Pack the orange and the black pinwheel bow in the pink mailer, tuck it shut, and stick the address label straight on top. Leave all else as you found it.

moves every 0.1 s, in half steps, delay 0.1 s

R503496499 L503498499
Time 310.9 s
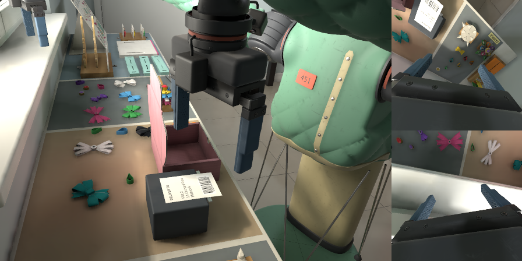C530 R396559465500600500563500422110e451522577 L506555337500600500563500422110e623520294

B496500500
B486501500
B471502500
R511490506 B458502500
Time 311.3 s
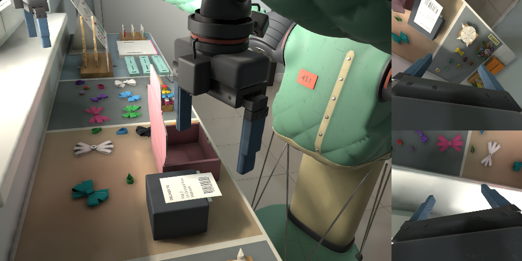C530 R399560467501600500563500422110e456522581 L509556340501600500563500422110e628519297

B447503501
B439503501
B435504500
B436504500
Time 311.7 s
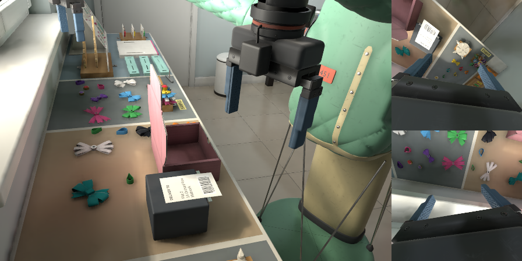C530 R420559482500600500563500422110e475522595 L530555355500600500563500422110e647519311

B442503500
B449502500
B460502500
B475502501
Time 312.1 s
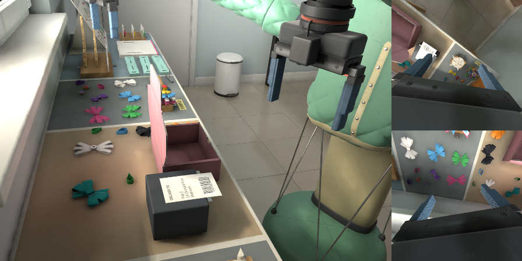C530 R437559494500600500563500422110e491522606 L547554367500600500563500423110e664520324

B489501500
hold
hold
hold
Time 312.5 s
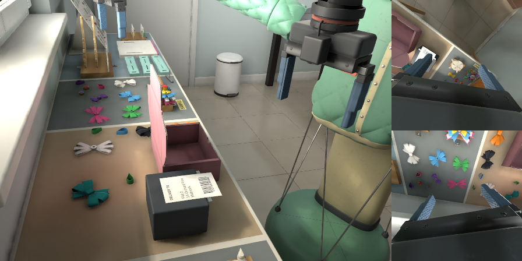C530 R438560495501600500563500422110e494522608 L548556368501600500563500423110e666520325

hold
hold
hold
hold
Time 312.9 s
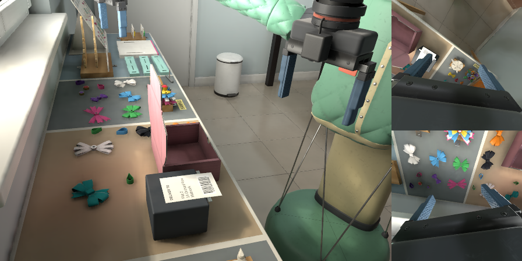C530 R439559496500600500563500422110e494522608 L549554368500600500563500422110e666520325

hold
hold
R507498499500500500494
R530510491500502500500
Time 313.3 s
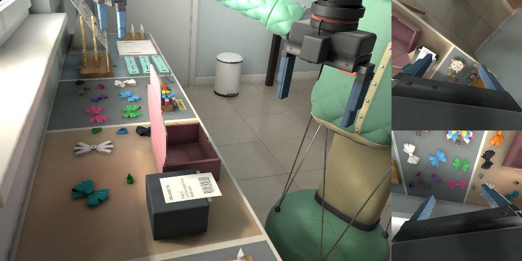C530 R439560495500600500563500422110e494522608 L549555368500600500563500422110e666520325

R554526478500506500485
R580544467500508500500
R595554459500510500490e492506489
R604558457500510500500e492498485
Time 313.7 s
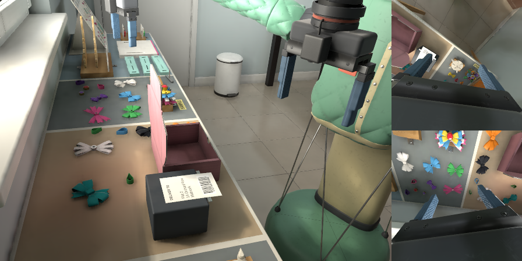C530 R453568489500600500559500419085e493524609 L549555368500600500563500422110e666520325

R606556456500510500491e490496479
R608558457500512500500e487498473
R606558456500512500490e484496467
R606558456500510500500e481494459
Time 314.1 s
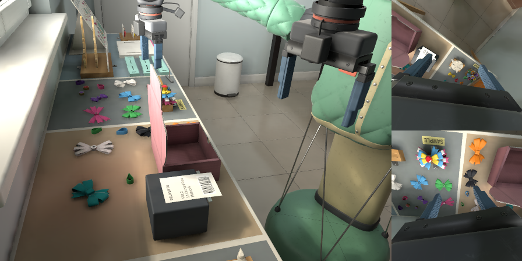C530 R474581481499600501552501415066e492524606 L549555368500600500563500422110e666520325

R604560457498510499492e480494456
R594570463498510499500e479498449
R577580468500510500500e476504447
R551592479e476516456
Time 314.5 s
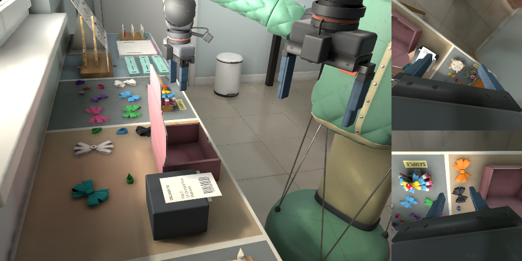C530 R493596473499600501546501411058e488523597 L549555368500600500563500422110e666520325

R526598489e477526466
R510588498e482528475
R504566502e485524481
R502534501e489516486
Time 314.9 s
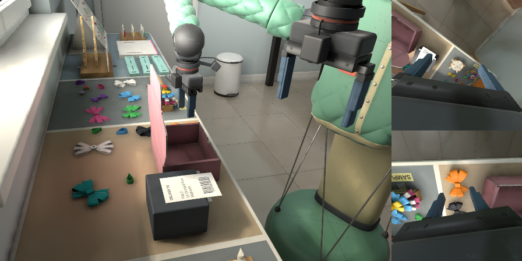C530 R496614471500600501545501411058e485528593 L549555368500600500563500422110e666520325

Re493508487
hold
hold
hold
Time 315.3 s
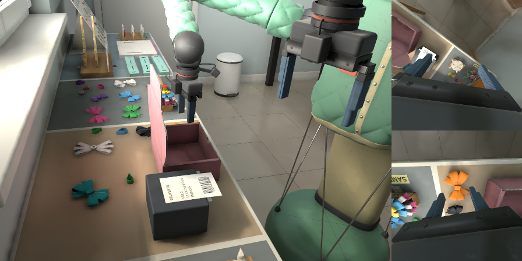C530 R496615471500600500545501411058e485528593 L549555368500600500563500422110e666520325

hold
R504494500
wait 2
R502496501
hold
R503500499
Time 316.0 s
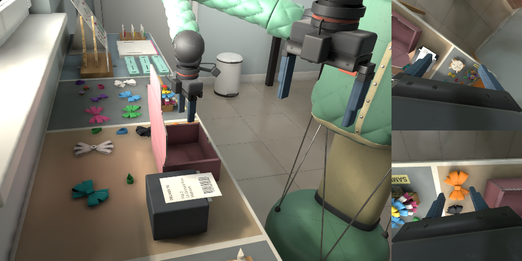C530 R496615471500600500545501411058e485528593 L549555368500600500563500422110e666520325

R504516497498498499500
R504532497
R501538498500498500500e487528486
R501532498500498500500e487538486
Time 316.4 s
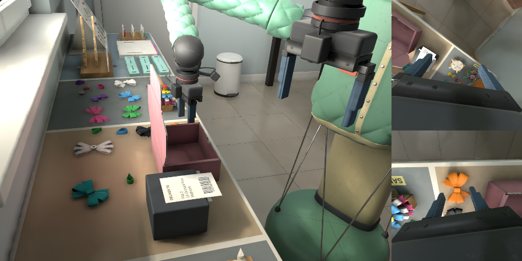C530 R496621471500600500547500411058e484531592 L549555368500600500563500422110e666520325

R503526499e489530486
R504522500e491520486
R504512500
hold
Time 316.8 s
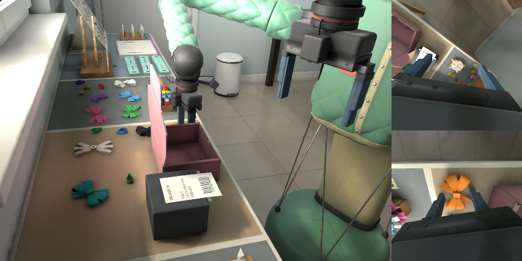C530 R496625471500600500547500412058e483536592 L549555368500600500563500422110e666519325

hold
R503500499500500500471
hold
hold
hold
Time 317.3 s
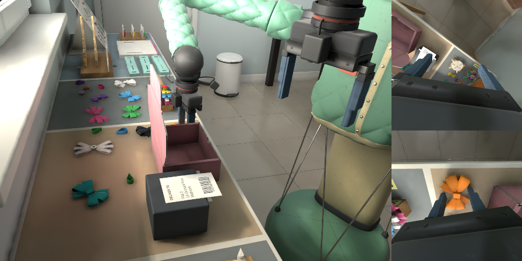C530 R496625471500600500547500412034e483536592 L549555368500600500563500422110e666520325

hold
hold
R502500501500500500495
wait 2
R500470500
R500438500
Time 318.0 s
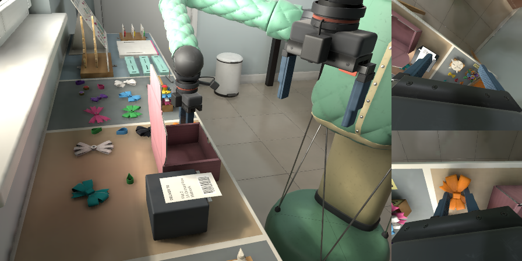C530 R496624471500600500547500412034e483535592 L549555368500600500563500422110e666520325

R503406499e508472506
R505390496e509460500
R506388476e503454477
R508400450500502500500e495450445
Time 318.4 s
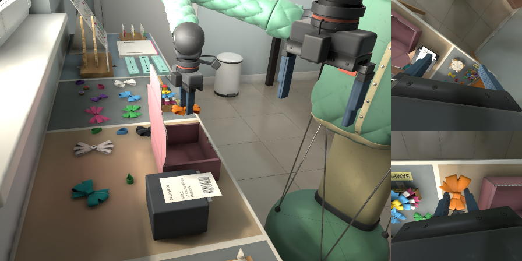C530 R496604469500600500547500412034e485528593 L549555368500600500563500422110e666520325

R513436414499506502500e484450406
R516470387499510502500e476458373
R518494370499510502500e476466352
R518506370498510504500e481478350
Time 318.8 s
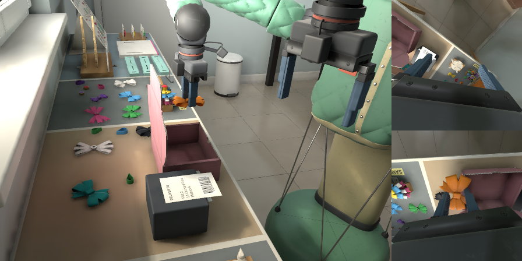C530 R499596448499600500542500409034e482518571 L549555368500600500563500422110e666520325

R518512374498510504500e487486356
R518512379496508503500e493492361
R515508393496508503500
R510506420
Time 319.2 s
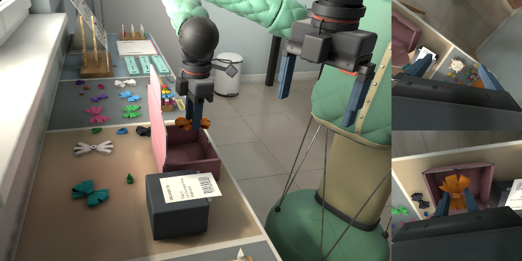C530 R502598423497600499536500407034e481515545 L549555368500600500563500422110e666519325

R505502455
R503500486
hold
R500498504500502500500
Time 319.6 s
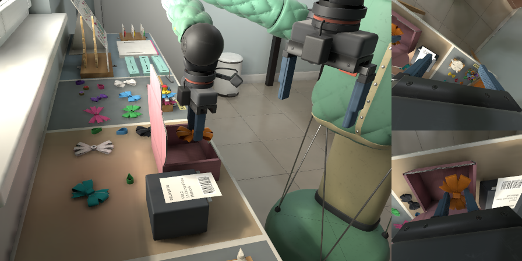C530 R503599417497600498535500407033e481515539 L549555368500600500563500422110e666519325

hold
hold
hold
hold
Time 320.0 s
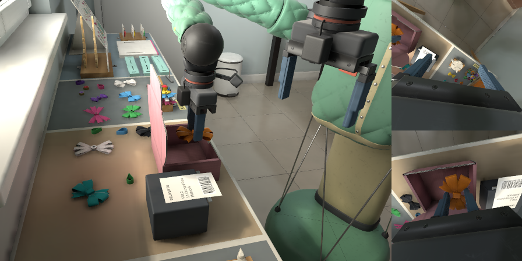C530 R502599417497600499535500406033e481515539 L549555368500600500563500422110e666519325

hold
R502498505
hold
hold
hold
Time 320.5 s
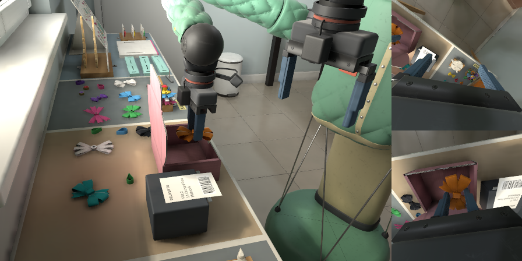C530 R502599418497600499535500406033e481515540 L549555368500600500563500422110e666519325

R489514499
R478536495
R471568494e489540478
R473586495499498502500e488544476
R485584499e488546476
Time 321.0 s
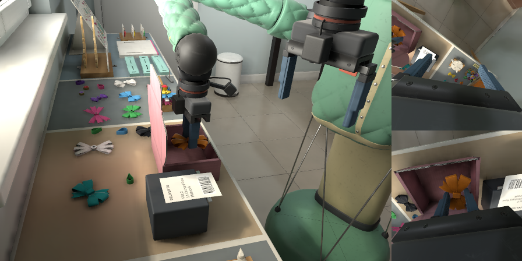C530 R498609416497600499535500406033e479521537 L549555368500600500563500422110e666520325

R495566502e490540481
R501548503e493534478
R501532503500500500515e495524484
R502516501
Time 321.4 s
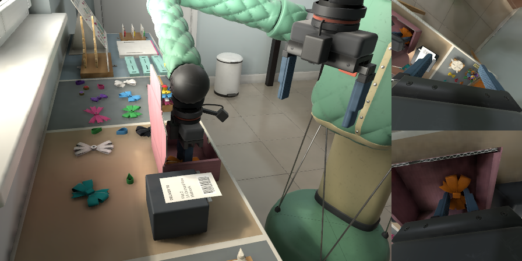C530 R496622416497600499536500407033e478526535 L549555368500600500563500422110e666519325

hold
hold
hold
hold
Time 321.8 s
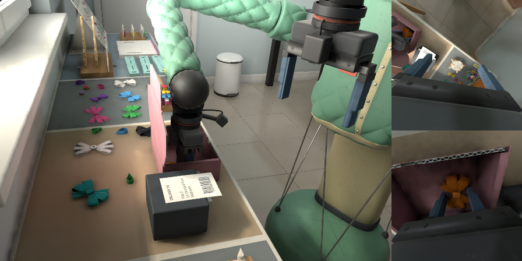C530 R496624416497600499535500407048e478527535 L549555368500600500563500422110e666519325

hold
hold
R504472502
R504444502
R504412505e508470506
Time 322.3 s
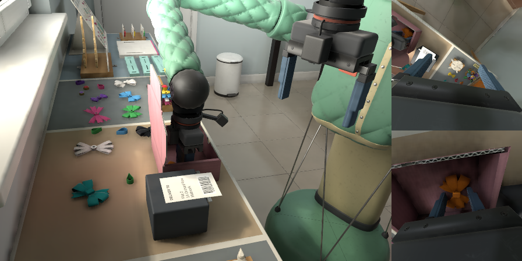C530 R497621416497600499535500407048e478525536 L549555368500600500563500422110e666519325

R502398513e510464516
R491402538497496505500e508464549
R477426569495490509504e504480583
R466456595494486512500e502498605
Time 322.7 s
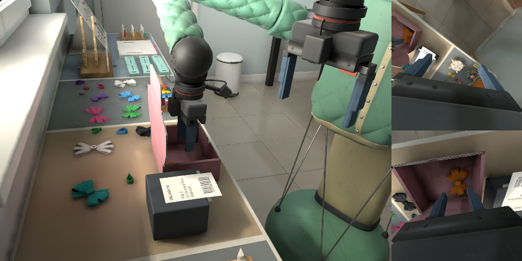C530 R496602421494600497537500407048e480517547 L549555368500600500563500422110e666519325

R459476609493484514500e504512619
R458484616493482514500e508520628
R460486612493482514504e513528626
R461484610493484514500e519534629
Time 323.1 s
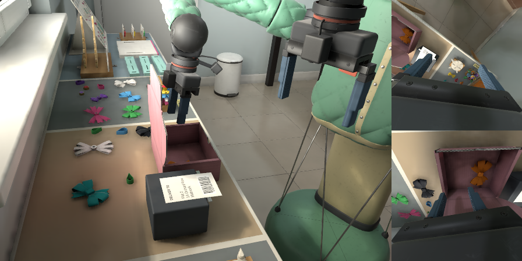C530 R488598443486599491548499412056e482520575 L549555368500600500563500422110e666520325

R461488610493484514500e524542627
R460504603493484514500e526550619
R457524588494484512500e524554601
R462556548496490507500e508546545
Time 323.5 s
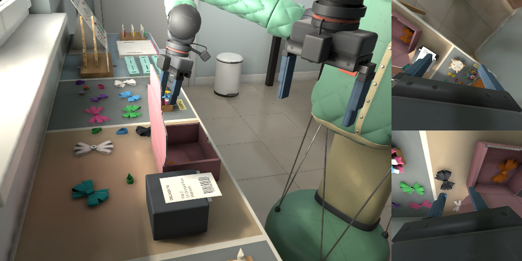C530 R479597464478596483558499419056e488529601 L549555368500600500563500423110e666519325

R468580515500496504500e492536503
R478578491e482522470
R486558488e483514471
R497528494
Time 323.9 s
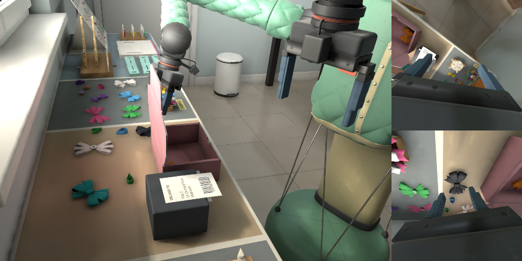C530 R472612467476595481561500421056e487535601 L549555368500600500563500423110e666520325

hold
hold
R503496499
hold
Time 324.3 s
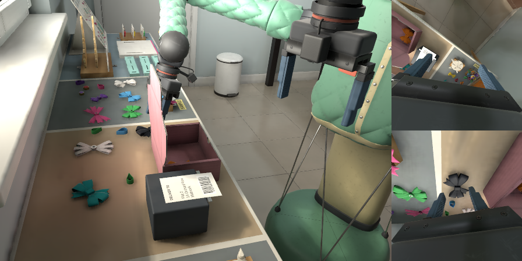C530 R472615467475595481561500420056e487535601 L549555368500600500563500422110e666520325

hold
R501496498
R503496495
hold
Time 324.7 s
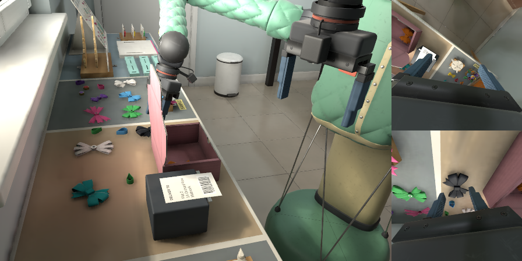C530 R472615467476595481561500421056e486535600 L549555368500600500563500422110e666520325

hold
hold
R499514497
R494530495500502500500
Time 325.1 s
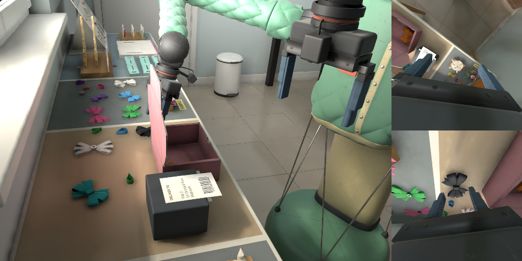C530 R472616466475595481561500421056e486535600 L549555368500600500563500422110e666520325

R492536494
R492530494
R497524494
R497520496e491502482
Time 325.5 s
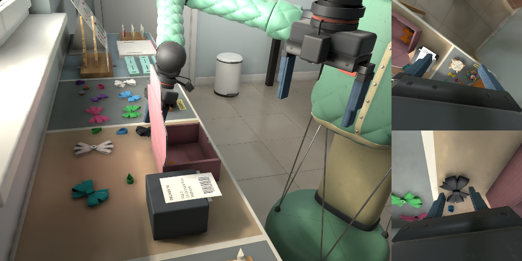C530 R470623465476595482560500420056e485538597 L549555368500600500563500422110e666520325

R499510497
hold
hold
R501498498500500500473
hold
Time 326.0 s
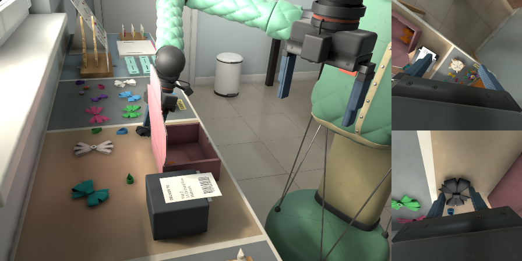C530 R470625465476595482560500420056e484537596 L549555368500600500563500422110e666520325

hold
hold
hold
hold
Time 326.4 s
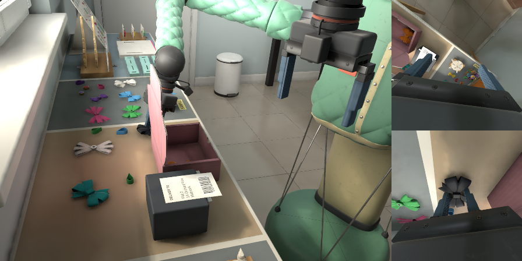C530 R470625464476595482560500420034e484537596 L549555368500600500563500422110e666520325

R502498501499500502494
hold
hold
R507476504500500500506
R513452509
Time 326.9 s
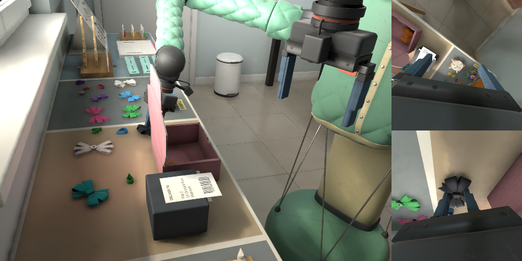C530 R470624465475595481560500420034e485537597 L549555368500600500563500422110e666520325

R522422514e511480514
R527408517e513474518
R531402509e511470510
R539408495e504468493
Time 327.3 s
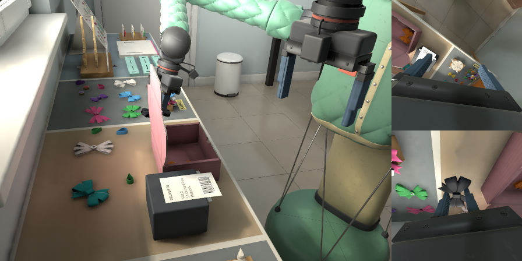C530 R475607467475595481560500420034e488533602 L549555368500600500563500422110e666520325

R549426467500510500500e491456452
R556450439500520500500e479448415
R561476417502524501500e471448379
R560496407500522500500e472456368
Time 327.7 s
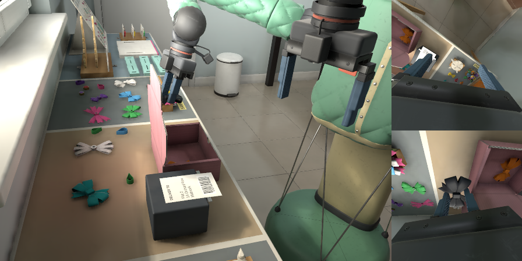C530 R485596456473595484551500414034e485523589 L549555368500600500563500423110e666520325

R558506406500522500500e475464365
R555506411498520499500e482470369
R548506426500518500500
R536504444500514500500
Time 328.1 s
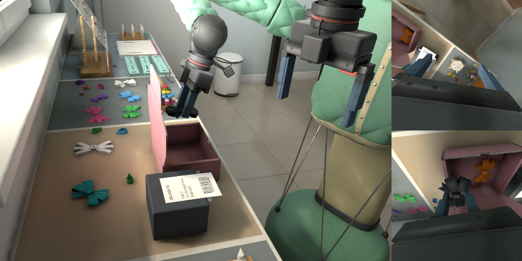C530 R496598439471595489538500407034e482515564 L549555368500600500563500422110e666520325

R519502472
R507498490
hold
hold
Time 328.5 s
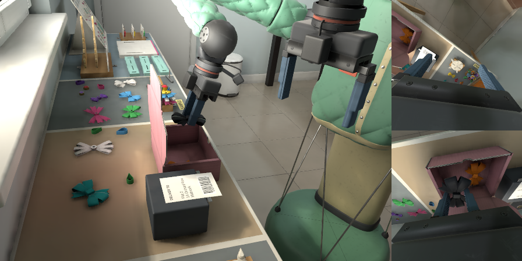C530 R498598435471595490535500406034e481515558 L549555368500600500563500422110e666520325

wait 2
R501498503
R500496504
R500496504
hold
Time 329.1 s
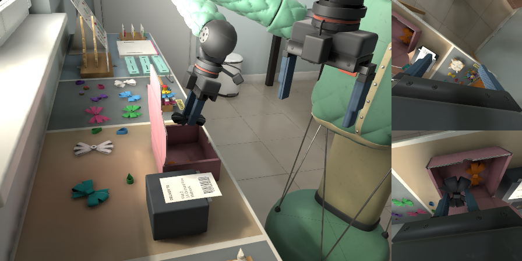C530 R498598435471595490535500406034e481515559 L549555368500600500563500422110e666520325

hold
hold
R489516499
R479538498
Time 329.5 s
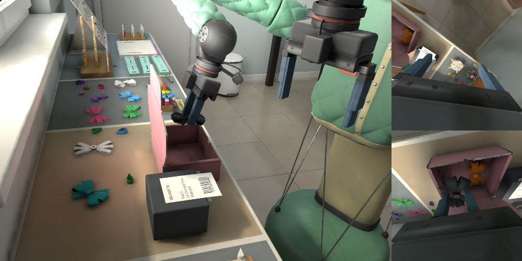C530 R497599435471595490535500406034e481515559 L549555368500600500563500422110e666520325

R472568497e485538481
R472586497497498501500e485544477
R483584498e485542477
R496568500
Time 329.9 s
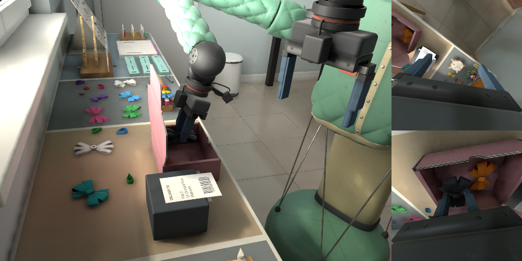C530 R491616434471595489535500407034e479523557 L549555368500600500563500422110e666519325

R502546501
R504534502500500500514
R502516501
hold
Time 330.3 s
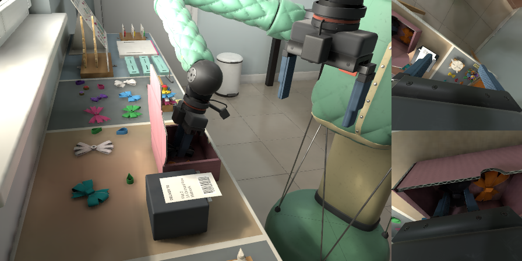C530 R492624434471595489535499407048e477527555 L549555368500600500563500422110e666519325

hold
hold
hold
hold
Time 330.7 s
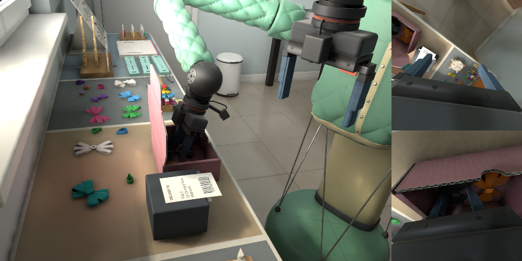C530 R492624434471595488535499407048e477527555 L549555368500600500563500422110e666519325

hold
R504472502 L483502502501516507494
R504442502e507476504 L461508505504536513486
R503408504e513460509 L447514506506550519500
R501388507500496500500e516456522 L440514507507556522491
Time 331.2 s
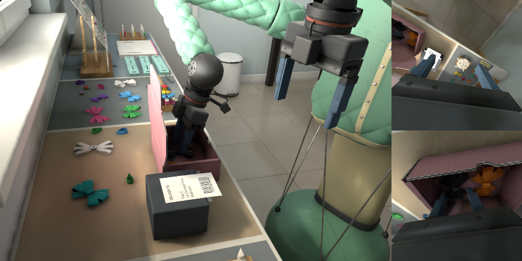C530 R492614434471595488535499407048e479522557 L542557369493600503546506411096e663523324

R493384521499482497500 L437514508508558524500
R483394536497464494496 L436514510508558524492
R470406554493450492500 L436514510508558524500e464552495
R462412564492442489494 L435514512508560524492e461550498
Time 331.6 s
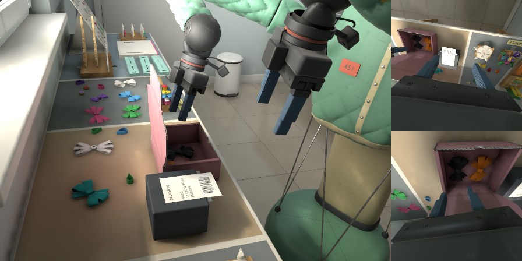C530 R489592441478596481555496417045e482519575 L529560370480597515504516401079e658532323

R461416567490438488500 L438514511508560524500e457548500
R463418567490438488500 L441514510508558524491
R464418565492438489500 L442514508508558524500
R464422560494440490500e515526553 L442514508508560524492
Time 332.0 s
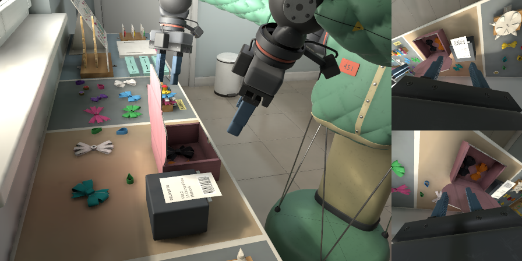C530 R480576455497595469584485448042e487527598 L516563372474592530461518410062e650541323

R462446530496452491500e503512515 L442514508508560524500
R460476495497470494497e490506481 L442514508507558526492
R465502468499486497500e481496454 L444514507508558524500
R472510463 L444514507508560524491
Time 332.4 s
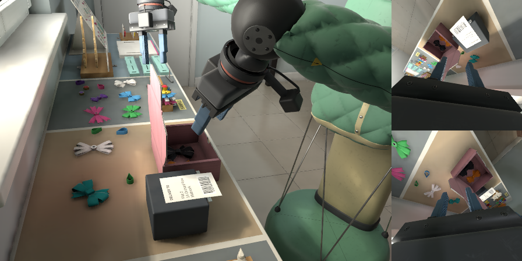C530 R472570456510594467593480470039e487528599 L504567374475585546425513435046e638552326

R487508477 L450514510508558524500
R497502492 L453516516506556523500e427544532
R502496501499500502500 L461524523504542518500e435536529
L469534529503526511500e446532526
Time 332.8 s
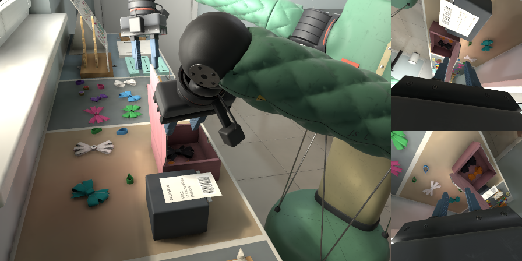C530 R470571453510594467593480470039e486527596 L493571377483580558405502469037e625559331

L483540529502510505500
L491536527501502503497
L497522519499500502497
L503508508500500500497
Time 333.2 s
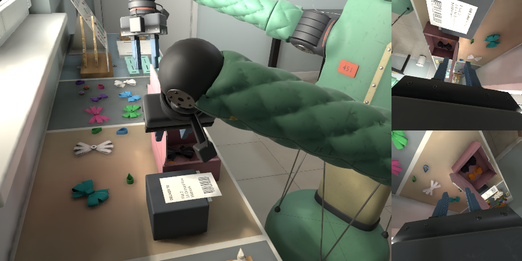C530 R470571453509594467594480471039e486528596 L490579382483579559404500473034e622564333

hold
L503496499
hold
hold
hold
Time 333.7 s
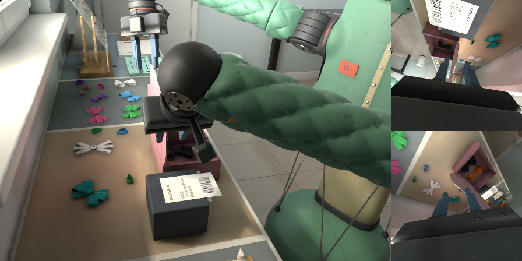C530 R470571453509594467593480471039e486528596 L490579382484579560404500473034e622564333

hold
hold
R505496498 L506494501
R505494498
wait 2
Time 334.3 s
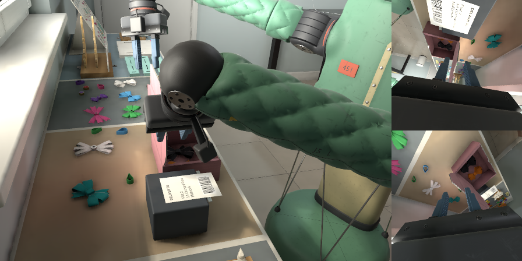C530 R470571453509594467593480471039e486528596 L491579382484579560404500473034e622564333

hold
R505510496 L496510507
R507524490 L493524514499500502497
R508540484e487504473 L491540527
R507548481 L491546534
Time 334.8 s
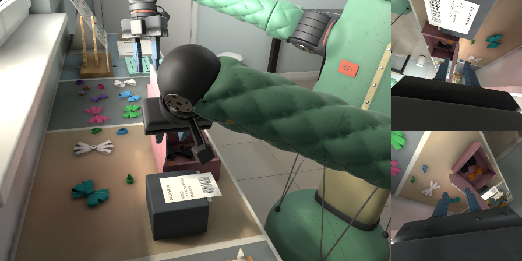C530 R470574452509594467593480471039e486529594 L489582384483579559404500473031e621567333

R509548482 L492546537
R507540486 L495538531
R506524489 L498522521
R505514494500502500478 L500514513500500500469
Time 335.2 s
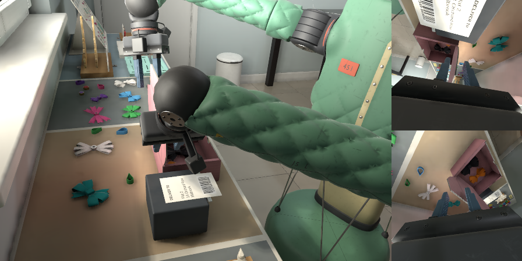C530 R471584448510594467593480471039e484531592 L487591391483579559404500473031e619571335

R505504496 L501504507
hold
hold
L503498499
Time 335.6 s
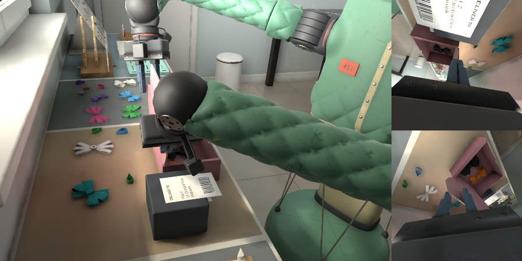C530 R472586447509594467593480470017e484531591 L487593392483579559404500473002e619572335

R502498501500500500497
hold
hold
R502496501500500500497 L503498499500498500500
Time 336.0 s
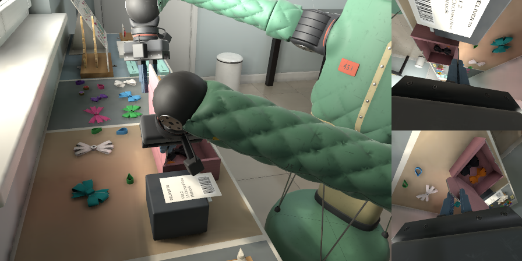C530 R472586447509594467593480470015e484531591 L487593392483579559404500473002e618572335

R504496500500500504500 L504498500500490500500e503500499
R508496502499502506494 L508498502499480502500e516496490
R512496502499502511500e500494496 L514498503499466502500
R515496501497502514496 L518498505499456502500
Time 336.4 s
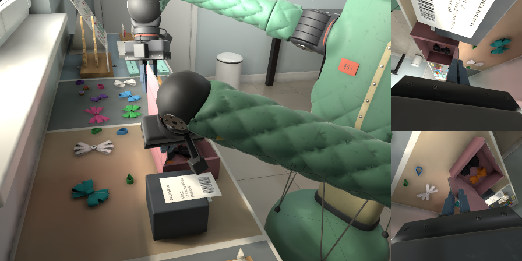C530 R472586448506594466594483470010e484531592 L488593393478579557407500464002e623570332

R518496500499504515500 L517498507500450500500
R518496500501504516500 L516498508499446502500
R517496498503506515500 L515498510499446502500
R516496495502512513500 L514498512498448499500
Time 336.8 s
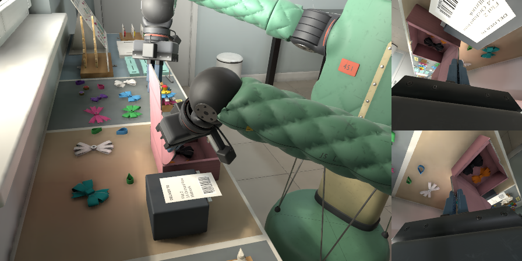C530 R475586448494594467595495468005e485528592 L490593394459579546425500433002e633567328

R514498494501528507500 L513498514498450499500
R514498494501542503495 L512498515498448499500e505466496
R515496492500550500500e494474459 L510498516500448500500
R516496490500554500500e494472456 L508498515500448500500
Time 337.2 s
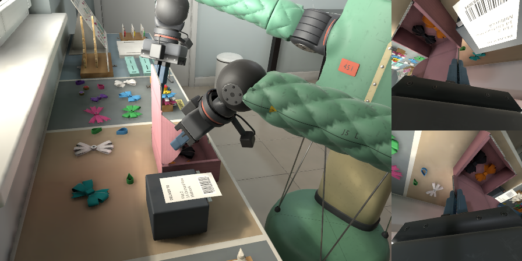C530 R477586447483594471586500448004e485524588 L493593397445579528455500411002e636560326

R513496489500554500500e493474453 L508498515498450499500
R513498489499552502500e492478451 L508498515498450499500
R514498489497548505500e494478452 L505500516499452502500
R518498491495546509500e495478453 L507502517498454508500
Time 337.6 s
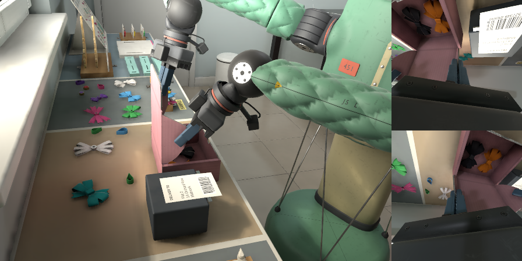C530 R480586445472594479561500421002e484518581 L494593400438578506490500401002e633555328

R522502493492540516500 L512504515498462517500
R527506496490532524500 L516508513496470525500
R531510500488522532500 L520512510493478530500
R534514504485514537500 L520516508492484537500
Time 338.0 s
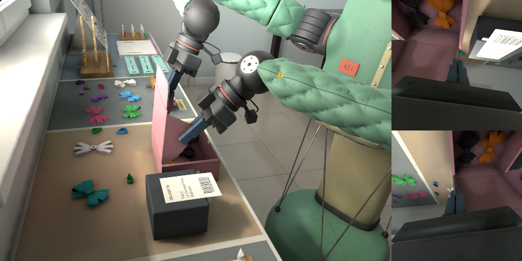C530 R484587444456588484538502407002e484515574 L496594403428568488516498401002e632559328

R533518506485508542500e493498465 L520518508490492540500
R532520508488502541500e493500458 L520520506489498539500
R528520508489500539500e491504457 L516520504488500536500
R522520505490500536500 L514518503490500533500
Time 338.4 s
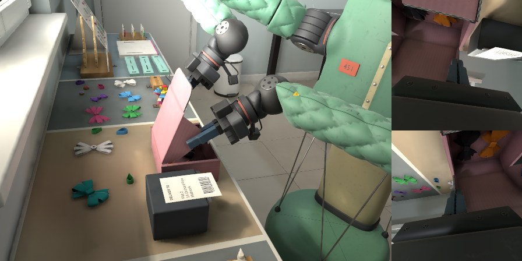C530 R490591445432571479533503406002e483514568 L499598404413545480521497402002e637574326

R516514504492500525500 L510514503492500523500
R512508502494498515500 L508508502495500513500
L504502502497500505500
R506500501498500504500
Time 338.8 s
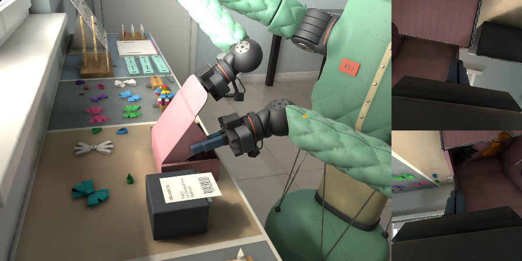C530 R492594446422558476533504406002e482515563 L501601405407530479521496402002e640582327

hold
R503498499
R503496499500500500500
hold
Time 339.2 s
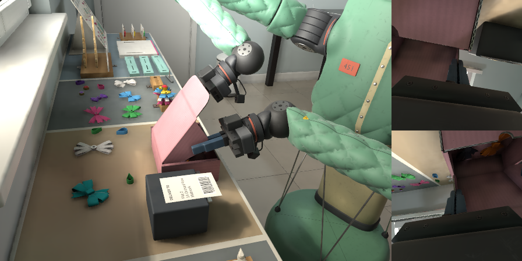C530 R493594446422557476532504405002e482515563 L501601405407529479521496402002e640582327

hold
hold
R503496499500500500500
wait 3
R502498501499500502514
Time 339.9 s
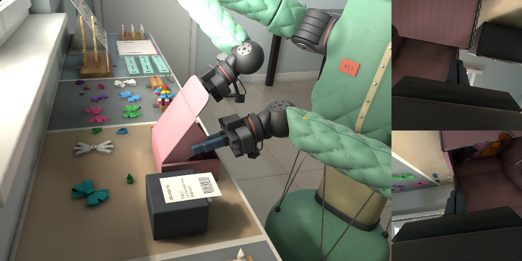C530 R492594446422558477531504405002e482515562 L501601405407530479521496402002e640582327

hold
hold
R503496499
hold
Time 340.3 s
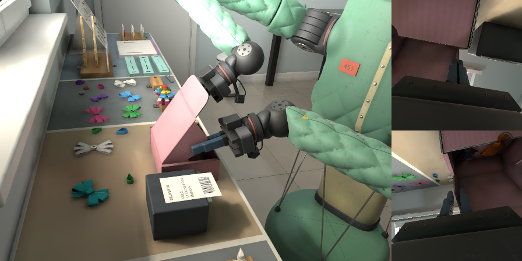C530 R492594446422557476531504405016e482515562 L501601405407530479521496402002e640582327

R514488503500498500500
R531476509
R545462512503494499500
R547454513509488496506e513472514
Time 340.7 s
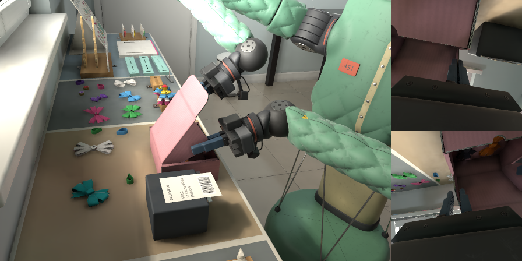C530 R497590448422558475533504406016e482513563 L501601405407530479521496402002e640582327

R542440510518474491500e521464542
R537430506528458485516e528466568
R530424498533448479500e529470574
R522426484537444476512
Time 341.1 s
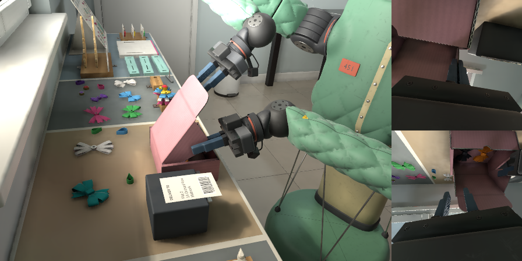C530 R505578449436570468557515419032e488505576 L501601405407530479521496402002e640582327

R515432467539444477500 L503498499
R509442453538444479509
R501450442538444479500
R492462433536444478505e493486440
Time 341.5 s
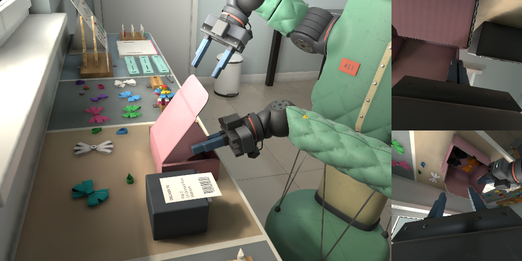C530 R506566440461587469586522454053e491500577 L501601405407530478521496402002e640582327

R482478425536444478500e487492417
R473492418536444478505
R468500414535444480500
R467502411537444481503
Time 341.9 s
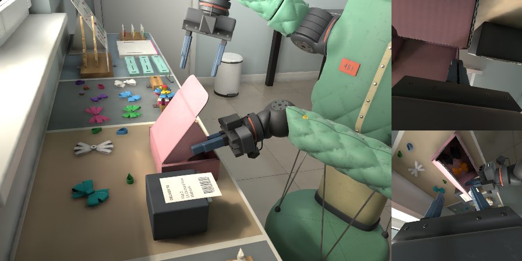C530 R500563424486597482599513496063e488500558 L501601405407530478521496402002e640582327

R471508422533450484500e488518367
R479516437526460484500e492522385
R489530456516474490500e492526415
R499542475506488497500e492528446
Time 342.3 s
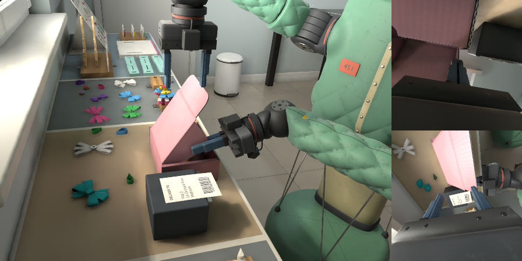C530 R495567410501600500597500525066e486503537 L501601405407530479521496402002e640582327

R509540491
R517530502
R522520505
R524518506
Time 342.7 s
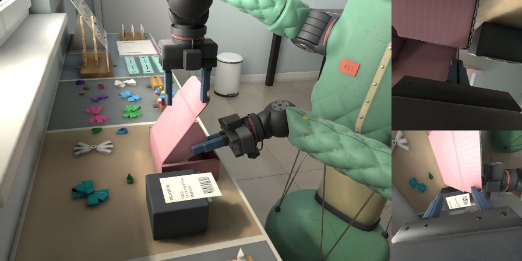C530 R498574409500600500596500527065e485506535 L501601405407530478521496402002e640582327

R524522506
R520524506
R518528505
R515528506e496514487
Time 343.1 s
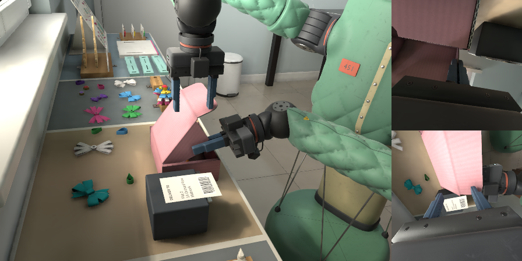C530 R501579410500600500596500527065e484507535 L501601405407528479521496402002e640582327

R512530504e496514487
R510530503500500500492
R504532502
R498530499500500500469
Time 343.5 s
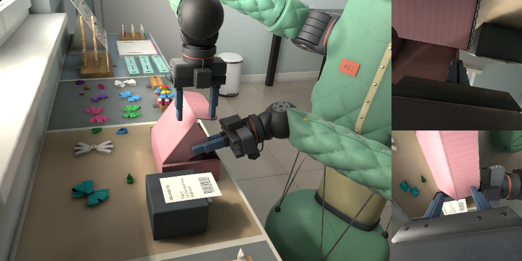C530 R503585410501600500596499527057e484509534 L501601405407529479521496402002e640582327

R492528498
R488522498
R491520500
hold
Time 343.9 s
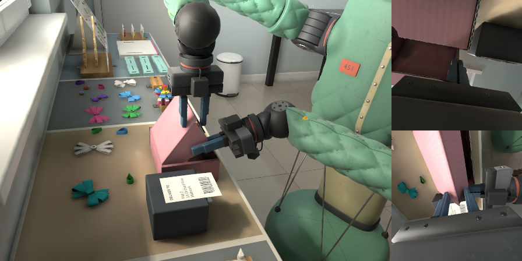C530 R501588410501600500596499527034e483511533 L501601404407529478521496402002e640582327

hold
hold
L504494502500500500512
hold
hold
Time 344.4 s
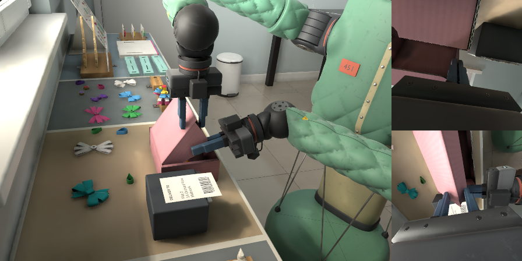C530 R501589410501600500596499527034e483511533 L501601404407529478521496402002e640582327

hold
hold
L512502504
R500502500 L531504509
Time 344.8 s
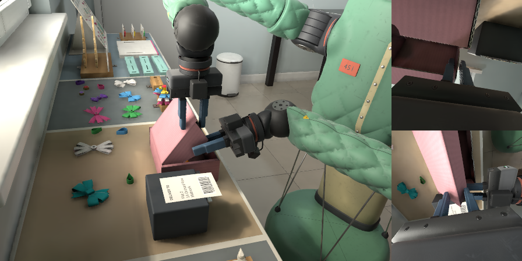C530 R501589410501600500596499527034e483512533 L501601405407529478521496402014e640582327

R498502499 L550504512
L558504510e535506489
L556500484e550496486
R500502500 L546492445e577486477
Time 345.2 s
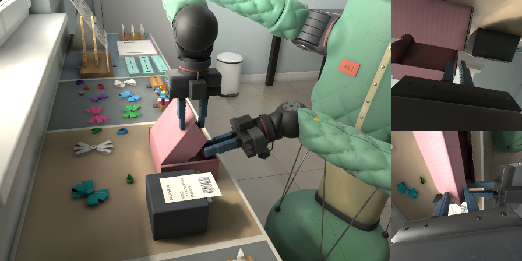C530 R500589410501600500596499527034e483512533 L511602407407529479521496402014e648583324

R502504501499500506500 L538486414e597480474
R506508501496500512500 L535482399e605476476
R515516506492500523500 L532486408e592480483
R521526507491500534500 L525488430e568486490
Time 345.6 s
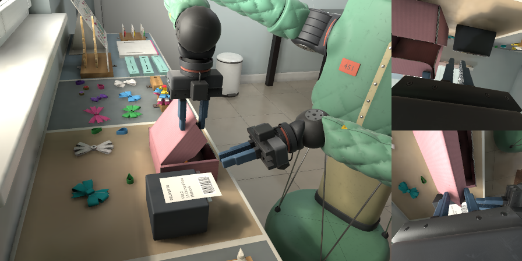C530 R501590410495600498596505527034e483510533 L519600389407529478521496402014e668578319

R525532508490500542500e517470475 L516492461e539492498
R523534508487500543500e519470467 L507494483
R519534507487500543500
R516536508487500543500
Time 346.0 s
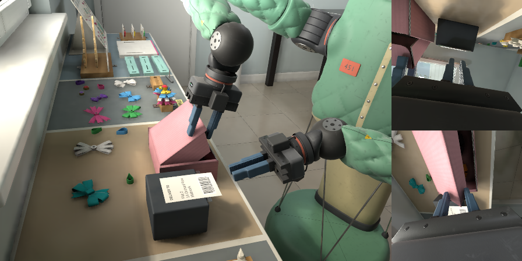C530 R506597411467594490590534525035e487502529 L522599381407529479521496402014e674577319

R512532506490500537500
R509522505493500526515
R512512506497500514500
R521508511499500502527
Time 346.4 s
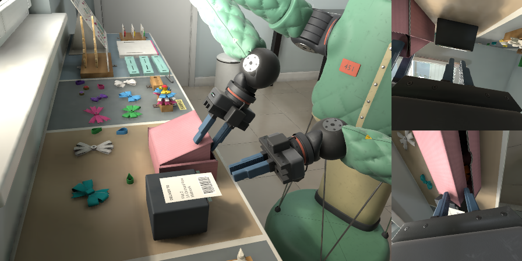C530 R508603411446583485580556522035e490500522 L522599381407529478521496402014e674577319

R524506510
R520508508501500494500
R517510507503500490500e496512491
R513514505505500482500 L501498503
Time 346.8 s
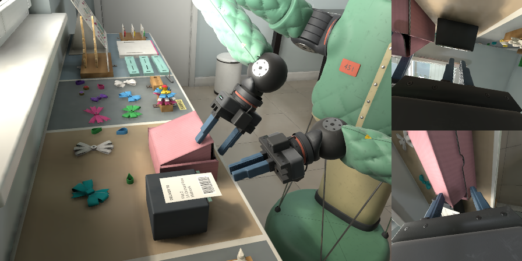C530 R512605413447584485581555523062e489501521 L522599381407529478521496402014e674577319

R509514505508500477500
R506514505507500474500
R506514505507500474500
R505512503506500476500
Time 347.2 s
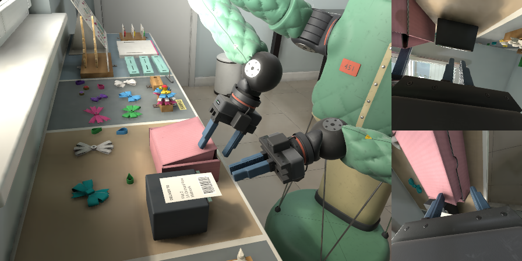C530 R514608413461591489588541525062e487506524 L522599381407529478521496402014e674577319

R504510502507500479500
R502508501505500482500
R501508503503500486500
R501510503503500490500e493518496
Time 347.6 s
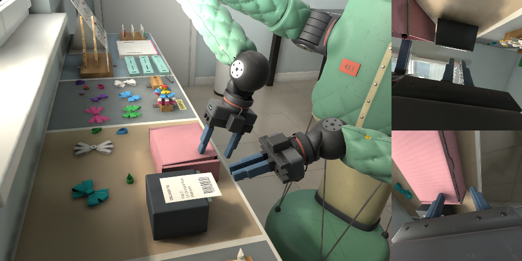C530 R515610413474596493593528526062e484510526 L522599381407529478521496402014e674577319

R501510503
R501508503
R501506503
hold
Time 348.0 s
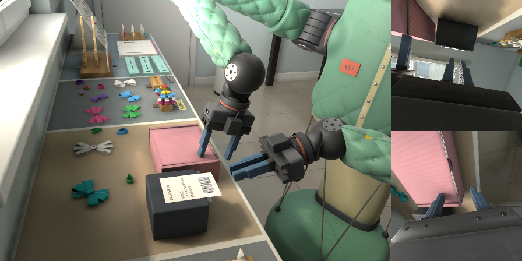C530 R515612413476597494593525526062e484511526 L522599381407529478521496402014e674577319

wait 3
L498498504
L495498504
hold
hold
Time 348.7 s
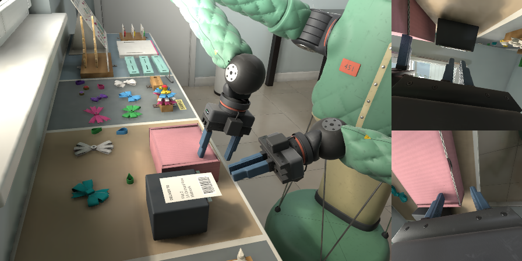C530 R515612413476597494593525526062e484511525 L521599381407529478521496402014e673577319

hold
R501476503 L506492505483508493504
R500446504 L512484508468514488511
R494410512499500497500e507470531 L515476510455520483500e499434493
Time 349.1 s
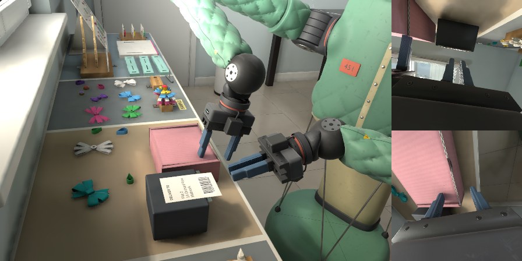C530 R515609413476597494593525526062e485509527 L522599382407530479518488402024e674573318

R483396527499500497486e508466549 L519476512448524480506e500422496
R460414556501500494500e499486580 L519474512444526478500e499416497
R439452583504500488474e487518604 L519478512444526478507e497418501
R423478597504500484500e483536615 L514478512444524478500e495418504
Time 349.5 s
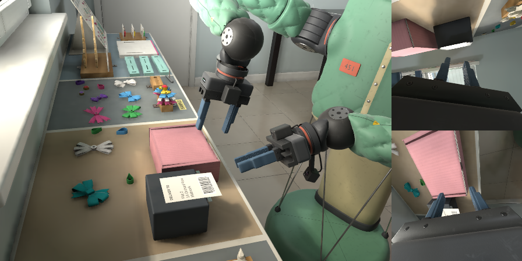C530 R509592421479598494594522526038e485505544 L525594384408536483498453412038e675556318

R420486603504500484487e486540614 L515476510444524478506e495416509
R424490603505500487500e491542608 L518476509444524478500e494416511
R425490601505500487488e497542602 L520476508444526478506e494414512
R426490599505502487500e502542596 L520478508444526478500e490416515
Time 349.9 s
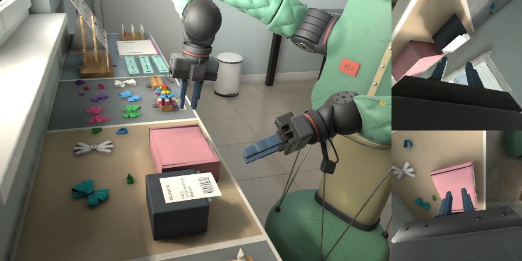C530 R493590441490599497596510527013e484512570 L529590385411543482475424440050e675538320

R428490595505502487496e505540586 L517480507446524479506e488418519
R439492583505500491500e507534569 L511490506448522479500
R452492565504500493500e505526550 L505502503451520481500
R475494534502500496500 L492520498470514489500
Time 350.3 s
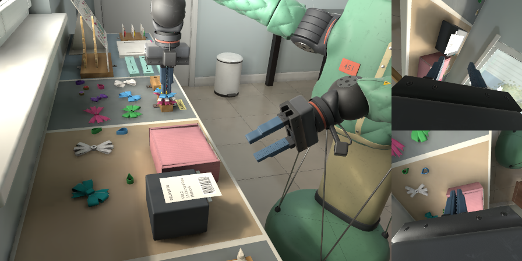C530 R479588460499600499596502527003e486519587 L531587387415549480456413478056e672523323

L483534493
L488530494
hold
hold
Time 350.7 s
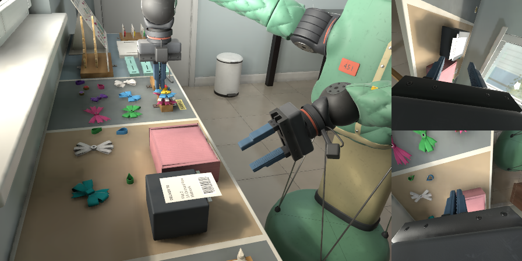C530 R477588462500600500596500527003e486520588 L528593386416550479452413488056e668524323

R503496504500500500500
hold
hold
R502498496 L502498496
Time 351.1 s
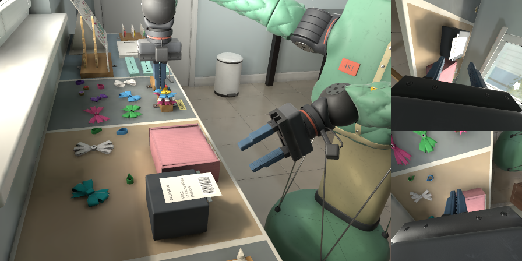C530 R477588463500600500596500527003e486520589 L528593386416550479452413488056e668524323

L505498496
hold
R502496501
hold
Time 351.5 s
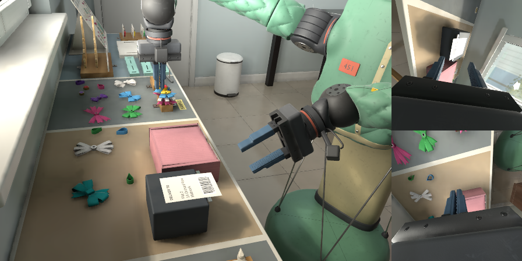C530 R477588462500600500596500527003e486520588 L529593385416550479452413488056e669524323

hold
R503498499 L484508496498500499500
L464518491
L447530486
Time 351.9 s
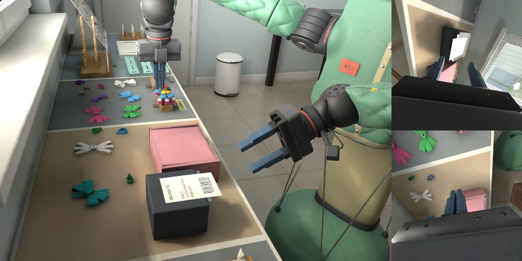C530 R477588463500600500596500527003e486520588 L526594385416550479451413488056e665525324

L441534483e437520508
L447532486e442518508
L458522490500498500500e455518504
L468518492e462520503
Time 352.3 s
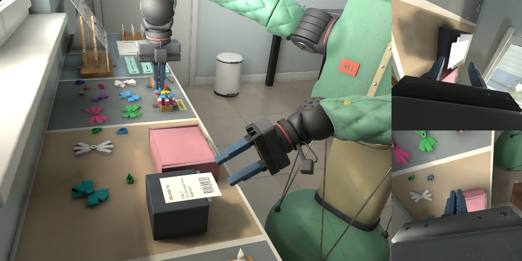C530 R476588462500600500596500527003e486520588 L515601382416550479451413488056e656528325

L472516492
L484508496
L495500497
L503496499
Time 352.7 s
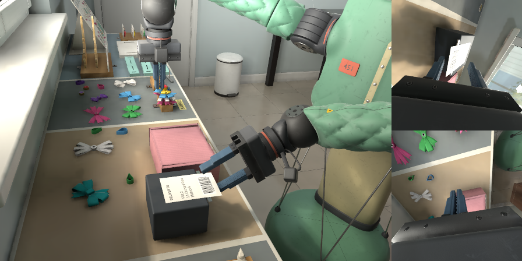C530 R476588462500600500596500527003e486520588 L510604381416550478451414488056e652530325

L504496500500500500460
L504498500500500500460
L503498499500500500460
L498496499499502502471
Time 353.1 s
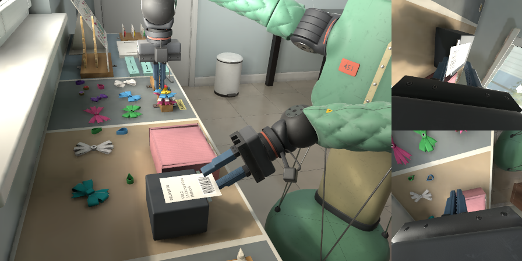C530 R477588462500600500596500527003e486520588 L511604381417551478451414488019e652530325

hold
L502498501500500500500
hold
L503496499
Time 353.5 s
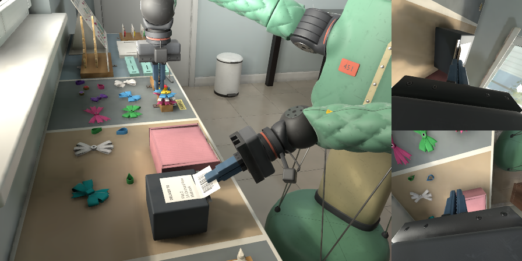C530 R476588462500600500596500527003e486520588 L509604381416550478451414488000e652530325

hold
L503498499500500500500
hold
L504492500
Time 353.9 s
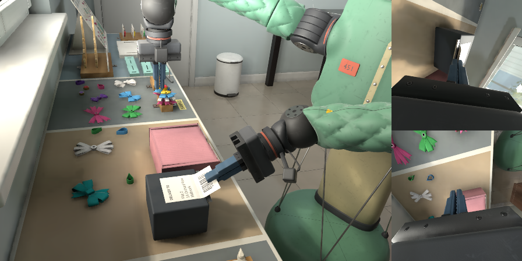C530 R477588463500600500596500527003e486520588 L509604381416550479451414488000e652530325

L506470501
L511446501
L512426504e513452509
L510422507e511446513
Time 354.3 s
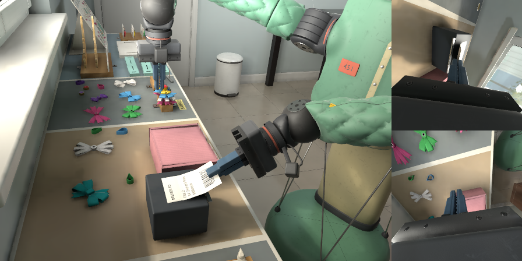C530 R477588462500600500596500527003e486520588 L511597381416550478451414488000e655524326

L504422522e498448517
L498430542e477454522
L487454577e441466528
L477478605500498500500e408478534
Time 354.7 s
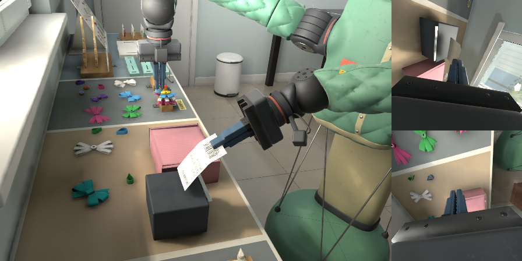C530 R477588463500600500596500527003e486520588 L511583387416550478451414488000e652514330

L469492621e385488544
L467498625e378492552
L469500626e381494555
L471506616e386500558
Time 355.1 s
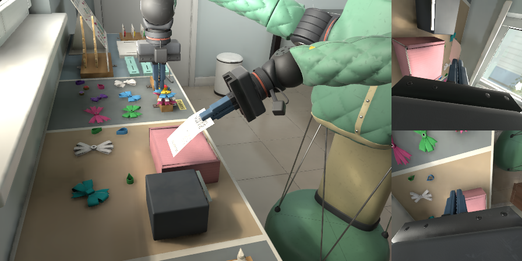C530 R476588462500600500596500527003e486520588 L504582412417551477451414488000e629510340

L479522575
L487536534
L495528504
hold
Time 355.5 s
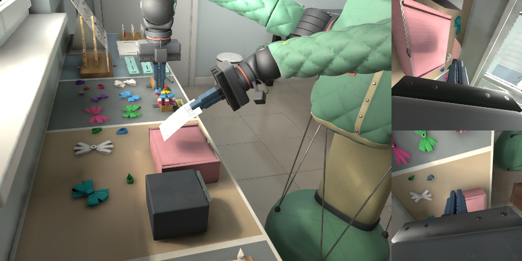C530 R477588462500600500596500527003e486520588 L499587425417551477451414487000e618513345

L503498499500498500500
L504496502
hold
L503500499
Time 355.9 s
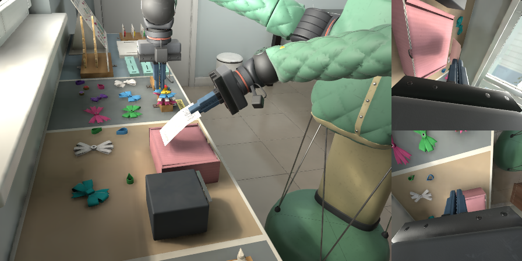C530 R477588463500600500596500527003e486520588 L499588425417551477451414487000e617513346

L502512496501498503500
L499526497
L503532499501498503500e482528500
L506530501e484526501
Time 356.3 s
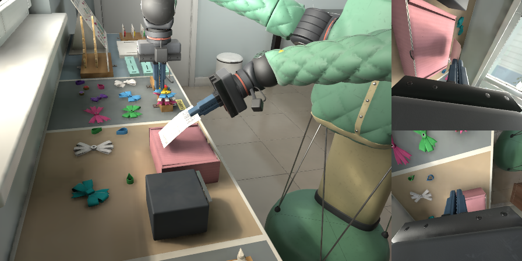C530 R477588462500600500596500527003e486520588 L499592425417550476452413486000e615517345

L512526504
R505496496 L513526505
R509502473 L516526504
R515512445 L514526503
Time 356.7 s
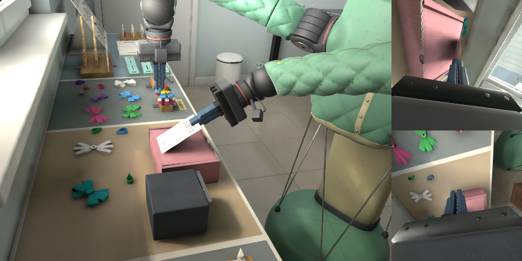C530 R477588462500600500596500527003e485519586 L501598426417550476453413486000e614521344

R521520412500498500500e478486399 L515524501
R526524389e479482376 L514524503
R529526380e481488364 L514522503
R530528382e483500367 L512518504
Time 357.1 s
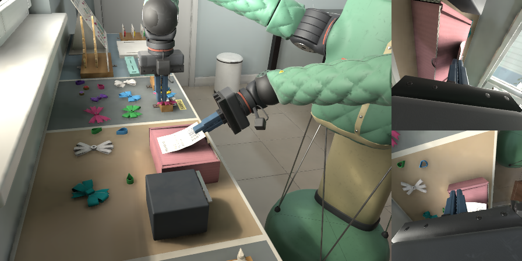C530 R481593443500600500596499527003e482516564 L503603426417550476453413486000e613525344

R526532394499498502500e488508381 L507508504
R522538410e491516392
R514548442e490526423
R507554477e490532459 L502496501
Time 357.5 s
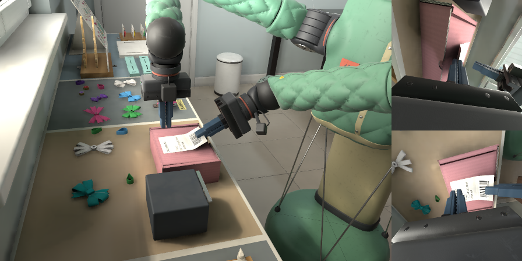C530 R485601422500600501596500528003e480517544 L504606427417550476452413486000e612526344

R503544499e491530478
R503530504e493524487
R503512499e496516487 L503496499
hold
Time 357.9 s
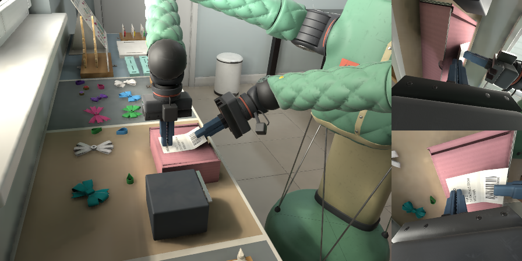C530 R485609421500600500596500528003e479520543 L504605427417549476453413486000e612526344

hold
L499492497500500500514
L499486497
L512488502e502494501
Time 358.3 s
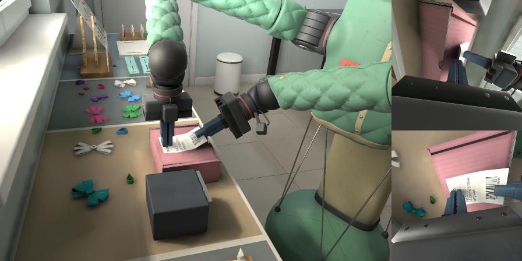C530 R485609421499600500596501528003e479520543 L504605427417550476452413486000e613526344

L530494507
L542496510
R504502500 L544492502501500498518
R512492504 L544480480502500492500
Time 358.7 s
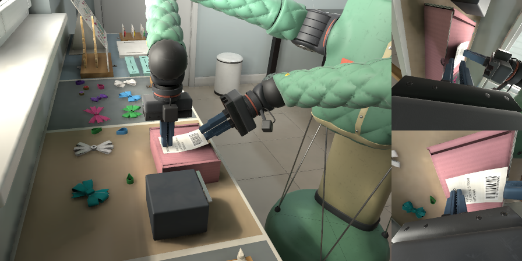C530 R485609421499600500596501528003e479520543 L510604428417550476452413486024e615524343

R522480505 L546466450504498484527e574458471
R542482510 L551452423508500477500e609440464
R553490516 L556440405509500473532e631432465
R541510512 L558438402509500471500e635436471
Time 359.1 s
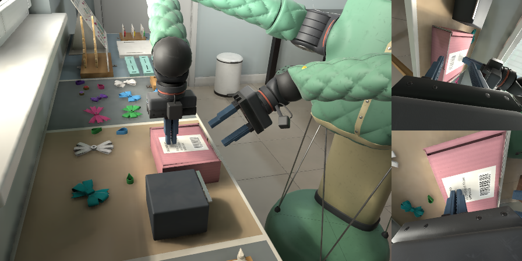C530 R491607422500600500596500528003e480518544 L519597416423560478442420483069e636513336

R520518506 L555440402509500471520e625444481
R504516502 L543452417508500477500e598462490
R502502501 L532462438505500482500
R510490503 L519480467
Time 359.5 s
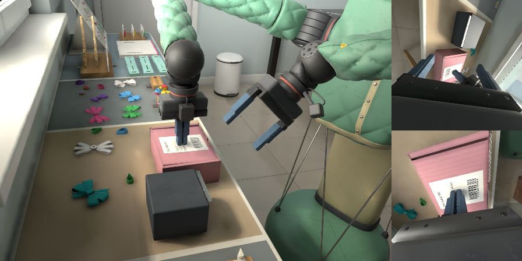C530 R494609424500600500596500528003e479519544 L529586398435574482429433479100e658503333

R521480507
R540484514
R552496518e501496494
R538512513e499502488
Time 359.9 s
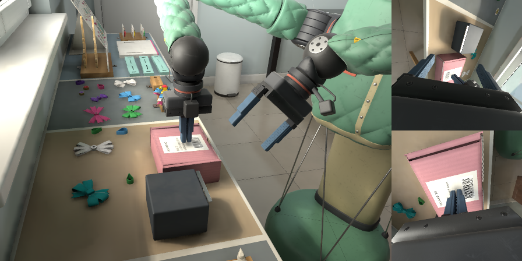C530 R500607425500600500596500528003e480517545 L530585395438576482427435479100e660502333

R520518506
R506514501 L502500501501500498500
L500498500
hold
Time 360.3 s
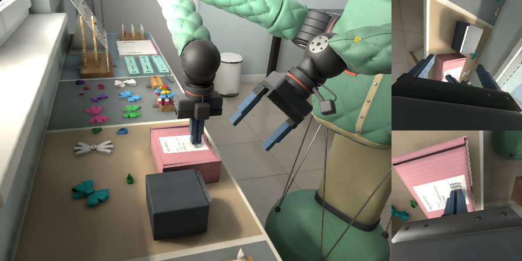C530 R503610426499600500596501528003e480517545 L530585395438577482427436479100e660502333

hold
hold
R502482501
R501456503500500500508
R498426512e508480515
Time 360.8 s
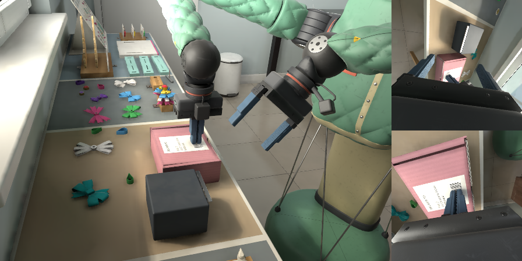C530 R503608426500600500596500528003e480516546 L530585395438577482426436479100e660502333

R496410529500500500533e511472535
R489414555e510478559
R484432575501500498533e507492578
R479444588e508500592
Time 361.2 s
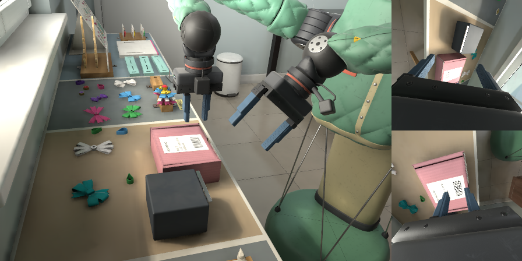C530 R502592434499600500596501528046e483511559 L530585395438576482427436479100e660502333

R479448593500500500529e512508594
R479446593e515510593
R481446589500500500518e516512587
R485452576
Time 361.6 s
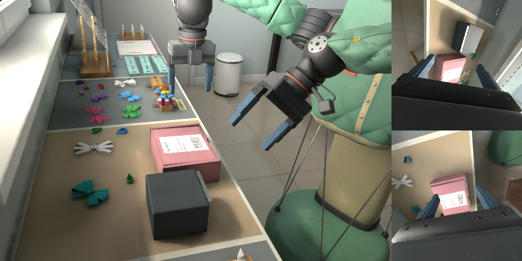C530 R497581453500600499596500528096e486512581 L530585395438577482426436479100e660502333

R490464558
R495480531
hold
hold
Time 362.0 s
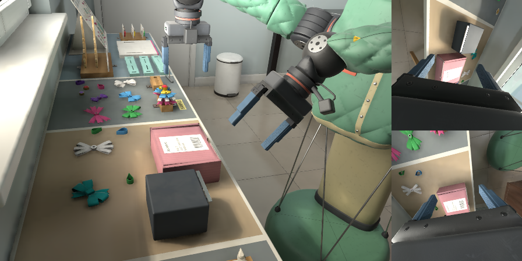C530 R495575463500600499596500528100e488514589 L530585395438577482426436479100e660502333

R503498499502500501500
hold
hold
hold
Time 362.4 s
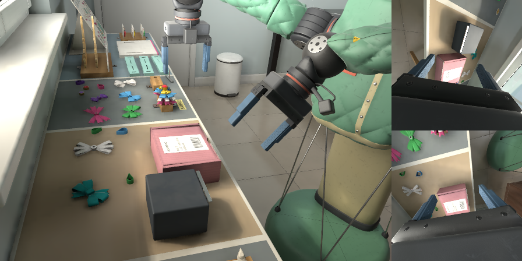C530 R495575463500600500596500528100e488514589 L530585395438577482426436479100e660502333

hold
hold
hold
hold
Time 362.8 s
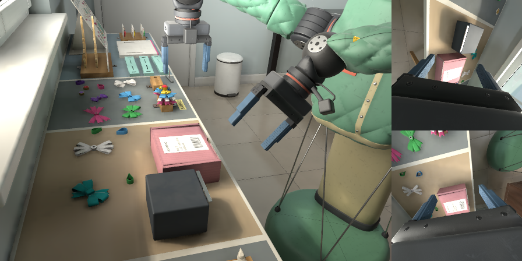C530 R495576463500600500596500528100e488514589 L530585395438577482426436479100e660502333

hold
hold
hold
hold
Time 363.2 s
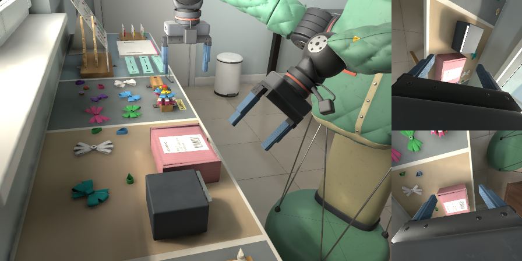C530 R495576463500600500596500528100e488514589 L530585395438577482426436479100e660502333

done
